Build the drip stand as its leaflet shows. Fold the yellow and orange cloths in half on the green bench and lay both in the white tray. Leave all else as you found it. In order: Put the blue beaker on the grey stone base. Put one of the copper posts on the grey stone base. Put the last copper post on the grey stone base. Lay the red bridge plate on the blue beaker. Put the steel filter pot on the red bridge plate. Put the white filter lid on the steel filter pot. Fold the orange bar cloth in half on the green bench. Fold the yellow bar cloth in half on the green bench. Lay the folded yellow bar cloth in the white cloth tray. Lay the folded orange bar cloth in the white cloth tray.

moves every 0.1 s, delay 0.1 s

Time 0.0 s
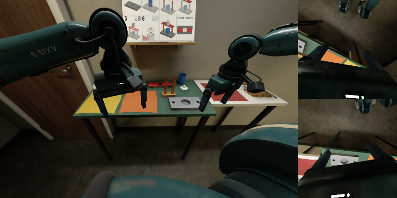C539 R565569326500600501407500463110e613496270 L481559308500600500407500464110e414522281 E479539

hold
E498491
E495472
E492455
E492453
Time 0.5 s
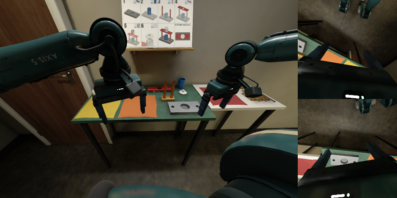C535 R564571326500600501407500462110e613497271 L480561307500600500407500462110e413523280 E478535

E494467
hold
hold
hold
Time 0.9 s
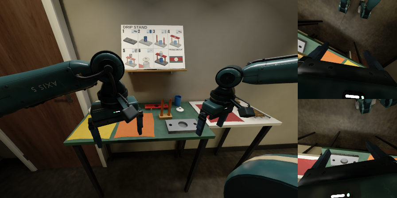C527 R562574326500600501408500460110e611500273 L478564305500600500408500460110e412526276 E476527

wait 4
R500500500500501500500
R501500501500503501500
R503500502500506503500e506507497
R504499503500509504500e509512496
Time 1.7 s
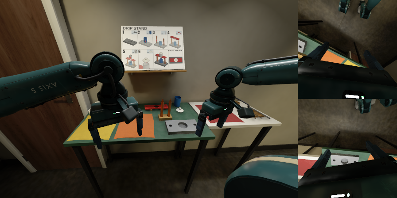C527 R562574327499600501408500462110e611500273 L478564305500600500408500460110e412526276 E476527

R504499503500512505500e510514496
R503500503500514506500e511516496
R504501504499515507500e512518496
R504502505498517508500e512521497
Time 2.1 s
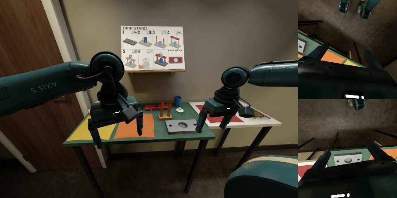C527 R563574328491600502403492479110e616506271 L478564305500600500408500460110e412526276 E476527

R502503506497519509500e513525498
R500504506496519509500e512527500
R498505507495519509500e511530503
R495505507494520510500e509532506
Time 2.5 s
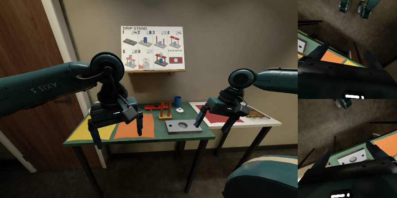C527 R564575331476597501403477511110e623520270 L478564305500600500408500460110e412526276 E476527

R492505508492520510500e507531509
R489505508491518509500e504530513
R486505509490517508500e502530516
R483504510489517507500e499528520
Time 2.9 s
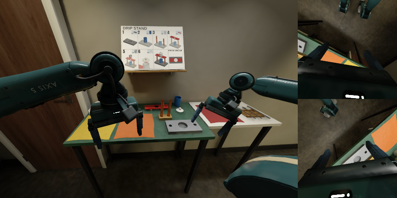C527 R561577334464593499414467538110e625531274 L478564305500600500408500460110e412526276 E476527

R480503510489515506500e496522522
R478501510489514504500e494520525
R478499510489513502500e492515525
R478497510490512501500e489510525
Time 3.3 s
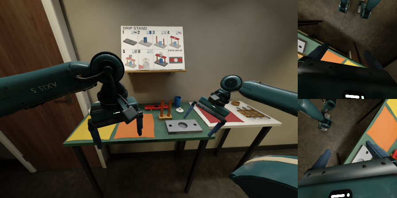C527 R553578338454589493429468563110e623541283 L478564305500600500408500460110e412526276 E476527

R478495509491511499500e488508525
R479493509491510497500e486502525 Le500500499
R480492508492510496500e485497524
R481489509493511494500e485492524 Le500501500
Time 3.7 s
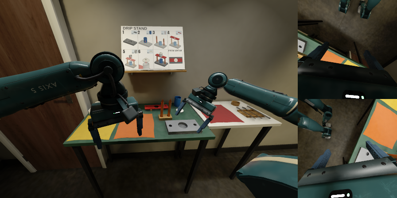C527 R543577342453588487440479578110e618545294 L478564305500600500408500460110e412526276 E476527

R484490508494510494500e485491520
R487490507496509494500e487490516
R490490506497509494500e488487513
R491490506498508494500e489486511
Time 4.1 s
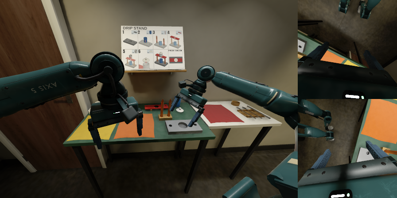C527 R536572346459590486452492588110e611541304 L478564305500600500408500460110e412526276 E476527

R493491505499507494500e490489510
R495492505499507495500e492489507
R496493504499506496500
R497494503500504497500
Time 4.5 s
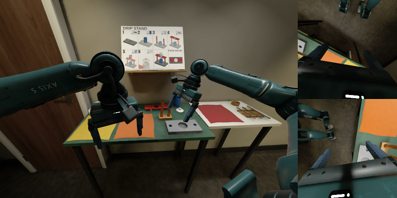C527 R533568348466593488463499593110e607535308 L478564305500600500408500460110e412526276 E476527

R498497502500502498500
R499498500500501499500
R500499500
hold
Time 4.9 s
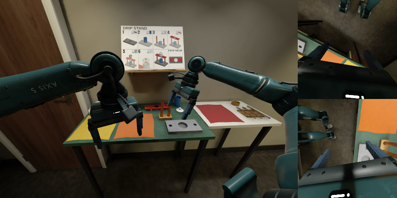C527 R532566349468594489467500594110e605534309 L478564305500600500408500460110e412526276 E476527

hold
L494501497498495499496e493494495
L486501494496488498484e485490489
L476501490494479496500e474497483
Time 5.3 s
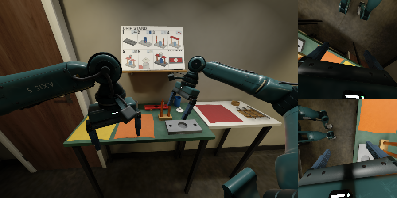C527 R532566349468594489467500594110e605534309 L475564304501600497412500452100e408524274 E476527

L468502486491472493482e465506478
L463502485490468491500
L462502485491467491485
L463501486493466490500
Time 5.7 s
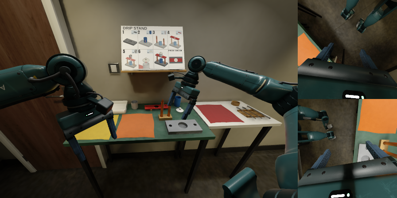C527 R532566349468594489467500594110e605534309 L462565299515598489438500421078e396527266 E476527

L463501487494467489485
L463501488496467488500
L463501489497467487485
L462501489499467487500e473512437
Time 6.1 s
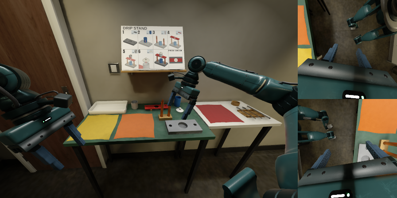C527 R532566349468594489467500594110e605534309 L446565293537593495485500401054e378534246 E476527

L462501490501467487486
L462501491502467488500
L464501492503470489494
L472501494503477492500
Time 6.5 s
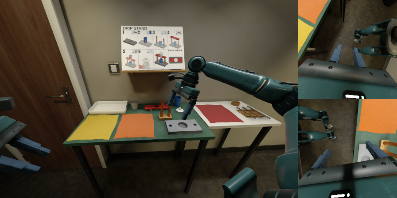C527 R532566349468594489467500594110e605534309 L429566288551584520536500407032e369540217 E476527

L482500496502486496500
L491500499501493498500
hold
hold
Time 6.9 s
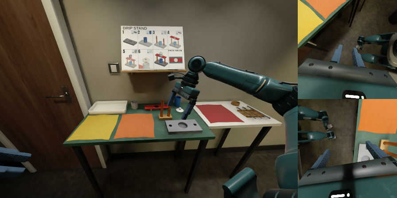C527 R532566349468594489467500594110e605534309 L422566287552579532553500415032e369542202 E476527

hold
B501499499
B503496497
B506492494
B510487491
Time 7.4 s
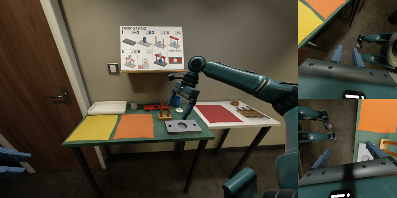C527 R532566349469594489467500594110e605534309 L422566287552579532553500415032e369542201 E476527

B513483487
B516479484
B518475482
B521472480
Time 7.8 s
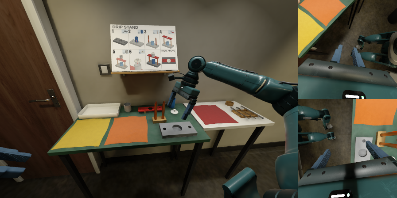C527 R532566349469594489467500594110e604534309 L422566287552579532553500415032e368542200 E476527

B523469478
B524467476
B525465474
B527464473
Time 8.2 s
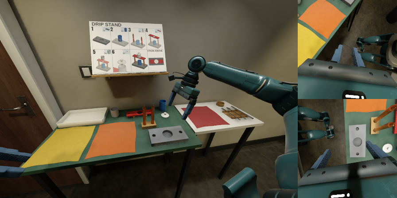C527 R532566349469594489467500594110e603534308 L422566287552579532553500415032e368542198 E476527

B527463473
B527463473
B527463473
B527464473
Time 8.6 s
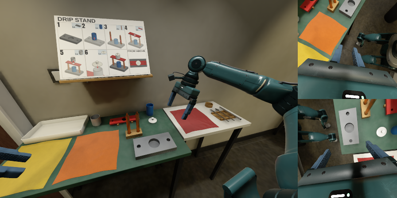C527 R532566349468594489467500594110e603534308 L422566287552580532553500415032e368542198 E476527

B526465474
B524466475
B523469477
B520472480
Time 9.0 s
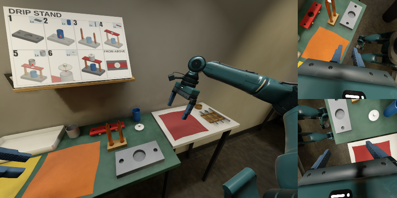C527 R532566349468594489467500594110e603534308 L422566287552580532553500415032e368542199 E476527

L499500499 B518475482
B516479484
B514483487
B510487490
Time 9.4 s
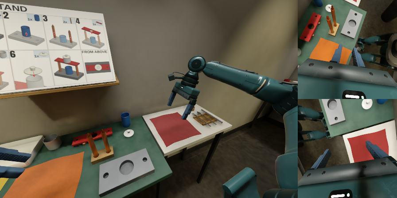C527 R532566349468594489467500594110e604534309 L422566287551580532553500415032e368542200 E476527

B507491493
B504495496
hold
hold
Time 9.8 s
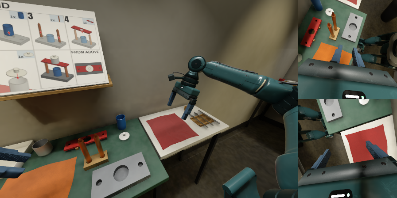C527 R532566349468594489467500594110e605534309 L422566287552580532553500415032e369542202 E476527

hold
hold
hold
E509507
E533525
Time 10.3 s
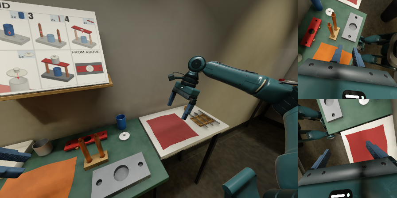C527 R532566349468594489467500594110e605534309 L422566287552579532553500415032e369542202 E476527

E562548
E582564
E580563
E556544
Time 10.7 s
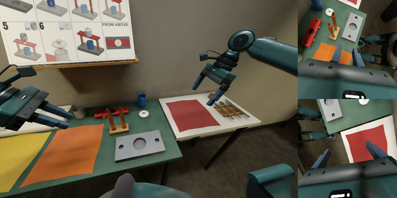C539 R563562338467594497493500600110e623529280 L440561307558579517529500404032e367538239 E492539

hold
hold
hold
hold
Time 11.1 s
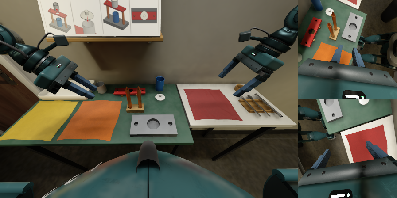C546 R578559329467594502507500600110e629527263 L452559316560579509515500401032e369536259 E500545

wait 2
R495502505500503502493 L501503505500499500500
R489505512500505503485 L501508511
R480509523501507504500 L502514520500498500500
R472512531501508504478 L504520528500497500500
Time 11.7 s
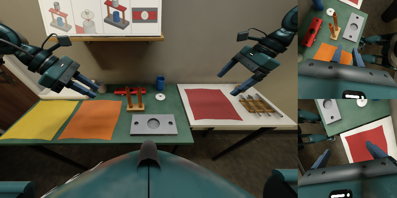C546 R576560331464593504511500599110e629527265 L453561318560580509515500401032e370536261 E500545

R468514535501507504500 L506524533500497500500
R467515537501507504478 L508525534500497500500
R466516538501507504500 L512524531501497500500
R467516538502507504493e477499531 L515521525
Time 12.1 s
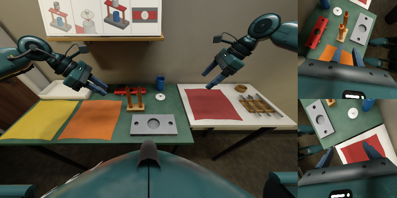C546 R562566346459591509522501597087e622526277 L455570332560580511520499402032e374539270 E500545

R466516538502507503500 L515515516501498500500
R467515537502506503500 L511508508
R466516537502506504500 L506503503
R467516537502507504500
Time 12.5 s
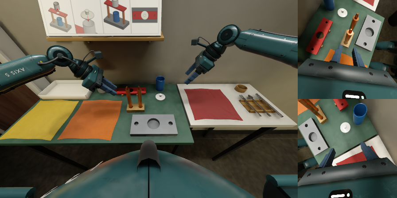C546 R547573363456589514532501595080e611527291 L461577340559580513522500402032e378541278 E500545

R467517537503507503500
R467518537503507503500
R468519535503507504500e466510520
R471520531503507504500
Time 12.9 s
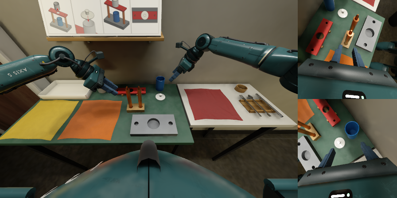C546 R533581379453586521541500591080e596532303 L462577340559579514522500403032e378541278 E500545

R480517521502506503500
R488513512502505502500
R495506506
hold
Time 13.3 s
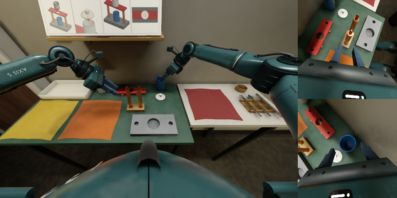C546 R523588389451583527549500587080e586536308 L462577340559579514522500403032e378541278 E500545

hold
L500501500
hold
hold
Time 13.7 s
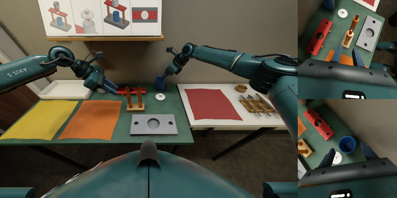C546 R523588389451583528549500587080e586537308 L462577340559579514522500402032e378541278 E500545

R498506501
R495513502
R491522503
R489527505
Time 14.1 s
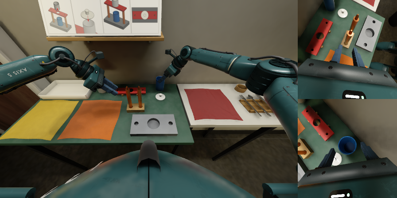C546 R521593390451583528549500587080e584538308 L462578340559579514522500403032e378541278 E500545

R489528505
R490524506
R492518505
R494512503
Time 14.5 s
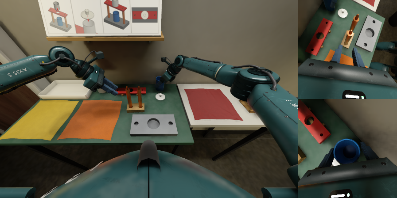C546 R517604392451583528549500587080e577545310 L462578340559579514522500403032e378541278 E500545

R497506501
hold
hold
R500500500500500500469
hold
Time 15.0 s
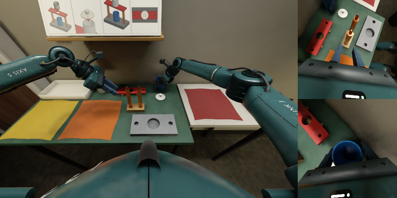C546 R516606393451583528549500587080e575547311 L462577340559579514522500402032e378541278 E500545

R500500500
hold
hold
hold
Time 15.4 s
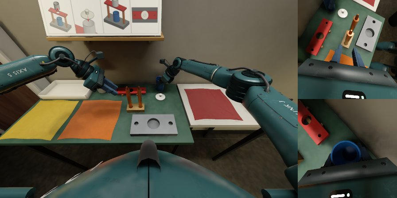C546 R516606393451583528549500587058e575548311 L462578340559579514522500402032e378541278 E500545

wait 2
R500492499500499500500 L508503502
R499482497500498500500 L516507504
R497471488500497500500e516479497 L525511505e514500517
R495465475500495500500e524473495 L529512506
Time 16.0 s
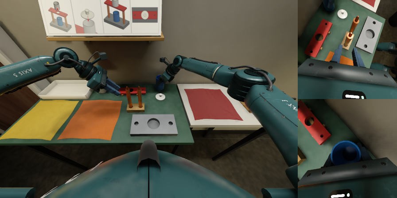C546 R515602392451583527548500588058e576546311 L465579341559580514522500402032e380542281 E500545

R492468462499489500500e527478491 L525510505
R490480452499483500500e526486490 L517508503500500500469
R489492446499478501500 L508504502
R489499444499475501500
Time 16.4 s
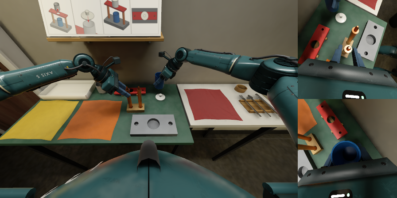C546 R512590376447583520534499594058e587536307 L476584343559580513522500402032e386542288 E500545

R490503443499474500500
R490505443499476500500
R491505443499478500500e511502494 Le500500500
R491504443499480500500e510498494
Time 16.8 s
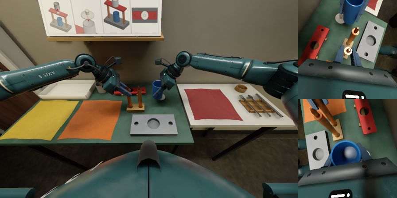C546 R507591352444583499497500600058e595538304 L476584343559579514522500402020e386542288 E500545

R492503444500483500500
R492503445500486500500
R492504448499489500500
R493506455499492500500
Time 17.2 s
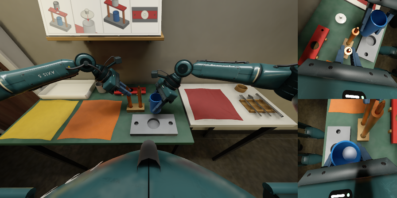C546 R504592327446583485472499596058e599537301 L476584343559579514522500402019e386542288 E500545

R496510471499494501500
R499512488
R499508497500499500500
hold
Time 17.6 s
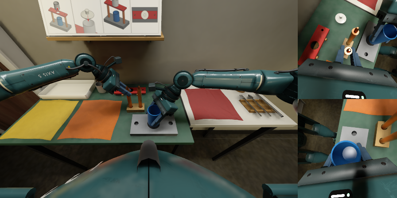C546 R502596314447582479464500593058e601540300 L476584343559580514522500402019e386542288 E500545

R500500500
hold
R501500501
R501502502
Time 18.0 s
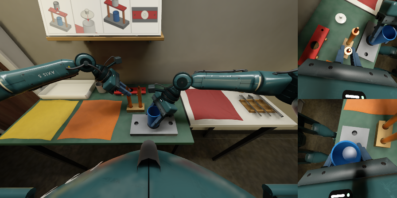C546 R502597314447583479463500593058e600540300 L476584343559580514522500402019e386542288 E500545

R501503503
R500504503
R500505501e498500501
R500506500e498500501
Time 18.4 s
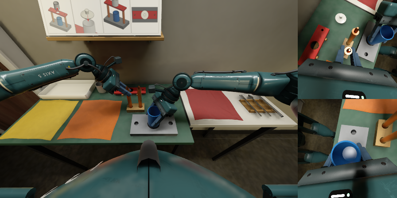C546 R502598315447583479463500593058e600541300 L476584343559580514522500402019e386542288 E500545

R500505500e498500501
R500505500
R500505500
R500505500
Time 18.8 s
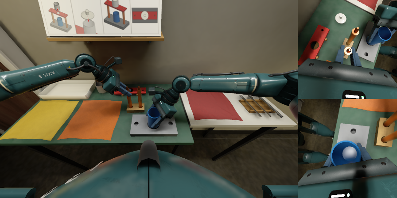C546 R502601315447583480463500593058e600541301 L476584343559580514522500402019e386542288 E500545

R500505500
R500505500
R500505500
R500505500
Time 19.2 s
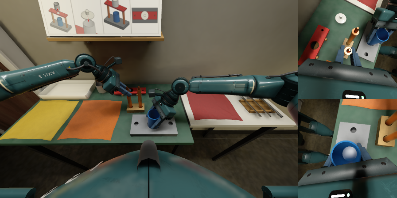C546 R502603315447583479463500593058e600542301 L476584343559580514522500402019e386542288 E500545

R500505500
R500505500
R500505500
R500504500
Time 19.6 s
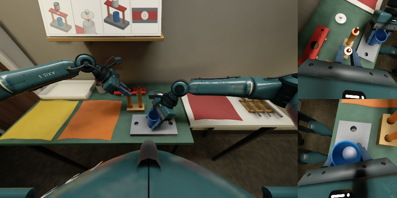C546 R502605315448583479463500593058e599544301 L476584343559580514522500402019e386543288 E500545

R500500500
hold
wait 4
R500500500500500500513
hold
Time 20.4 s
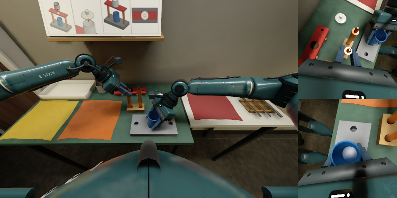C546 R502605315448583479463500593058e599544301 L476584343559580513522500402019e386542288 E500545

hold
hold
hold
R502495501 L500495500
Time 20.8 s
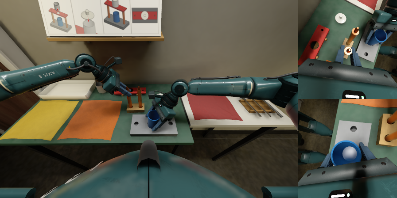C546 R502605315448583479463500593071e599544301 L476584343559580513522500402019e386542288 E500545

R505488502500500500507 L500488500
R510479504 L501480497500501500500
R515470506500500500494 L503474491500504500500
R521467507500501498500 L507478477500508500500
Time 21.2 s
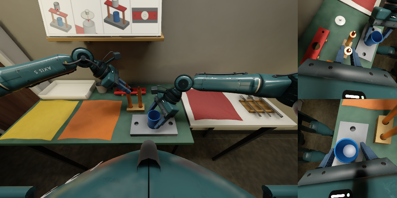C546 R505598316448583480463500593077e602541299 L476578342559580513521500402019e386541288 E500545

R526468507501504496483 L512487463500513500500
R535476505502507493500 L515495455500516500500
R544486504503508491483e525483476 L516498453500517500500
R549493503502509491500e525488473 L515502461500515500500
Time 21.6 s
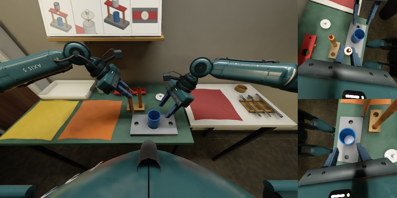C546 R519586319453587486471500596052e610534293 L482573326560580501501501400019e385539287 E500545

R551498502502509492495e525494470 L513504472499512500500
R552500501502509491500 L508507484499508500500
R551501501501508491500 L503510494
R549502500501508490500 L501508498
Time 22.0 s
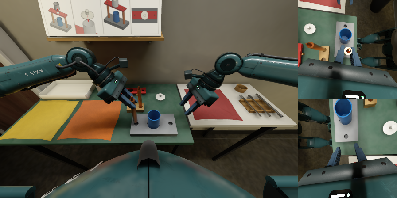C546 R541585319463593494484500599042e621531280 L486575315560580491485500401019e386540288 E500545

R547502501501509490500 L500503500
R535502500500508491500
R523501500500507492500
R511500501500505495500
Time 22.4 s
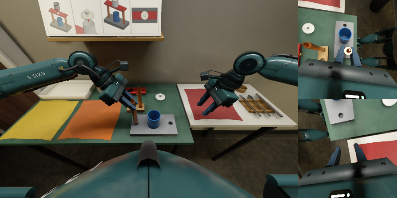C546 R560585319477597499498500600042e628532268 L486576315560580491485500401019e386541288 E500545

hold
L500500500
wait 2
L500501500
L501503501
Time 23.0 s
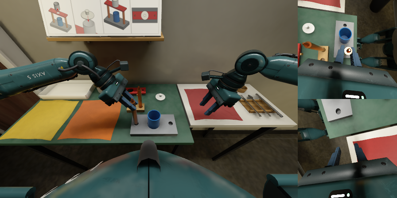C546 R561585320478598500500500600042e628531268 L486576315560580491485500401019e386541288 E500545

L501505501
L500505500
L500505500
L500505500
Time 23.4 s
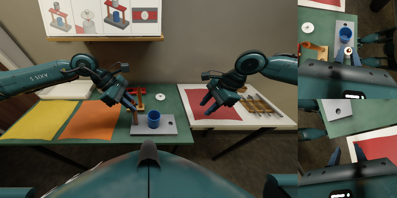C546 R561585320478598500500500600042e628531268 L487578315560580491485500401019e386542288 E500545

L500505500e500498500
Re500498500 L500505500
L500505500
L499505500
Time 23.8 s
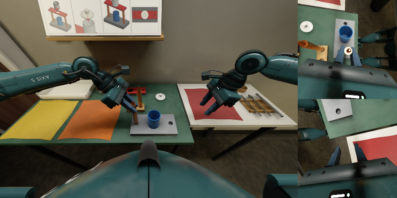C546 R561585320478598500500500600042e628531268 L487581315560580491485500401019e386542288 E500545

L499505500
L500505500
L500506500
L500505500
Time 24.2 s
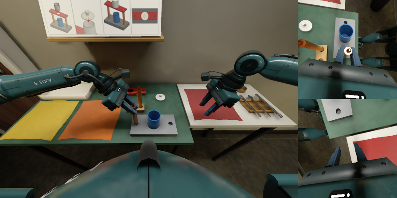C546 R561586320478598500500500600042e628531268 L487583315560580491485500401019e386543288 E500545

L500504500
R500501500
R500500500 L500500500
hold
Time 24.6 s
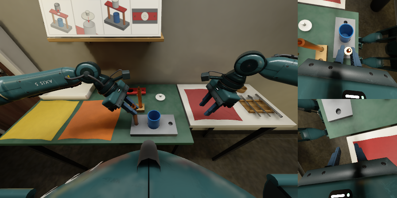C546 R561586320478598500500500600042e628531268 L487584315560580491485500401019e386543288 E500545

hold
hold
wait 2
L500500500500500500513
hold
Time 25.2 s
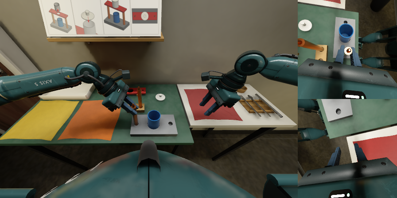C546 R561586319478598500500500600042e628531268 L487584315560580491485500401019e386543288 E500545

hold
hold
L497499501
L492496502
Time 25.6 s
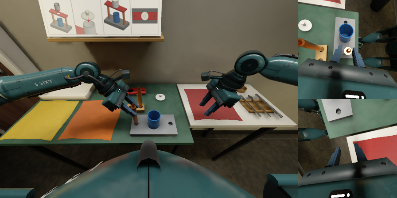C546 R561586319478598500500500600042e628531268 L486584315560580491485500401032e386543288 E500545

L483492503
L473488504
L470487510500499497500
L473489520499496493500
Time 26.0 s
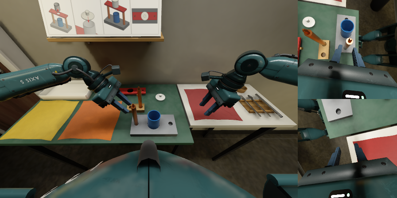C546 R561586319478598500500500600042e628531268 L477580317561579492486501401032e382542283 E500545

L484497530498492487500
L497507537498489482500
L504507540499491483500
L506497540500496487500
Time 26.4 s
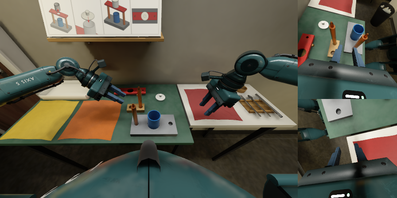C546 R561586319478598500500500600042e628531268 L472580331577564498498500400032e378546277 E500545

L508492533500499491500e514505518
L510494520500500495500
L509497509501500497500
L504500503
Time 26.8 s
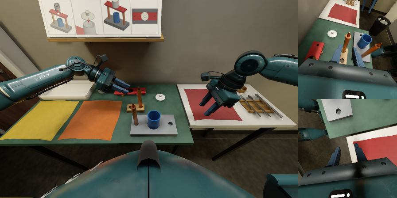C546 R561586319478598500500500600042e628531268 L476577343584554499499500400032e384550284 E500545

hold
hold
hold
L508503499
L517506499
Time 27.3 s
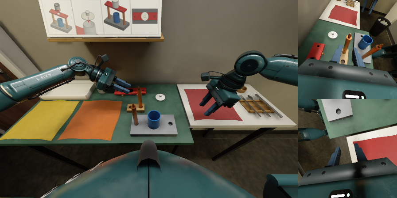C546 R561586319478598500500500600042e628531268 L476578343584554500500500400032e384551285 E500545

L526511499
L530513500
L525511500
L516507500
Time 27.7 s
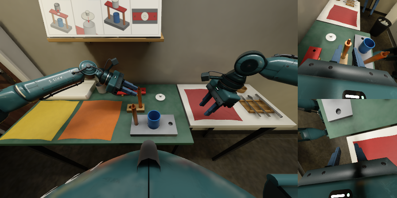C546 R561586319478598500500500600042e628531268 L488582343584554500499500400032e390553290 E500545

L508503500
L502501500
hold
L500500500500500500468
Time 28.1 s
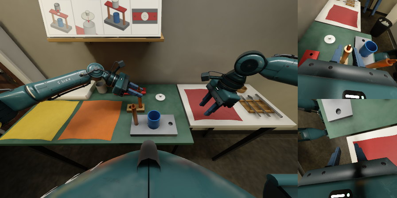C546 R561586319478598500500500600042e628531268 L491584343584554500500500400032e391554291 E500545

L500500500
hold
hold
hold
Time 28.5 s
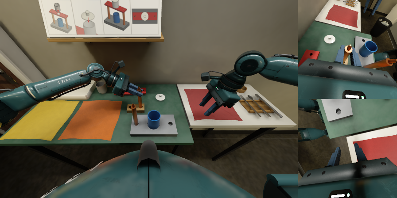C546 R561586319478598500500500600042e628531268 L491584343584554500500500400019e391554291 E500545

hold
L500493500
L500484499
L500475495500501500500
L501469488500502500500
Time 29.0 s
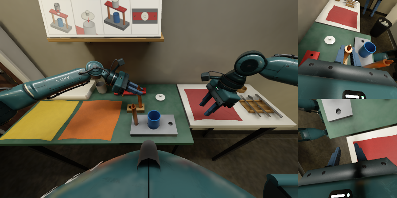C546 R561586319478598500500500600042e628531268 L491581343584554500500500400019e391552291 E500545

L503467476
R500500500 L505469465500500500500e486481489
L508470460500498500500
L512472459500498500500
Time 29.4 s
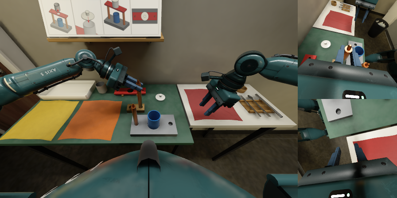C546 R561586319478598500500500600042e628531268 L492567333584554499499500400019e387545289 E500545

L517474461499498500500
L523475464
L533481471500505499500
L541489480500511499500
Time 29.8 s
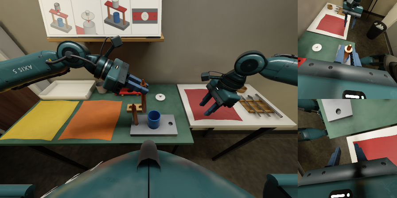C546 R561586320478598500500500600042e628531268 L500555316584555502502500400019e386537288 E500545

L544502494500518500500
L543516503500524500500
L537527507500528500500e554526531
L529534506500531500500
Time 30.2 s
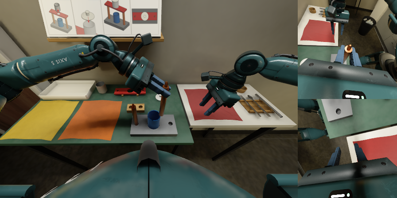C546 R561586319478598500500500600042e628531268 L519556312581555479475500403019e404540302 E500545

L521538503500530500500
L514537500500525499500
L506527499500515499500
L501517499501506500500
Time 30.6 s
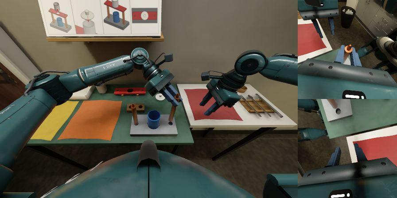C546 R561586319478598500500500600042e628531268 L529571313564554446436499423019e427552310 E500545

L499508500
hold
L500500501
hold
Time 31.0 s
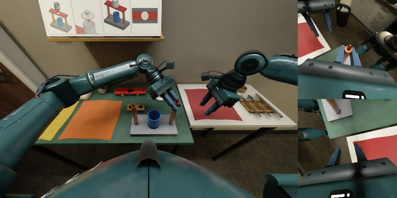C546 R561586319478598500500500600042e628531268 L529576313561554443432500427019e429554310 E500545

hold
L501500501
L502500503
L502502502
L501503501
L500505500
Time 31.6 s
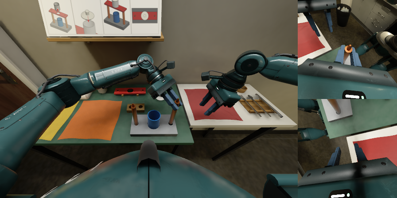C546 R561586319478598500500500600042e628531268 L530576314561554443432500427019e430554310 E500545

L500505500
L500505500
L500505500
L500507500
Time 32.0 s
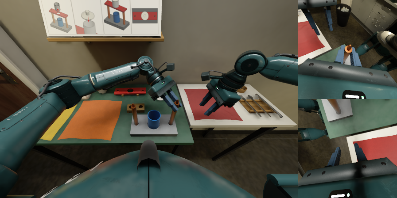C546 R561586320478598500500500600042e628531268 L530578314562554443432500427019e430555310 E500545

L500500500
hold
hold
hold
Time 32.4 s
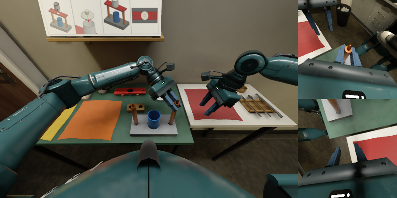C546 R561586319478598500500500600042e628531268 L529578314562554443432500427019e430555310 E500545

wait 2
L500497500
L500493500
L500491500
L500492500
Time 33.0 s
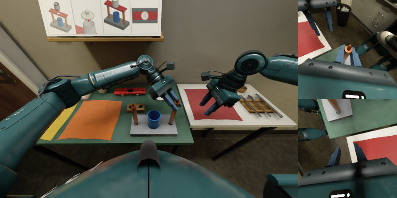C546 R561586319478598500500500600042e628531268 L529577314561554443432500427019e430554310 E500545

hold
hold
hold
L500501499
L499503498
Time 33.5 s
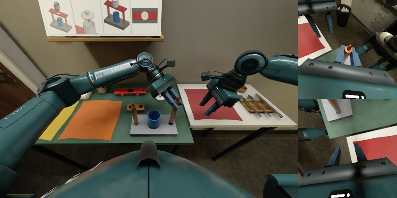C546 R561586319478598500500500600042e628531268 L529575314562554443432500427019e430553311 E500545

L499504498
L500504499
L500505500
L500505500
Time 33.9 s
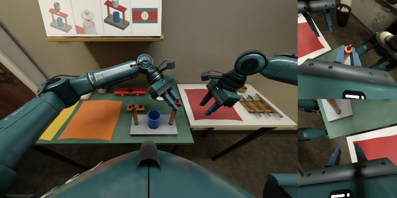C546 R561586319478598500500500600042e628531268 L529576313561554443432500427019e430555310 E500545

L500505500
L500505500
L500505501
L500505500
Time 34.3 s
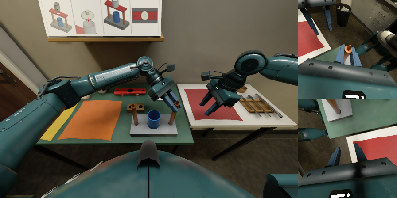C546 R561586319478598500500500600042e628531268 L529578313562554443432500427019e430555310 E500545

L500505500
L500505500
L500505500
L500505499
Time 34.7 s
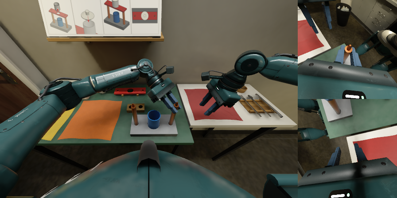C546 R561586319478598500500500600042e628531268 L529581313562554443432500427019e430557310 E500545

L500505499
L500505500
L500504500
hold
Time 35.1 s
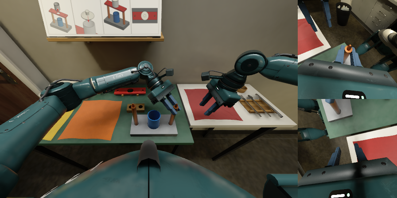C546 R561586319478598500500500600042e628531268 L529583313562554443432500427019e430558310 E500545

hold
L500500500
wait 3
L500500500500500500513
hold
hold
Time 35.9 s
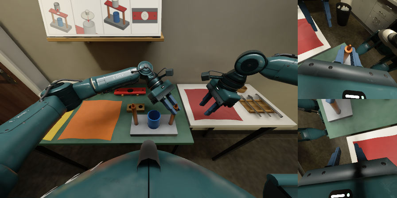C546 R561586319478598500500500600042e628531268 L529583313562554443432500427023e430558310 E500545

hold
L498499502
L493498506
L487494512
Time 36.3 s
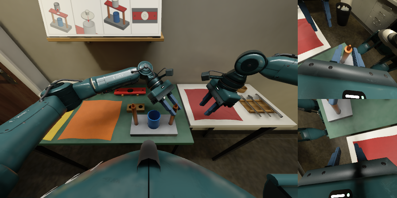C546 R561586319478598500500500600042e628531268 L529583314562554443432500427032e430558310 E500545

L479489520
L473489527501495502515
L468499533503484505500
L466511535505476507521
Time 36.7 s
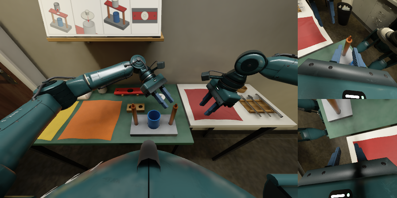C546 R561586319478598500500500600042e628531268 L520579322563555445434500425037e425555309 E500545

L466520535505474507500
L468525535504476508514
L468527536503480508500
L469526536502485508513
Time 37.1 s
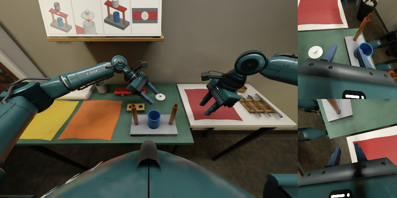C546 R561586319478598500500500600042e628531268 L505587338571566475467500406067e409553304 E500545

L468527536502489509500
L467525536502493510507
L466520537502496510500
L465515538502498510500
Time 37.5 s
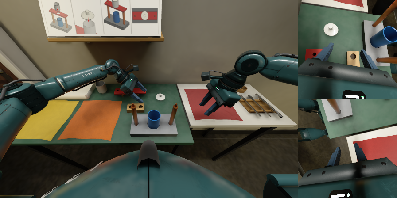C546 R561586319478598500500500600042e628531268 L491598354565575489484500401085e407553303 E500545

L464510538502499511500
L462503536502497512500
L461496534502493513500
L466494529501490512500
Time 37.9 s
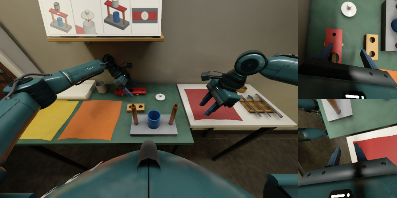C546 R561586319478598500500500600042e628531268 L475602370552585493487500401085e414550306 E500545

L480498519501490510500
L491503509501492507500
hold
L499500501500499501500
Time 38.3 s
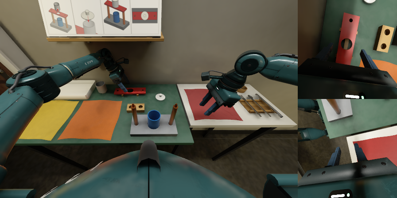C546 R561586319478598500500500600042e628531268 L464602379539592500501500400085e418546308 E500545

hold
hold
L503506500
L506514500
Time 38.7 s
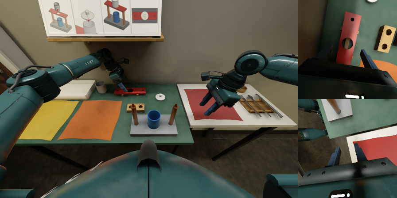C546 R561586319478598500500500600042e628531268 L464602379539592501502500400085e418546309 E500545

L510522500
L512526500
L510522500
L506514500500499500500
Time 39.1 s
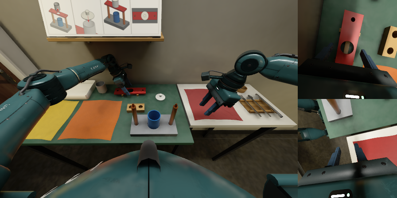C546 R561586319478598500500500600042e628531268 L468611379539592501502500400085e422550309 E500545

L503506500
hold
L500500500
L500500500500500500463
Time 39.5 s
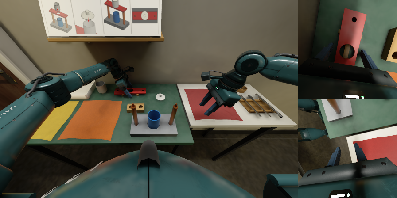C546 R561586319478598500500500600042e628531268 L470614379539592501503500400085e423552309 E500545

hold
hold
hold
hold
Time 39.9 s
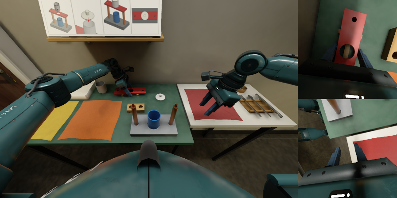C546 R561586319478598500500500600042e628531268 L470614379539592501503500400060e423552309 E500545

hold
hold
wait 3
L500493497
L500485492e485489497
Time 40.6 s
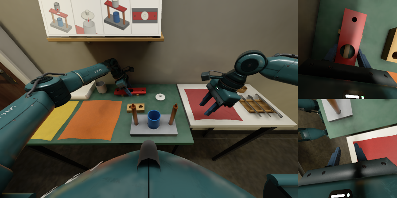C546 R561586319478598500500500600042e628531268 L470614379539592501503500400057e423552309 E500545

L501481479e471486492
L504481464e460487485
L507481455e461487484
L510481452e467486484
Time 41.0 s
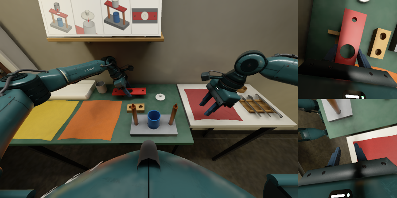C546 R561586319478598500500500600042e628531268 L471606367538592502503501400057e411547306 E500545

L515479455499500499500
L520477457499499499500
L526473461
L530471467500499500500
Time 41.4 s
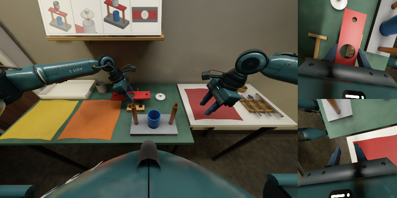C546 R561585320478598500500500600042e628531268 L478596348539592502504500400057e400540300 E500545

L533468474500498500500
L535466479
L535465482
L535464482
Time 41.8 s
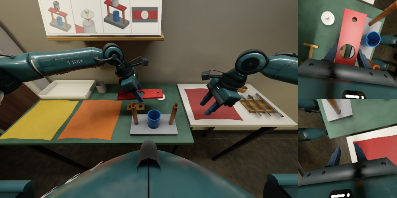C546 R561585319478598500500500600042e628531268 L493582337539592503506500400057e403533302 E500545

L532466477499501500500
L527470469499502500500
L516483463500504499500
L506496460500505499500e499492498
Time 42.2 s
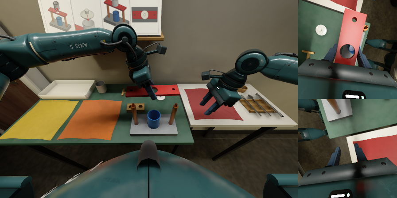C546 R561585319478598500500500600042e628531268 L506568325539592502504500400057e412525305 E500545

L501506473
L500511489500501500500
L500510497
hold
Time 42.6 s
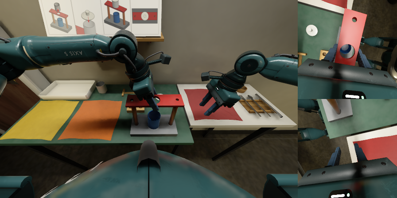C546 R561586319478598500500500600042e628531268 L507572315539592500500500400057e411524305 E500545

hold
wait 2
L500502501
L501504502
L501504501
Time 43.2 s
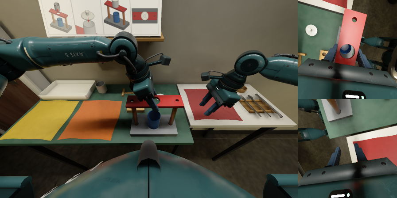C546 R561586319478598500500500600042e628531268 L507572315539592500500500400057e411525305 E500545

L501504500
L500505500
L500505500
L500505500
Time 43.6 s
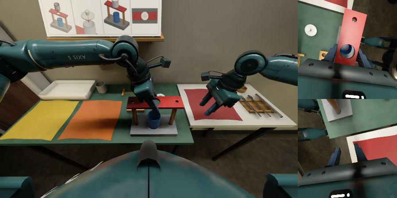C546 R561586319478598500500500600042e628531268 L507574316539592500500500400057e412526305 E500545

L500505500
L500505500
L500505500
L500505500
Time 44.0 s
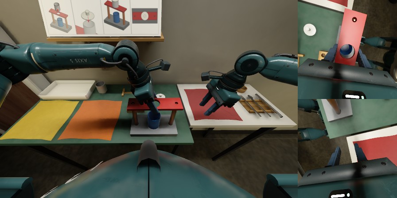C546 R561586319478598500500500600042e628531268 L507577316539592500500500400057e412527305 E500545

L500505500
L500505500
L500505500
hold
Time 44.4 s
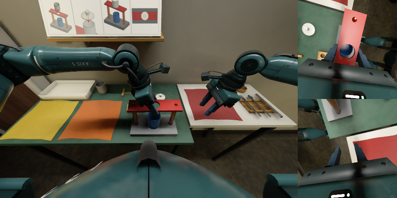C546 R561586319478598500500500600042e628531268 L507579316539592500500500400057e412528306 E500545

L500503500
L500500500
hold
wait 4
L500500500500500500513
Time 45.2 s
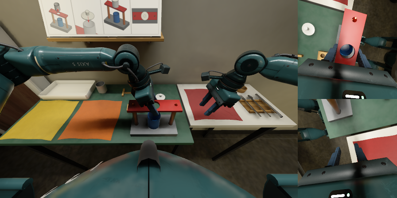C546 R561586319478598500500500600042e628531268 L507579316539592500500500400057e412528306 E500545

hold
hold
hold
L498496500500500499506
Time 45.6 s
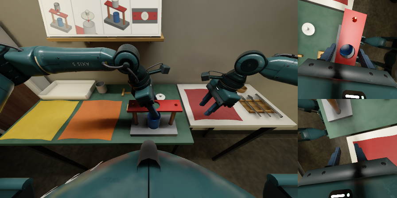C546 R561586319478598500500500600042e628531268 L507579316539592500500500400070e412528306 E500545

L495489500
L489479501500500500509
L482470503500499500500
L473471509500498499500
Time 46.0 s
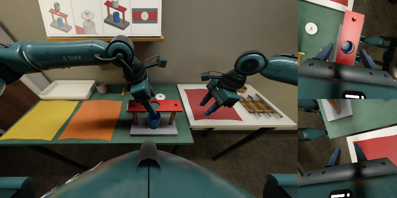C546 R561586319478598500500500600042e628531268 L503572316539592500501500400085e409526304 E500545

L463482518500497498500
L456494524500495497500
L454503525500494497500
L454510523500493498497
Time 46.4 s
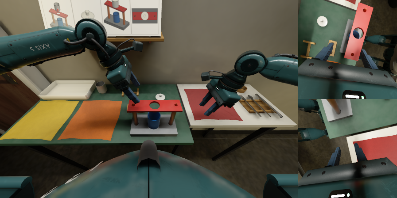C546 R561586319478598500500500600042e628531268 L486566324543590503507500400085e396526296 E500545

L454516522500491498500e473511475
L455521521500488498496e474510473
L456523520501485498500
L457525520501483498500
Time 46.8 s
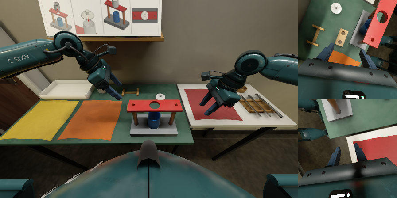C546 R561585319478598500500500600042e628531268 L466573334545589510522500403080e384532285 E500545

L457527522501481497500
L459525524501482497500
L460522528501483498500
L461520532502484498500
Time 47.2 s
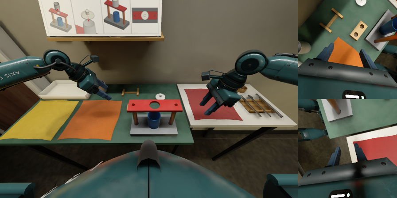C546 R561585320478598500500500600042e628531268 L447584344544587524548499412080e376537274 E500545

L461516536502486498500
L463512538502488499500
L465509540502490499500e506501511
L468506541502493498500
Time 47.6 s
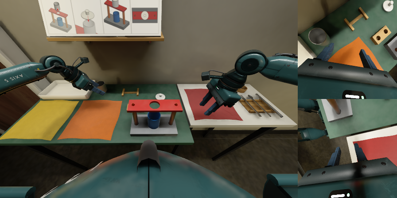C546 R561585319478598500500500600042e628531268 L430591360540585534565500424080e375541273 E500545

L470505542502494499500
L477505537501494499500
L486505527501495499500
L494504515502497499500
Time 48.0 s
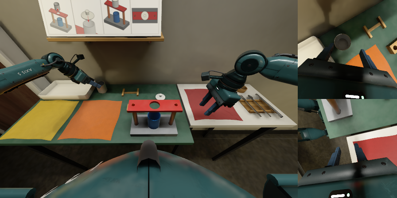C546 R561586319478598500500500600042e628531268 L418593377539583539572499430080e381542281 E500545

L499502506
hold
hold
hold
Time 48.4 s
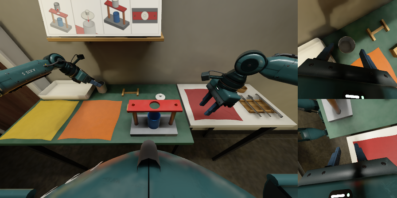C546 R561586319478598500500500600042e628531268 L418594379539582541573500432080e382543283 E500545

L501504502
L503510505
L506517508
L508522510
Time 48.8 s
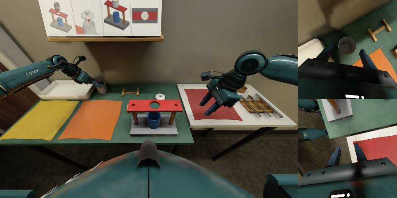C546 R561586319478598500500500600042e628531268 L418597381539582541573500432080e383544284 E500545

L509523510
L508520508
L506515506500499501500
L504510504
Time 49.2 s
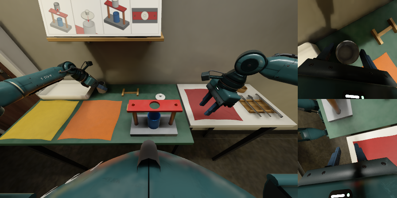C546 R561586319478598500500500600042e628531268 L422607385538583541573500432080e389549290 E500545

L502505502500500500500
hold
hold
L500499500500500500468
hold
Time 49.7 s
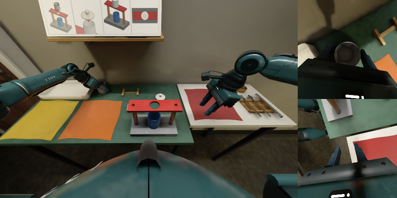C546 R561586319478598500500500600042e628531268 L423609385538583541573500432080e389550290 E500545

L500500500
hold
hold
hold
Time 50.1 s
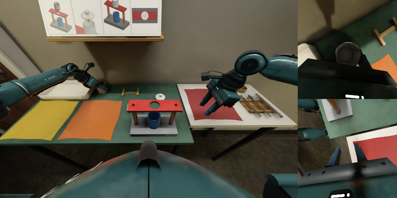C546 R561586319478598500500500600042e628531268 L423608386538583541573500432058e389550290 E500545

hold
hold
L502493498500502500500
L505486493500504500500
L514482481500508500500
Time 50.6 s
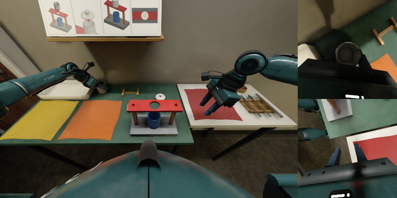C546 R561586319478598500500500600042e628531268 L423606385539583541572500430058e389549290 E500545

L523483468500513500500
L528484461500514500500
L530484458500514500500e485489483
L530483458499513500500
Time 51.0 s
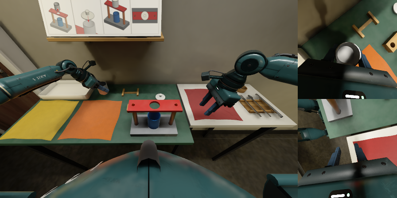C546 R561586319478598500500500600042e628531268 L434599370545583533558501419058e383546284 E500545

L529481459499512499500
L529479460500512499500
L528477462500511500500
L528473464499510500500
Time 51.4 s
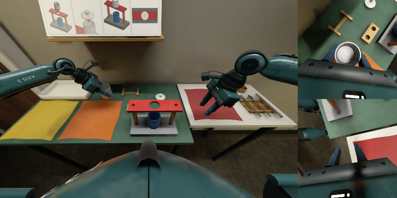C546 R561586319478598500500500600042e628531268 L446591353551583524543501410058e378542277 E500545

L529470466499509499500
L529469469500507499500
L531468472500506500500
L533468474499506500500
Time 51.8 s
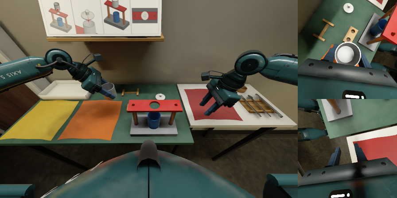C546 R561586319478598500500500600042e628531268 L459578338554583518532500405058e377538275 E500545

L535468476500506500500e510485514
L538471479500505500500e514482518
L541474481500504500500
L544480482500504499500
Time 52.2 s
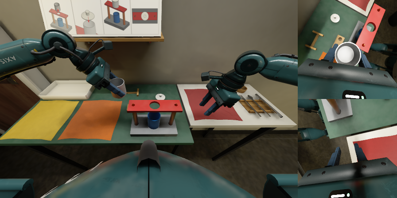C546 R561586319478598500500500600042e628531268 L475565328554583514524500403058e381532282 E500545

L546484483500505499500
L547490484500505500500
L547497484500505500500
L544505485500506499500e532495523
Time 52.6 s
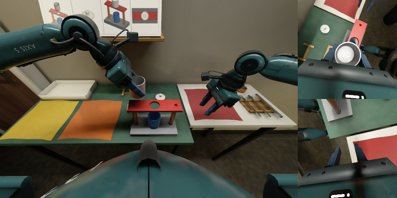C546 R561586319478598500500500600042e628531268 L496559320555583510517500401058e393526294 E500545

L537511487500507499500e529499519
L523514491500506499500e519503512
L509513496
L501508499500501500500
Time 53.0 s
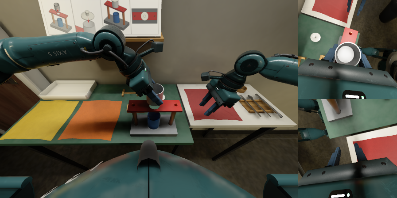C546 R561586319478598500500500600042e628531268 L509564316556583505508500400058e405526302 E500545

hold
hold
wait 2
L500501501
L501503502
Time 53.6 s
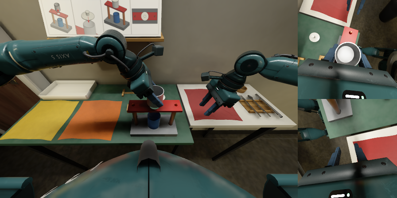C546 R561586319478598500500500600042e628531268 L510565316556583504507500400058e405527302 E500545

L501505501
L500505500
L500504500
L500504500
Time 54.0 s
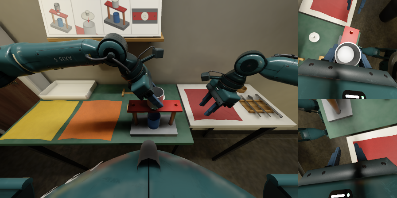C546 R561586319478598500500500600042e628531268 L510568316556583504507500400058e405528302 E500545

L500504500
L500504500
L500504500
L500505500
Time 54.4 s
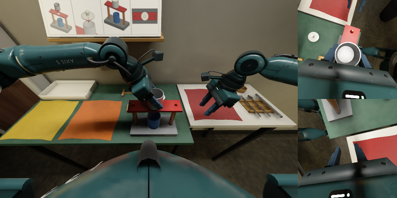C546 R561586319478598500500500600042e628531268 L510570316556583504507500400058e405529303 E500545

L500505500
L500504500
hold
L500500500
hold
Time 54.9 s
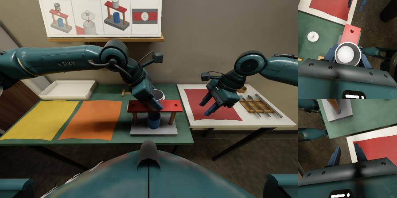C546 R561586320478598500500500600042e628531268 L510571316556583504507500400058e405529303 E500545

hold
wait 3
L500500500500500500513
hold
hold
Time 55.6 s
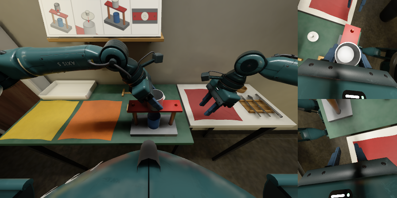C546 R561586319478598500500500600042e628531268 L510571316556583504507500400059e405529303 E500545

hold
L499498500500500500503
L495492500
L490483499500500500506
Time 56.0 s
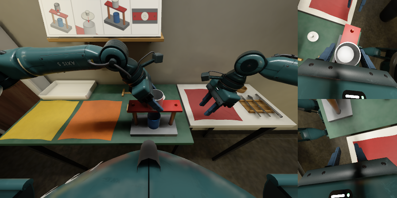C546 R561586319478598500500500600042e628531268 L510570316556583504507500400074e405529303 E500545

L484472499
L477468502500500500485
L467476512
L460490520500500500476
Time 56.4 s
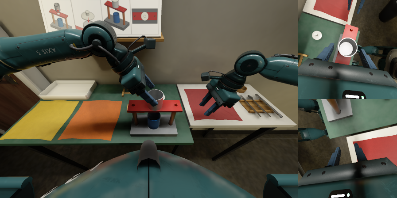C546 R561586320478598500500500600042e628531268 L503560316556583504508500400079e400526299 E500545

L457507523
L457520523500501500485
L460529523
L467535523500501501494e485515486
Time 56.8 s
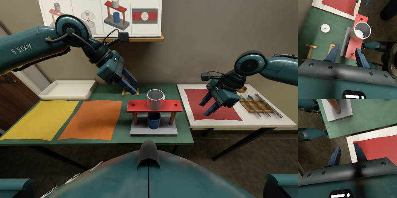C546 R561586319478598500500500600042e628531268 L484561326557582504507500400046e388532290 E500545

L479540524
L492543527
L509540530500498500500
L524535532500496500500
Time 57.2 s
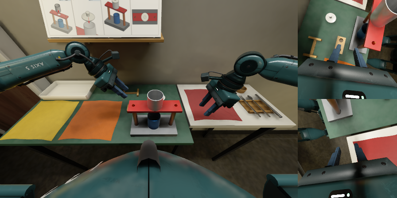C546 R561586320478598500500500600042e628532268 L474578336556583503506500400040e386539288 E500545

L534527531500495500500
L540521531500495500500
L543517530501495500500
L545514529501494500500
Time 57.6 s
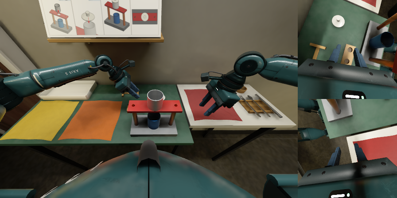C546 R561586319478598500500500600042e628531268 L488592351556583506512499401040e400545299 E500545

L545511528500494500500e546501522
L543510526501495500500
L533508519501496500500
L521505511500497500500
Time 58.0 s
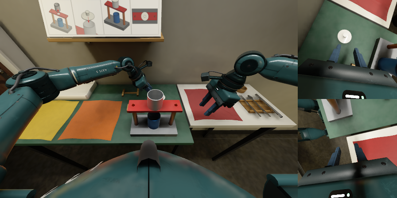C546 R561586319478598500500500600042e628531268 L506597363555583510519499402040e419547309 E500545

L509502505
L503501501501499500500
hold
hold
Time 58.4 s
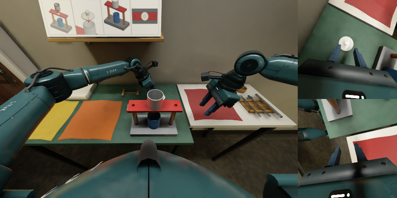C546 R561586319478598500500500600042e628531268 L512599366555583512522500402040e426548311 E500545

hold
L501500500
L504506502
L508513503
L514521504
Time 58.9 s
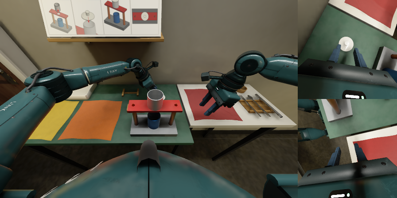C546 R561586320478598500500500600042e628531268 L513600366555583512522500402040e426548311 E500545

L516525505
L514521503
L509513502
L504507501
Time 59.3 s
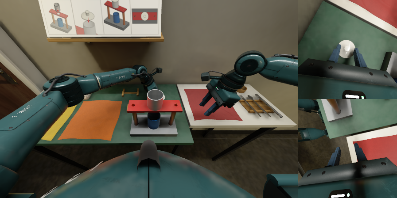C546 R561586319478598500500500600042e628531268 L519610368555583512522500402040e434553311 E500545

L501502501
hold
L500499500500500500460
hold
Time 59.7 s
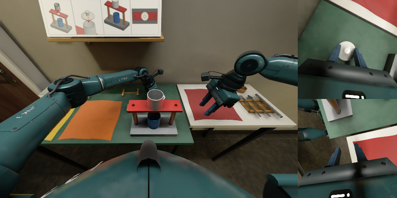C546 R561586319478598500500500600042e628531268 L520611368555583512522500402040e436554311 E500545

L500500500
hold
hold
hold
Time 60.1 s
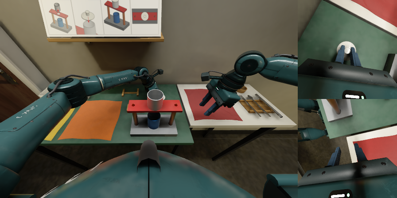C546 R561586319478598500500500600042e628531268 L520611368555583512522500402018e436554311 E500545

hold
hold
L498493498
L493486496
L480481491500501500500
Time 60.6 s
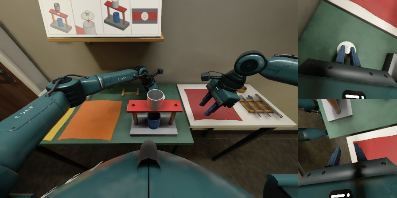C546 R561586319478598500500500600042e628531268 L519609368555583512522500402017e435554311 E500545

L467480484500502499500
L460479479500502499500
L459480477499502500500
L459480476499502500500
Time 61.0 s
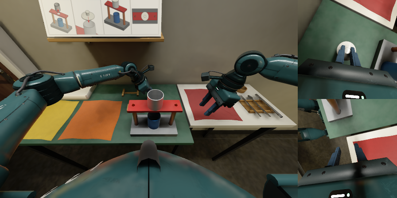C546 R561586319478598500500500600042e628531268 L505601360555582512520501402017e419549308 E500545

L460479476499503500500
L461478476
L461477475500502500500
L464474474500503500500
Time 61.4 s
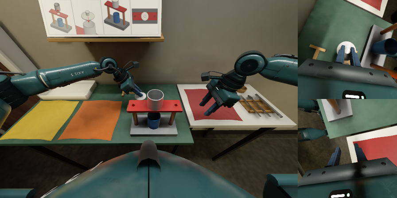C546 R561586319478598500500500600042e628531268 L487591349556582510517500401017e400545300 E500545

L467471474499503500500e470485475
L472467473499503500500
L479463473499504500500
L492459474500504500500
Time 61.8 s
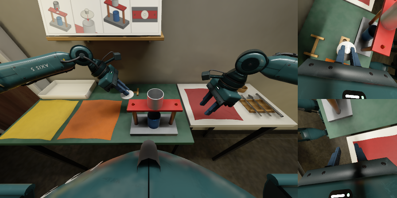C546 R561585319478598500500500600042e628531268 L474577337556582507513500401017e386538288 E500545

L504458476500504500500
L518459479499505501500
L529462483499505500500
L537467486500505500500
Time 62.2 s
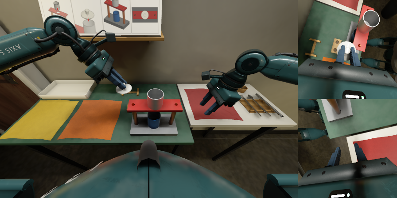C546 R561585320478598500500500600042e628531268 L478559328556583503506500400017e385532286 E500545

L541472488500504500500e526479522
L544478488500504500500e530479522
L544485486500505499500
L539497483500505499500
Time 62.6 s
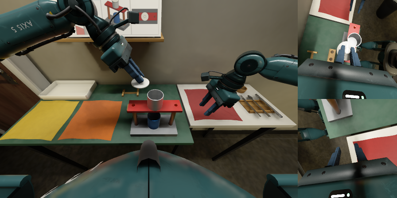C546 R561586319478598500500500600042e628531268 L496548322556583499499500400017e396523296 E500545

L530507482500505499500
L516513487500504499500
L505513495500502500500
L500508499
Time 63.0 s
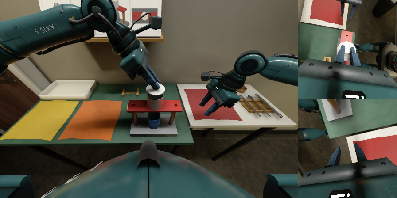C546 R561586319478598500500500600042e628531268 L507552316556582496493500400017e405522301 E500545

hold
hold
L499500500
L500502501
L500504501
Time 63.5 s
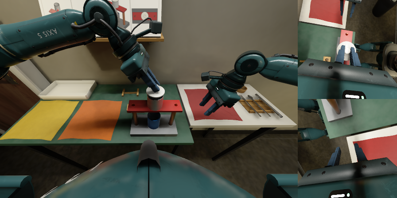C546 R561586319478598500500500600042e628531268 L507553316556583496493500400017e405523301 E500545

L500504501
L500504500
L500504500
L500504500
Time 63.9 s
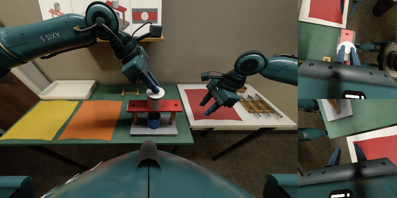C546 R561586319478598500500500600042e628531268 L507555316556583496492500400017e405524302 E500545

L500504500
L500504500
L500504500
L500504500
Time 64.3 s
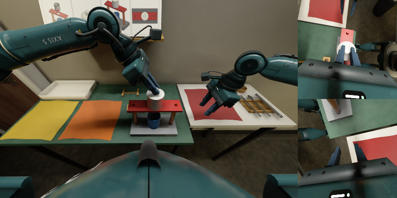C546 R561586319478598500500500600042e628531268 L507557316556583496493500400017e405525302 E500545

L500503500
L500500500
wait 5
L500500500500500500513
hold
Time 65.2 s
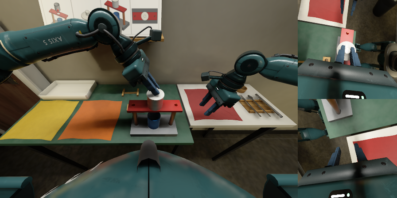C546 R561586319478598500500500600042e628531268 L507557316556583496493500400017e405525302 E500545

hold
hold
R501500499 L499499500500500500503
R505500494 L496494500
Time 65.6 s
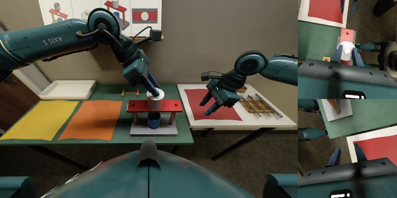C546 R561586319478598500500500600042e628531268 L507557316556583496493500400033e405525302 E500545

R511500487 L492487500500500500507
R520500476 L486479501
R527500468 L480476499500500501500
R530500463 L475485490500499505500
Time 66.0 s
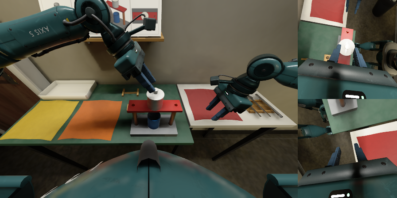C546 R568586311478598500500500600042e631533260 L502550316556583496493500400040e402524300 E500545

R531500462 L473501480500497509500
R531500463 L477517473501497511500
R528500466 L484529469501497512503
R521500475 L491535468500497512500
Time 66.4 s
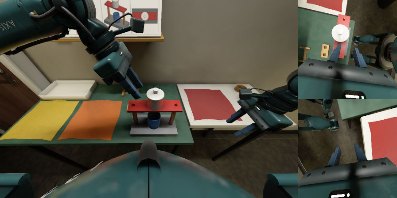C546 R581586295478598500500500600042e635539236 L492553307544590499497500400040e396521295 E500545

R513500485 L496535469500498512500e508492504
L498535471500499511500
L499532474500499510500
R500500500 L499524481499499507500
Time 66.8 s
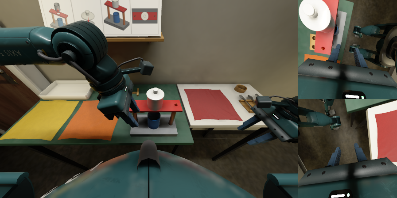C546 R586586290478598500500500600042e634542225 L490568293528596500500500400043e399518296 E500545

L499514489499500505500
L499506495500500503500
hold
hold
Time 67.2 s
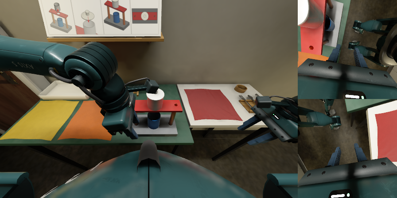C546 R586586289478598500500500600042e634542225 L489574289522598500500500400043e403518299 E500545

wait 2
Re501495499
hold
Re500491499 Le500500500
Re501489498
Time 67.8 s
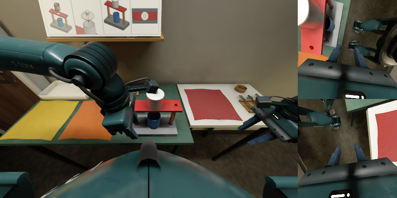C546 R586586289478598500500500600042e635541225 L490574289522598500500500400043e403518299 E500545

Re500489498 Le500499500
Re499490498
Re499490499
Re499490500
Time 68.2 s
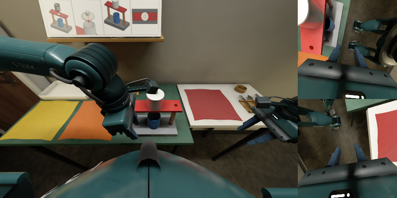C546 R586586289478598500500500600042e634536224 L489574289522598500500500400043e403518299 E500545

Re499488499
Re499488499
Re499488499
Re498486500
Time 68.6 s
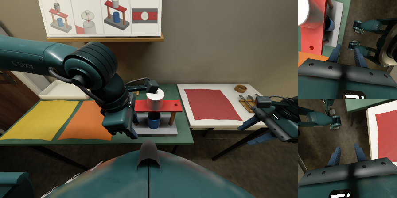C546 R586586289479598500500500600042e634531224 L490574289522598500500500400043e403518299 E500545

R500501500e498485499
Re498486499
Re497483500
Re496481501
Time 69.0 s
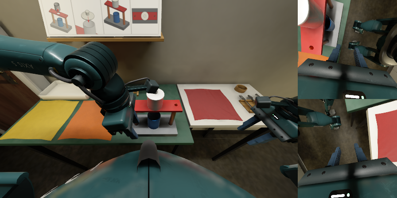C546 R586586289479598500500500600042e633525224 L490574289522598500500500400043e403518299 E500545

R500500500500500501500e495481501
Re495481500
Re494480501
hold
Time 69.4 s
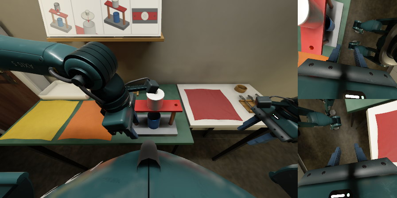C546 R586586290478598500500500600042e631517224 L490574289522598500500500400043e403518299 E500545

hold
hold
R500497492
R500495484
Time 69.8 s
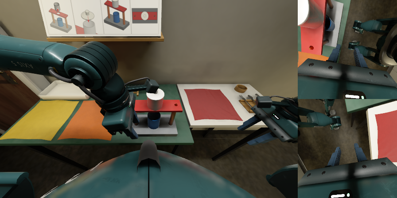C546 R586586290478598500500500600042e630513224 L490573289522598500500500400043e403518299 E500545

R500494481 L500500499
R500495483
R500497490
hold
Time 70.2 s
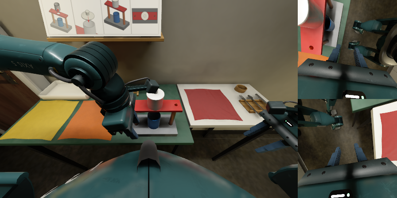C546 R586584282478598500500500600042e626507216 L490573289522598500500500400043e403518299 E500545

hold
hold
hold
B500502500
B500505500
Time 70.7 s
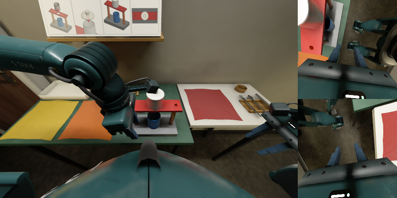C546 R586583281478598500500500600042e626507215 L490573289522598500500500400043e403518299 E500545

B500508500
B500511500
B500513500
B499516500
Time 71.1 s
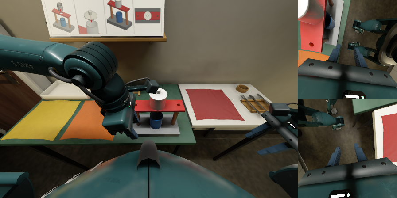C546 R586583281478598500500500600042e626507216 L490573289522598500500500400043e403518299 E500545

B499518500
B500520501
B500523501
B499525500
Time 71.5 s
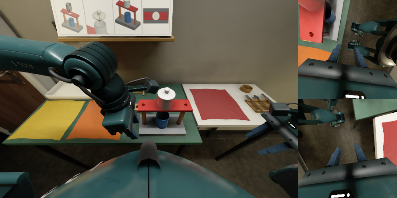C546 R586583282478598500500500600042e626507216 L490573289522598500500500400043e403518299 E500545

B499526500
B500528500
B500531500
B499532500
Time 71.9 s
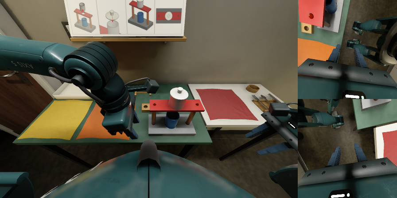C546 R586583282478598500500500600042e625507216 L490573289522598500500500400043e403518299 E500545

B499533501
B499534501
B499536500
B499537500
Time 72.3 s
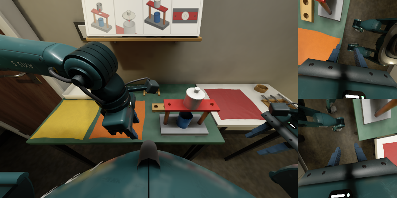C546 R586583281478598500500500600042e626507216 L490573289522598500500500400043e403518299 E500545

B500537501
B500538501
B499539500
B499540500
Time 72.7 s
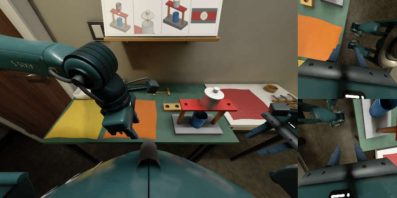C546 R586583281478598500500500600042e626507215 L490573289522598500500500400043e403518299 E500545

B499539501
B499539501
B499538500
B499537500
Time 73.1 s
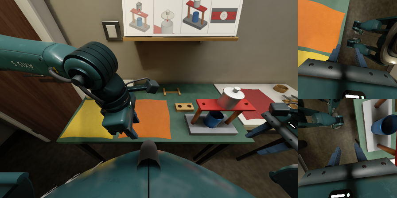C546 R586583281478598500500500600042e626507215 L490573289522598500500500400043e403518299 E500545

B499538500
B500537501
B500535501
B499534500
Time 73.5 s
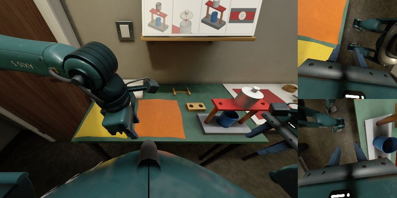C546 R586583281478598500500500600042e626507216 L490573289522598500500500400043e404518299 E500545

B499533500
B499531500
B500530500
B500528501
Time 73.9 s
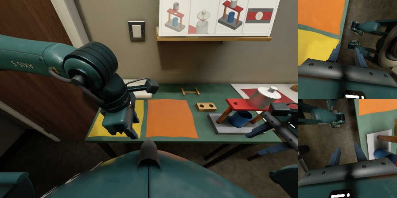C546 R586583281478598500500500600042e626507216 L490573289522598500500500400043e404518299 E500545

B499527501
B499524500
B500522500
B500519500
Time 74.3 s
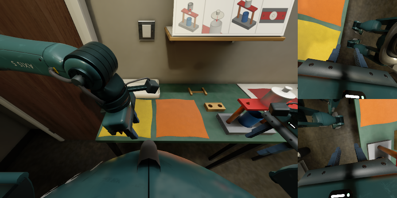C546 R586583281478598500500500600042e626507216 L490573289522598500500500400043e404518299 E500545

B500517500
B499515500
B499513500
B500510500
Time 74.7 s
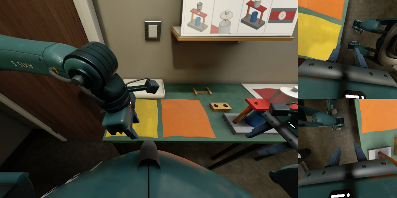C546 R586583281478598500500500600042e626507216 L490573289522598500500500400043e403518299 E500545

B500507500
B500504500
hold
hold
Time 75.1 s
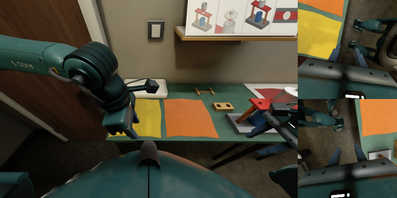C546 R586583281478598500500500600042e626507215 L490573289522598500500500400043e404518299 E500545

hold
R499502507 L505503505
R497505516 L510507512
R496510530500501500500 L519513521500501500500
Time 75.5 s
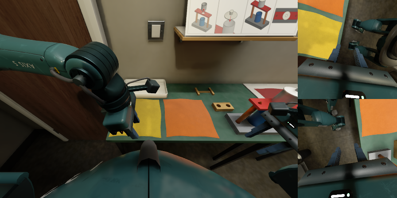C546 R586584283478598500500500600042e627508217 L490574290522598500500500400043e404518300 E500545

R494513541 L525518528
R494514541 L526519529
R495512537 L523516527
R495512536 L523515526
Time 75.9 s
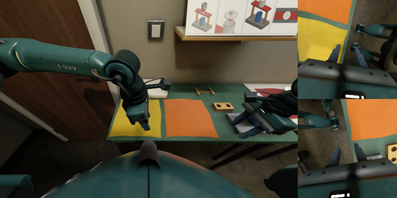C546 R584589298478597499501501600042e634525234 L500581300522598499499500400043e414522305 E500545

R494515542501501499500e490581544 L526519529
R493519546e481563546 L529522533500501500500
R491521547e478545544 L530524534
R492525543 L529525534
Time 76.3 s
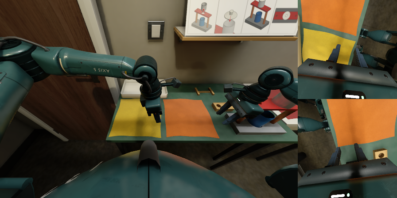C546 R581595316478598500502500600042e631558253 L511589314521598499499499400043e425528310 E500545

R495529533 L528527532
R497530522 L526529529
R499524512 L521532522501501499500
R500516504501501500500 L514531515
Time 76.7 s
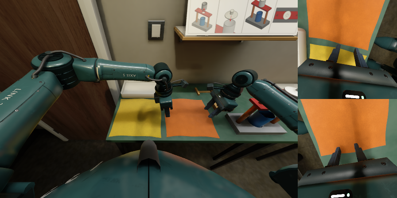C546 R579608331478598499502501600042e623570265 L524601328521598499498499400043e440537313 E500545

R500507500 L506524508501500500500
L502515503
L500507500
hold
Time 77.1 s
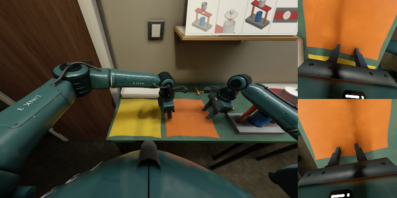C546 R579612332478598500503500600042e622571265 L528612332521598499498500400043e446543313 E500545

L500500500
hold
R500501500 L500501500
R500504499 L501503501
R499506499 L501505502
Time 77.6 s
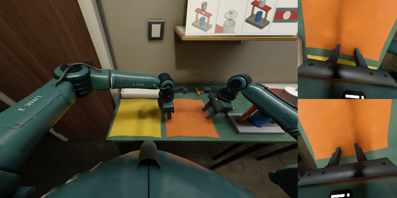C546 R579612332478598501503500600042e622571265 L528613332522598500498500400043e446544313 E500545

R498507500 L501507501
R498508500 L502508500
R498509500 L502509500500500500497
R498510500500499500490 L502510500500500500490
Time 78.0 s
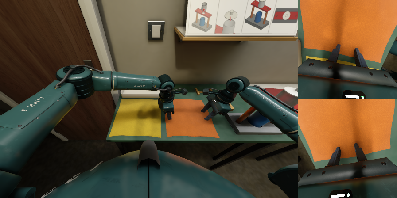C545 R579614332478598501503499600042e622572265 L528615333521598500498500400043e447545313 E500545

R498509500 L502508501
R499508501499500501490 L501507502500500500490
R500507502499500501490 L501506502
R500506501500500500490 L500506501500500500490
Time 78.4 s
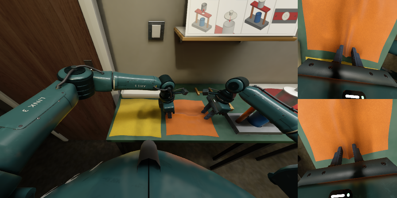C545 R578614332478598501502500600026e622572265 L529615333521598499497500400025e447545313 E500545

R500506500500500500490 L499506501500499500490
R500506500499500500490 L499505501500499500492
R500506500499500500492 L499506502500500500492
R500506500500500500494
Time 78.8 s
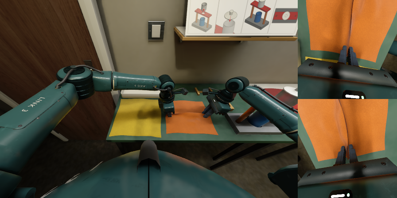C545 R578614332478598501502500600008e622572265 L529615333522598499498500400006e447545313 E500545

L499506501500500500495
hold
L499506500500500501500
hold
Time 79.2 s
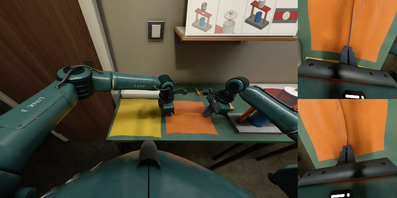C545 R578614332478598501502499600003e622572265 L529615333523597500497500400002e447545313 E500545

R500503502 L499503501
R500496504 L499497503
R500486507 L500486506
R500471510500501500495 L500470509
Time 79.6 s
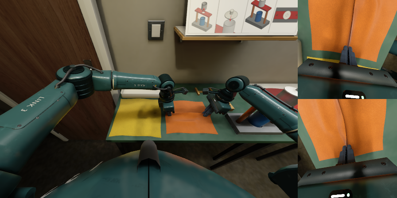C546 R578613332478598501502500600003e621572265 L528613333521598499497500400002e447545313 E500545

R501461513 L500462512501500500500
R501461517502500500500 L501461517502501500500
R501463521504500500500e495487518 L501463521504501500500
R501464525507500500500e497480518 L501464525507500500500
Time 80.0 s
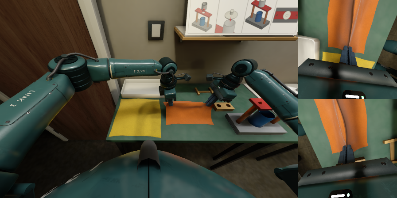C546 R578597339478598503503498600002e620569272 L529597340522598501496502400002e447537313 E500545

R500471523508500499500e498484513 L501471523508500500500
R500486513509500500500e502494501 L501486512509500500500
R500502500509500500500 L500502499509500500500
R500516486506500500500 L499517486506500500500
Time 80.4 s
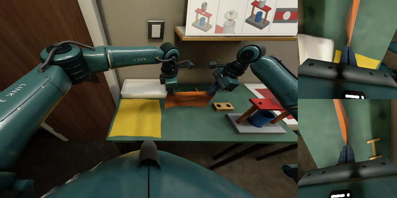C546 R578587346479597515503486599002e619563276 L529588347522597513497515401002e448531312 E500545

R499526477503500500500 L499526478503500499500
R499528475 L499528476
R499526476 L499526475
R500524476499500501500 L499524476499500501500
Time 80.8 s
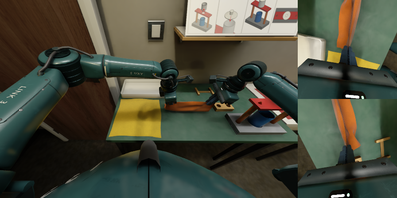C546 R578598337479596519503481598002e625564265 L529598338522596518497519402002e444533313 E500545

R500523476498500501500e508499478 L499524476498500501500
R499522477498500500500 L499522477498500500500
R499522477498500500500 L499521478498500500500
R500517481498500500500 L499517482
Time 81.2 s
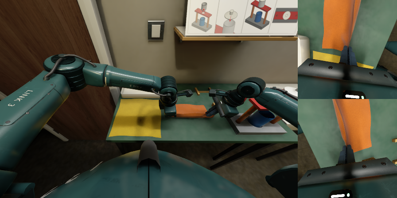C546 R578608327479596517503484599002e629563255 L528609327522596515497516401002e444537313 E500545

R500512487 L500513487499500500500
R499506493 L500507493
R500502498
hold
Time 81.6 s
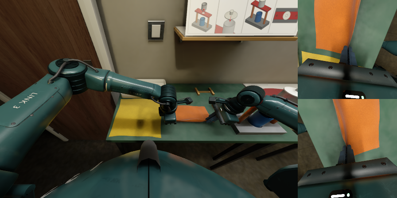C546 R578612322479597515503485599002e630561251 L528613322522597514497515401002e444540313 E500545

hold
R500500500500500500519 L500500500500500500519
hold
hold
hold
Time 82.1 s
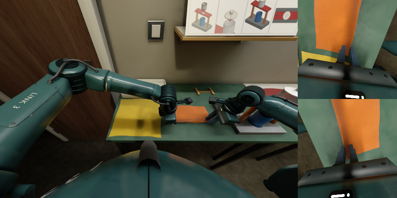C546 R578612322479597515503485599017e630561251 L528613322522597514497515401018e444540313 E500545

R499498500 L499498501
R498491501 L498491501
R491486502 L491485502
R474487504499500500500 L473487504499500500500
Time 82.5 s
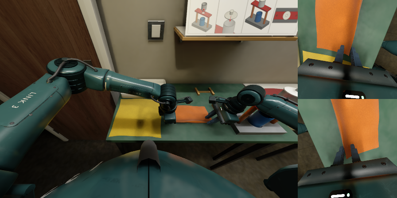C546 R577611322479596515503485599021e630561251 L528611323522597514497515401021e444539313 E500545

R460491507 L458491507
R451495508498500500500 L450496509498500500500e454491493
R449498508498500500503 L448499509497500500503e451493489
R450500508498500500500 L449500509497500500500
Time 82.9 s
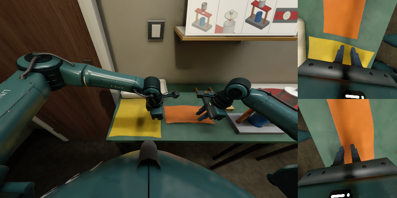C546 R561606324478597513503487599021e623571263 L511607325522597513497514401021e427535311 E500545

R449500508497500500506 L449501508497500501509
R448500508496500500500 L447501508496500501500
R449500507496501500508 L448500508495501501507
R449500507496501500500e458505531 L449500508495501501500
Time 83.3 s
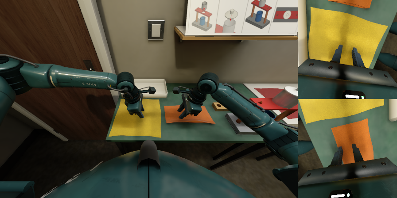C546 R538606328479597508503492600030e606580281 L488607329522597508497509400031e407535304 E500545

R451502507495500500504e459502527 L450502508495500500504
R457506506496500500500 L456507507496500500500
R466510504498500501500 L465511505497500501500
R479512503499500501500 L477512504
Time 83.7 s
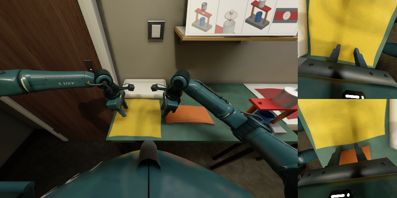C546 R517608331479598502504499600042e587582293 L467608332522597501496502400042e393536294 E500545

R488511502 L487511502
R495506501 L494507501
R499502500
hold
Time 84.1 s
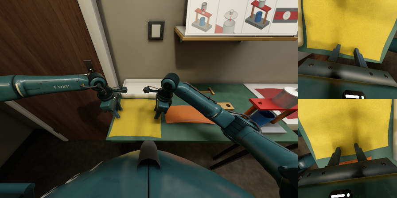C546 R510612332479598500504500600042e582584294 L459613333522598499496500400042e389538291 E500545

R500500500
L501500500
R499503500 L501503499
R499506500 L501506498
R498507500 L501508498
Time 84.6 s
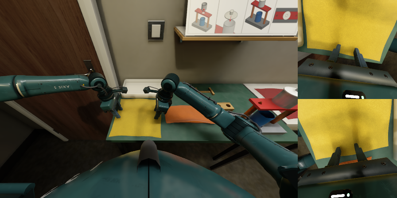C546 R510613332478598501504500600042e582584294 L460613333521598499496500400042e390539292 E500545

R498507500 L502508499
R498508500 L502509500
R498509500500500500490 L502510500499500500490
L502508500
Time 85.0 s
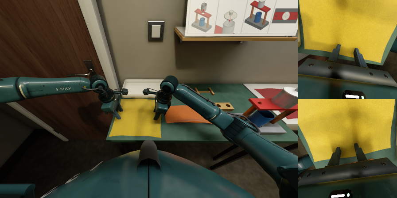C545 R510615333478598501504500600042e581585294 L460615333521598500496500400042e390540293 E500545

R499507501 L501507500500500499500
R500506502 L500506500
R500505502500500500490 L500505500500500500490
hold
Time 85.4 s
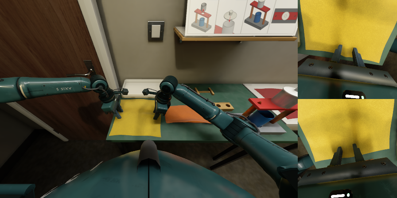C545 R509615332478598501504500600033e581585294 L460615333521598499496500400033e390540293 E500545

R501505501499501500497
L499505501
R501505501500500500490 L499505501500500500490
hold
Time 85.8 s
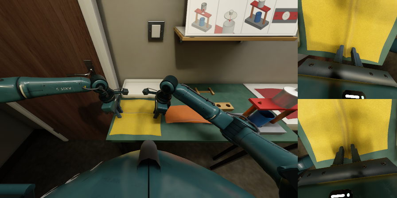C545 R509615333478598501504500600022e581585294 L460615333521598499496500400024e390540293 E500545

R500506500 L499505500500500500497
hold
R501505500499500500494 L499505500500500500494
R501505500499500500494 L499506500499500500494
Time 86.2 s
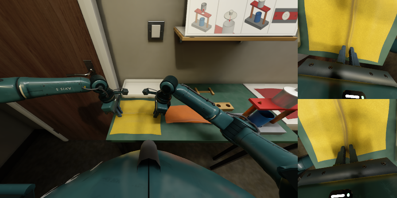C545 R509615333478598501504500600013e581585294 L460615333522598500496500400013e390540292 E500545

R500506501500501500495
L499505500500500500495
R501505500
hold
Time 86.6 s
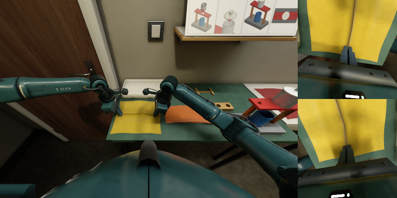C545 R509615333478597501504499600002e581585294 L460615333522598500496500400002e390540292 E500545

hold
hold
R501497503499500499500 L499498503
R501488505 L499488505499500501500
R500474509500499500500 L500473509500499501500
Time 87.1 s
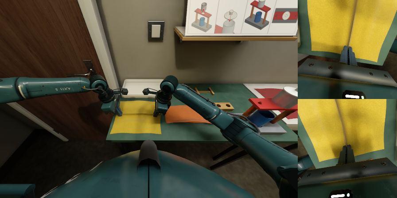C546 R509614333478598501504500600002e581585294 L460614333522598499496500400002e390540292 E500545

R501464512 L501463512
R501461516502499500500 L501462516502499500500
R500462521504499499500 L500462521504499500500
R500465525506500499500 L500464524506500500500
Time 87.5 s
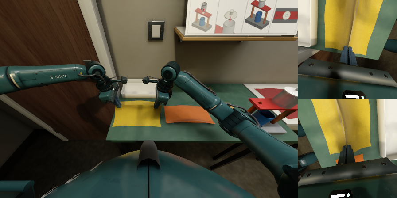C546 R510600338478598502503499600002e578578299 L460600338521598501498502400002e391534292 E500545

R500469525508500500500 L501469525507500500500
R501483515509500500500 L500484515508500500500e500491499
R500499501508500500500 L500500501509500500500e493496493
R500514487506500500500 L500514487507500499500
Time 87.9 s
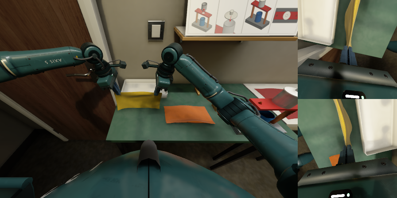C546 R510588347479597514502486599002e577571303 L460588347521597513498513401002e391529292 E500545

R500525478504500500500e514517487 L499524479504500499500
R499528476 L499527476
R500526476 L499527475
R500524476499500500500 L499525477499500500500
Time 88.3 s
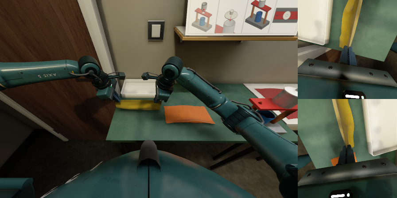C546 R510596339479596519502481598002e581577299 L460596339522596518498519402002e387532289 E500545

R500524476498500500500 L499524476498500500500
R499523477498500500500 L499522477498500501500
R500522477498500500500 L499522477498500501500
R500518480498500500500 L499518481498500500500
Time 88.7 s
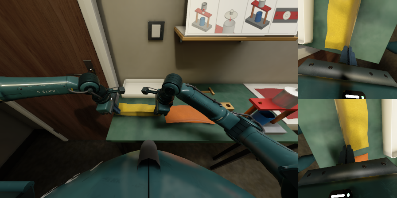C546 R509608327479596517503484599002e585586291 L460608328521596516498516401002e384538285 E500545

R500513485 L499513486
R500507493499500500500 L500508492
R500502498
hold
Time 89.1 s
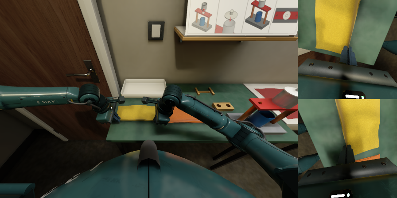C546 R509613322479597515503485599002e586588289 L460613323522597514498515401002e383539284 E500545

R500500500
R500500500500500500519 L500500500500500500519
hold
hold
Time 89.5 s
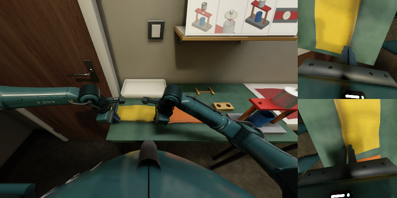C546 R509613322479597515503485599012e586588289 L460613322522597514498515401008e383539284 E500545

hold
L500499500499500500500
R500495499496500500500 L500495499496500500500e502494503
R500491498492500500509 L500492498492500500509
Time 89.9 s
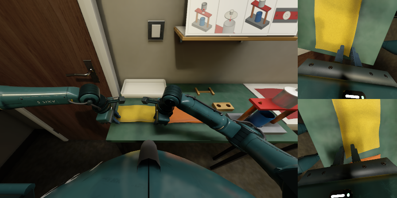C546 R509613322479597514503486599021e586588289 L460613322522597513498513401021e383539285 E500545

R500492497491500500500 L501494497490501500500
R500496497491500500500 L501497496491501500500
R500498498494500500500 L500498497495500500500
R500499499 L500499499
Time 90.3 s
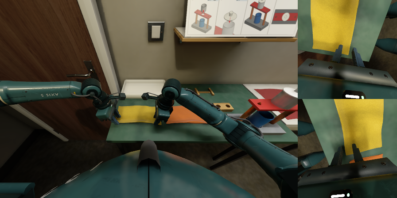C546 R509610321478598500503500600030e583587291 L460611321522598500497500400030e385538287 E500545

hold
hold
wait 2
R500502499 L500502499
R501504499 L501504498
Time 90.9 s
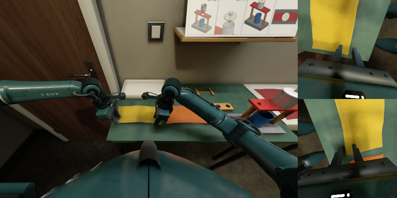C546 R509610321478598500503500600030e583587291 L460611321522598500497500400030e385538287 E500545

R500507499 L502507498
R499509499 L502509499
R498510499 L502510500
R498511500 L502511500
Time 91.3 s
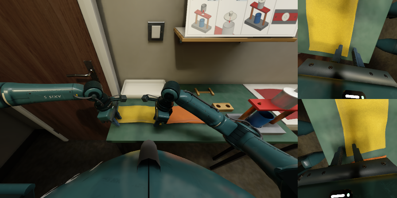C546 R509614320478598500503500600030e584588290 L461614320522598500497500400030e385539287 E500545

R498509501500500500494 L502510501500500501494
R498506502 L501508502
R498506503499500500489 L501506502498500500493
R499505502 L501505502
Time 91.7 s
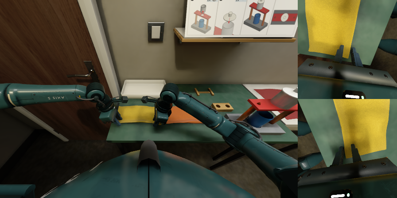C545 R509616322479598502503499600020e583589290 L461616322521598501498502400020e386541289 E500545

R499504502499499500494 L501505501498501499494
R499504503 L501504502
R500504503499500500494 L500504501499500500494
R500504505499500501494 L500504504499500500494
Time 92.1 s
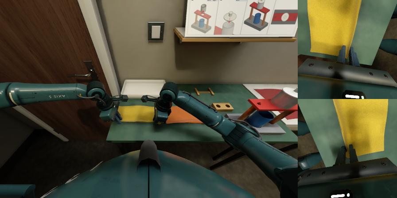C546 R508616323479598501502499600009e583588290 L461616323521598500497501400008e387540289 E500545

R501504504 L500504504
R501504504499500500495
hold
hold
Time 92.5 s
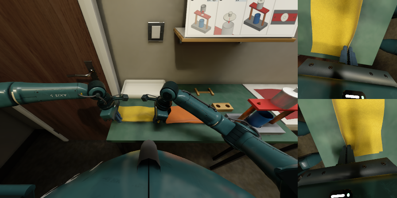C545 R508616323478598500502501600002e583588291 L462616324521598499497500400005e387541290 E500545

hold
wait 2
R501496506503501499500 L500496506503500500500
R501487510506501499500 L500486510505500500500
R500473512508500500500 L500473512508500499495
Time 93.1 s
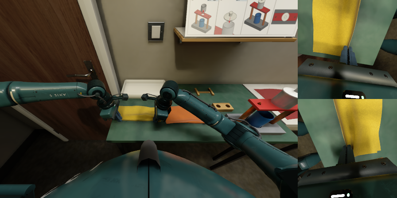C546 R509614324479598503503498600002e582588290 L462614325521598501497502400003e387540289 E500545

R500461515511500500500 L500462514511500499500
R501458519513500499500 L501458519513500500500
R501458523514501499500 L502458523514500500500
R502457526516500500500 L503458525516500500500
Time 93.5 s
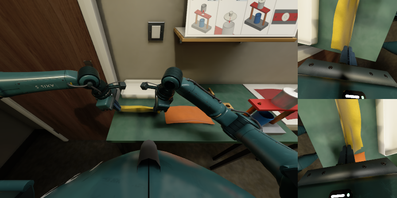C546 R509598332479596519502481598002e582582296 L462598332522596518497519402002e385535287 E500545

R503458529518500500500 L504458529518500499500
R507465538521499500500e508480510 L507464537520500499500
R509472547523499500500e513484505 L510471545523499499500e509492507
R511477552524499500500e514490500 L512476551525498500500e512494511
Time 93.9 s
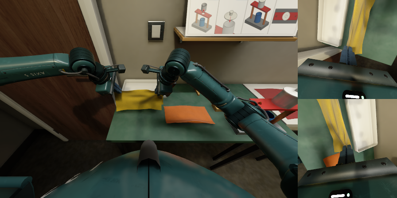C546 R511579347479586546502453588002e583572301 L464580347523587544498546411002e386529287 E500545

R512481553524498500500e513494497 L513479552525498500500e514500515
R510486552520498500500e509498497 L511486551521499499500e515505515
R507491549515499500500e502498500 L507491549515499499500e515506515
R503498546510499500500e495498503 L503498546509499500500e516506514
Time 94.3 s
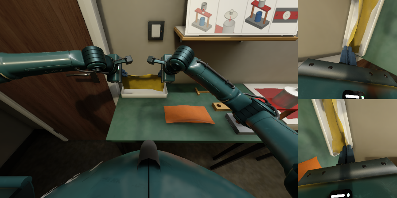C546 R516571370478568570500428569002e587568301 L469572370522567571500572431002e392528293 E500545

R500503545506499500500e489497506 L501503544505500500500e517506514
R499506543503500500500e485497507 L500507542503500500500e518507514
R499510540e484497507 L499511539502500500500e517508514
R499516532e486499505 L499517532e517509512
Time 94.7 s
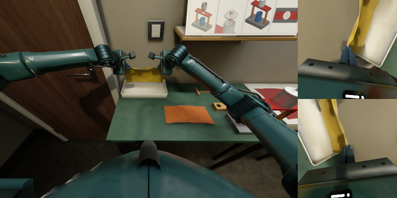C546 R516573390479562575499423564002e583566303 L470573389521562576500577437002e400531299 E500545

R499521523 L499523523499500500500
R499526516497500501500 L499526516497500500500
R499530510494500500500 L500529509494500500500
R499531500490500500500 L500531499490500500500
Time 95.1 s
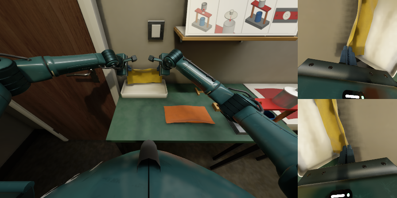C546 R516582400478565573500425566002e577567305 L469582398522564573500575434002e407535304 E500545

R500532489486500500500 L500532489486500500500
R500530480483500500500 L499530480483500500500
R501528475481500500500e498500501 L500528475481500500500
R501525475481500500500 L500524476481500500500
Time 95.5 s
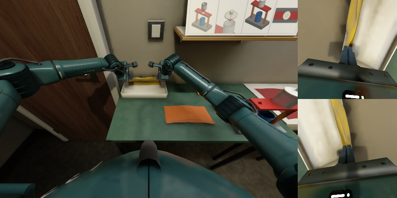C546 R516596394478579557500441581002e574569305 L469596393522579557500559419002e410538305 E500545

R501522477481500500500 L500522477481500500500
R500522477481500500500 L500521477481500500500
R500520479481500499500 L500520478481500500500
R500517482484500499500 L500517482484500500500
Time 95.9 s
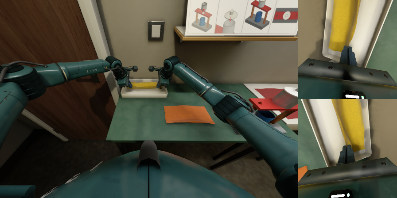C546 R516606383478592532500467594002e572569306 L469606382522592532500533406002e412541306 E500545

R500512485487500500500 L501514485487500500500
R500507491493500500500 L500507492
L500502498498500501500
hold
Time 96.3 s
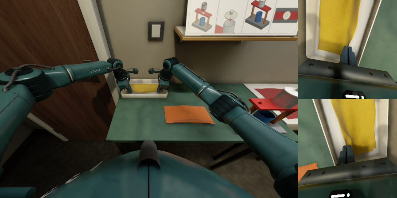C546 R516610378478596518499482598002e569569306 L469611377522596518500518402002e415544308 E500545

hold
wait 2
L499500500
hold
R500500500499500500500
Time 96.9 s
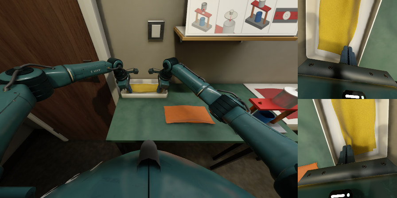C546 R516610378478596518499482598002e569569306 L469611377521596518500518402002e415544308 E500545

hold
hold
hold
R500500500500500500519 L500500500500500500519
hold
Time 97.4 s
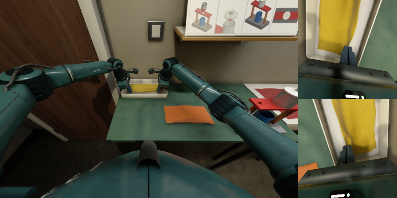C546 R516610378478596517499482598002e568569306 L469611377521596518500518402002e415544308 E500545

hold
hold
hold
hold
R500496500 L500496500
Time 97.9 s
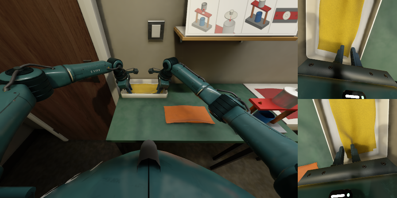C546 R516610378478596517499482598021e568569306 L469611377521596518500518402021e415544308 E500545

R500488500 L500488500
R502480493 L501480494
R506475480 L505474482
R510480466499501500500e530505491 L508479469499500500500
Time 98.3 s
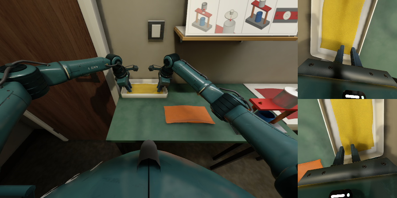C546 R517604376478596517499482598021e570567306 L470604375521596518500518402021e414541307 E500545

R512491455498501500500 L511490458498500500500
R515499449498500500500 L514499451497501500500
R518502448497500500500 L518501450e488492493
R525502452496500500500 L525502453497500500500e499491499
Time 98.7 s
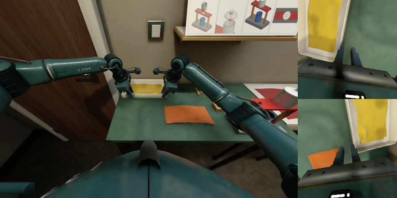C546 R523600356479596516500483599021e584572300 L475600356521596515500516401021e406536303 E500545

R533503457496501500500 L532503458496500500500e509498505
R541504464495501500504 L540504465496501500504e521501511
R546505471495501500500 L545504472496502500500e529502514
R549505476495501500506 L548505476495501500500e536501515
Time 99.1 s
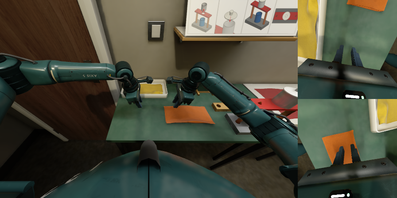C546 R538601339479597511502489599025e600576288 L491601339521597511499511401025e409534305 E500545

R550505478495501501500 L549505478495501499500
R551505478495500501500 L549505479495501499504
R550504478495500500500 L548505479496501500500
R547506479495501499503 L544507480497501500500
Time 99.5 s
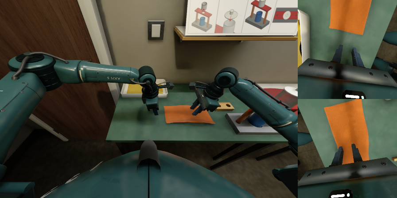C546 R561603328478597505503495600027e617573273 L513604329522598503497504400029e426536311 E500545

R539510481496501500500 L537510481497501500500
R529513484 L528513485
R518514489 L516514490
R509510494 L507510494
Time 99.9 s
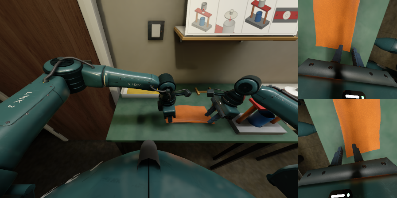C546 R576607321478598501504499600030e627565258 L527608322521598500496500400029e442539313 E500545

R503505497 L503504497
hold
hold
hold
R501501501 L500502501
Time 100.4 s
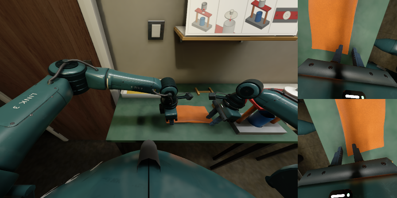C546 R578609319478598501504499600030e629564255 L529610320521598500496501400029e444541313 E500545

R503504502 L501504501
R502507502 L502507501499500500500
R500509500 L503509500
R498510500 L503510500
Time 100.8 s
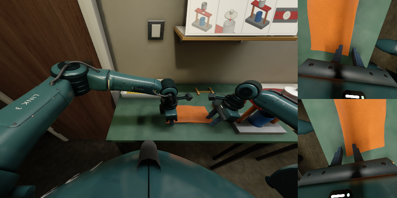C546 R578611320478598501504500600030e628564255 L529612321522598499496500400029e445542313 E500545

R497511500 L502511500
R498509501500500500494 L502509501500500500495
R499507502 L501508502500500500500
R499507503499500500489 L501507501499500500494
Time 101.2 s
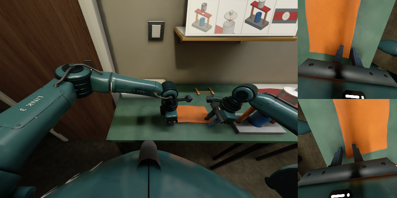C545 R578614321479598502504498600026e628566255 L530615322522598500497501400024e446544313 E500545

R499506502 L501506502
R499505501498500501494 L501505501499501500494
R499505502 L501504502
R499504502498499500493 L501504501498500500494
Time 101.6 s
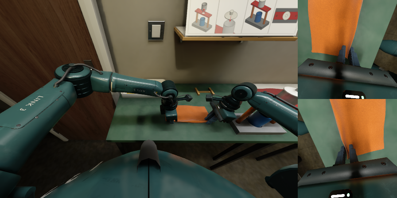C546 R578614322479598502504499600013e627567256 L530615323521598500496501400013e447544313 E500545

R500504504499499500494 L501504504499500500494
R500504504 L500504504499500500500
hold
hold
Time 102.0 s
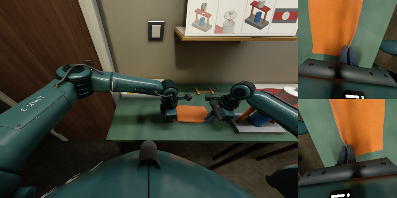C545 R578614323479598501503500600005e627568258 L530615324522598499496500400005e447544313 E500545

hold
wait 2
R500497505502501500500 L500496506502500500500
R500487509505501500500 L500487510505500500500
R500473512508500500495 L500474513508500499495
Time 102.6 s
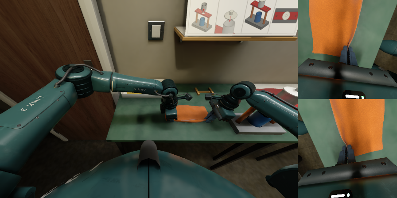C546 R578614324479598502504499600004e626567258 L530614324522598500496501400004e447543313 E500545

R500462515510499500500 L499463515511500499500
R497458518512500500500 L497458519513500500500
R494458522514500500500 L495458522514500500500
R491459524516500500500 L491459524515500499500
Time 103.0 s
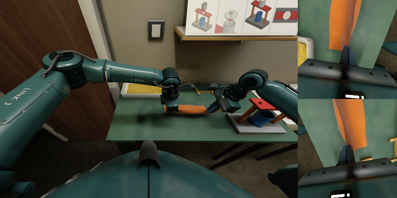C546 R577599330479596516504484599002e627564259 L530599331522596515496516401002e445533313 E500545

R486461525516500499500 L486461524515500499500
R474467524515499499500 L474467523515499500500
R463476521513499500500 L462476521513499500500
R454484519512499500500 L454483518511499500500
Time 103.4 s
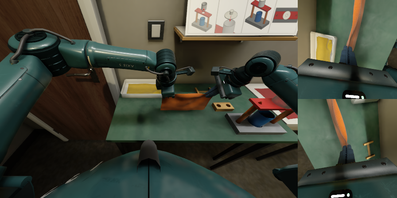C546 R570582341480590538503462592002e624564267 L522582341523590537497538408002e437523311 E500545

R451488517510499500500 L451489515510499500500e454490487
R449490516510499500500 L450490515510498500500
R450490516510499500500 L450490515509498500500
R449490517510499500500 L449490515509499500500
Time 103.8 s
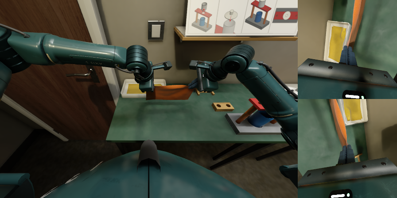C546 R549576349479583552501448585002e612569282 L501576349523583552499553415002e417519306 E500545

R451490519510499500500e467501528 L450491517510499500500
R454492525512499500500e468500524 L454493525511499500500
R460494533513499500500e470501519 L460494533512499500500
R468497540512499501500e473501515 L469497540512499501500
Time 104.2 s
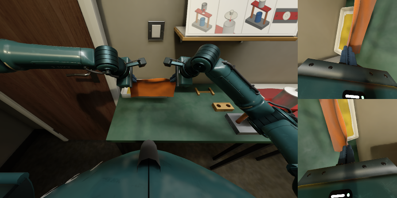C546 R528572358479574564500435576002e597570295 L480572357522574564500565424002e398521296 E500545

R479500543510499501500 L479499543510500501500
R490502545508500500500 L489502545507500500500
R496503545505500500500 L495503545505500499500e513504511
R500505544503500500500 L499504543503500500500e518503514
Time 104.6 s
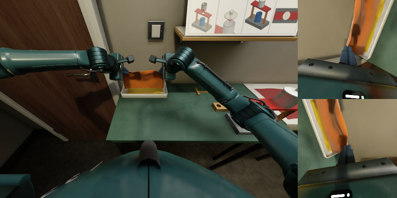C546 R517571376478564574500424566002e586570301 L469572376521564574500576434002e395525295 E500545

R502507542502500500500 L501505541502500500500e520506515
R502512536 L502512534
R502518528500500500500 L501518526499500500500
R502523519497500500500 L501522518497500500500
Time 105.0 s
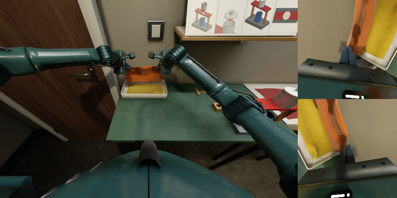C546 R516574394478562575499423564002e578568304 L469575393521562576500577437002e404527301 E500545

R502527512494500501500 L501526512495500500500
R502530501490500501500e495501501 L501530500490500500500
R501532490485500500500e497500500 L501531489485500500500
R502529481482500499500 L500528480482500500500
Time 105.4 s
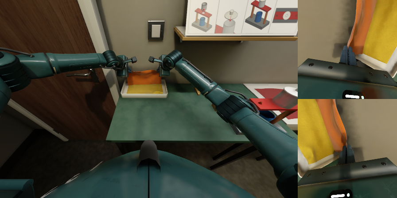C546 R516586399478569569500429570002e574569305 L469587398521569569500571429002e409532305 E500545

R501528475481500499500 L500527475481500500500
R501525475481500500500 L500525476481500500500
R501522477481500500500 L500523478481500500500
R500520478481500500500 L500520478482500500500
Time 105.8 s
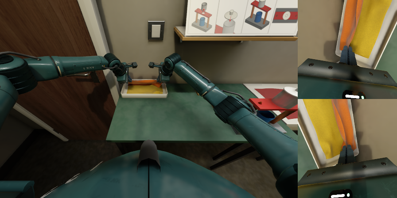C546 R517598390478585548500451587002e573570305 L469599389521585548500549413002e411535306 E500545

R500519479482500500500 L501519478482500500500
R500516482484500500500 L501517481484500500500
R500513486488500499500 L500513486488500500500
R501507492493500499500 L500507492493500500500
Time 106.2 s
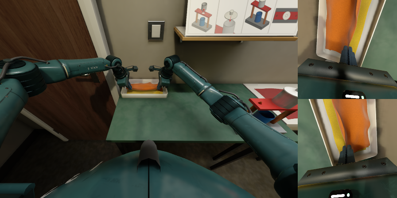C546 R517607380478595523500476597002e569570306 L469607379522595524500524403002e414539308 E500545

R500502497
hold
hold
R500500500500500500519 L499500500500500500519
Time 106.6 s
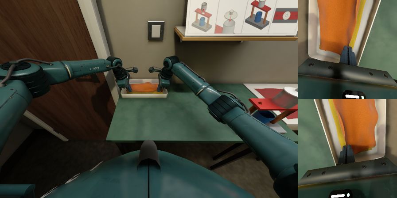C546 R517608378478596517499482598002e568569306 L469609377522596518500518402002e415540308 E500545

hold
hold
hold
R500499500 L500499500
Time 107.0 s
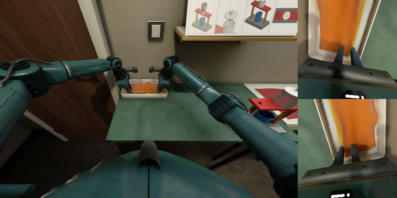C546 R517608378478596517499482598021e568569306 L469609377522596518500518402021e415540308 E500545

R500493500 L500493500
R500486498 L500486498
R500481487 L500480488
R500480474e519503495 L500478475
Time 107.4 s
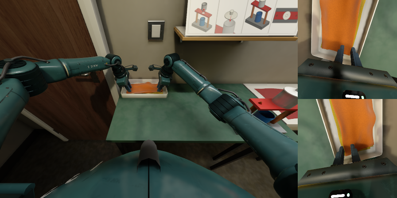C546 R517604377478596517499482598021e568568306 L469605376522596518500518402021e414538307 E500545

R501486462e525509491 L499484463
R501493454500500500506 L498492455500500500506e472483483
R503496452 L496495452e473485482
R506493452499500500523 L493493451499500500523e471490479
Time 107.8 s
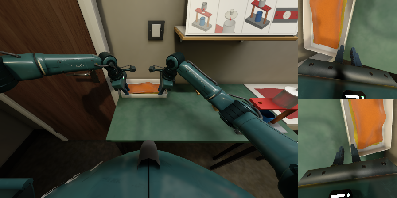C546 R517598357478596518499481598027e581574301 L468598356522596519500519402021e400529299 E500545

R510490453 L489490453
R513488455499500500525 L486488456499500500539
R515487458 L484487458
R515488461499500500513e527493489 L484487461499500500537
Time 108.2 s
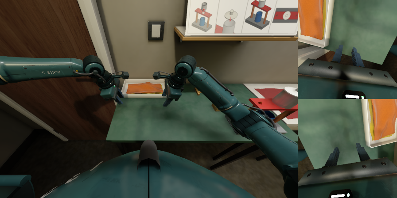C546 R522594340478596519499481598058e588577296 L463594339522596518500519402034e391527291 E500545

R512491471e522489493 L488490472
R508494482e512495495 L493494483
R503498491e505499497 L496498492
hold
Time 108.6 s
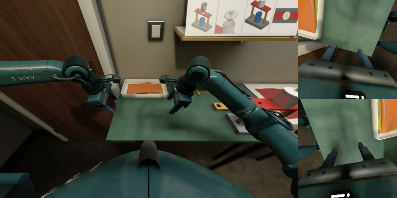C546 R526590328478596518500481598066e597575292 L459590328522596518500518402066e382526282 E500545

R500501500499500500500 L500500500
hold
R500500500
hold
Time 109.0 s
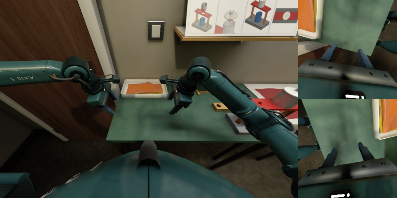C546 R526590328478596517500482598066e597575292 L459590327522596518500518402066e382526282 E500545

hold
hold
hold
hold
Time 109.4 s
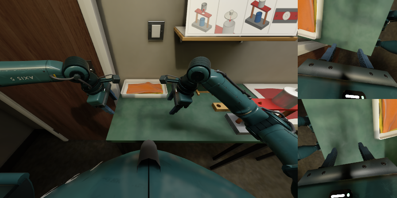C546 R526590328478596517500482598066e597575292 L459590327522596518500518402066e382526282 E500545

hold
hold
hold
hold
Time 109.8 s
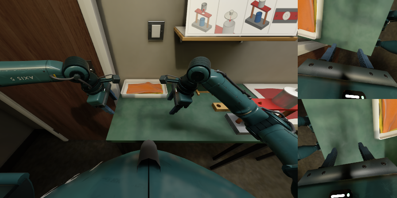C546 R526590328478596517500482598066e597575292 L459590327522596518500518402066e382526282 E500545

done
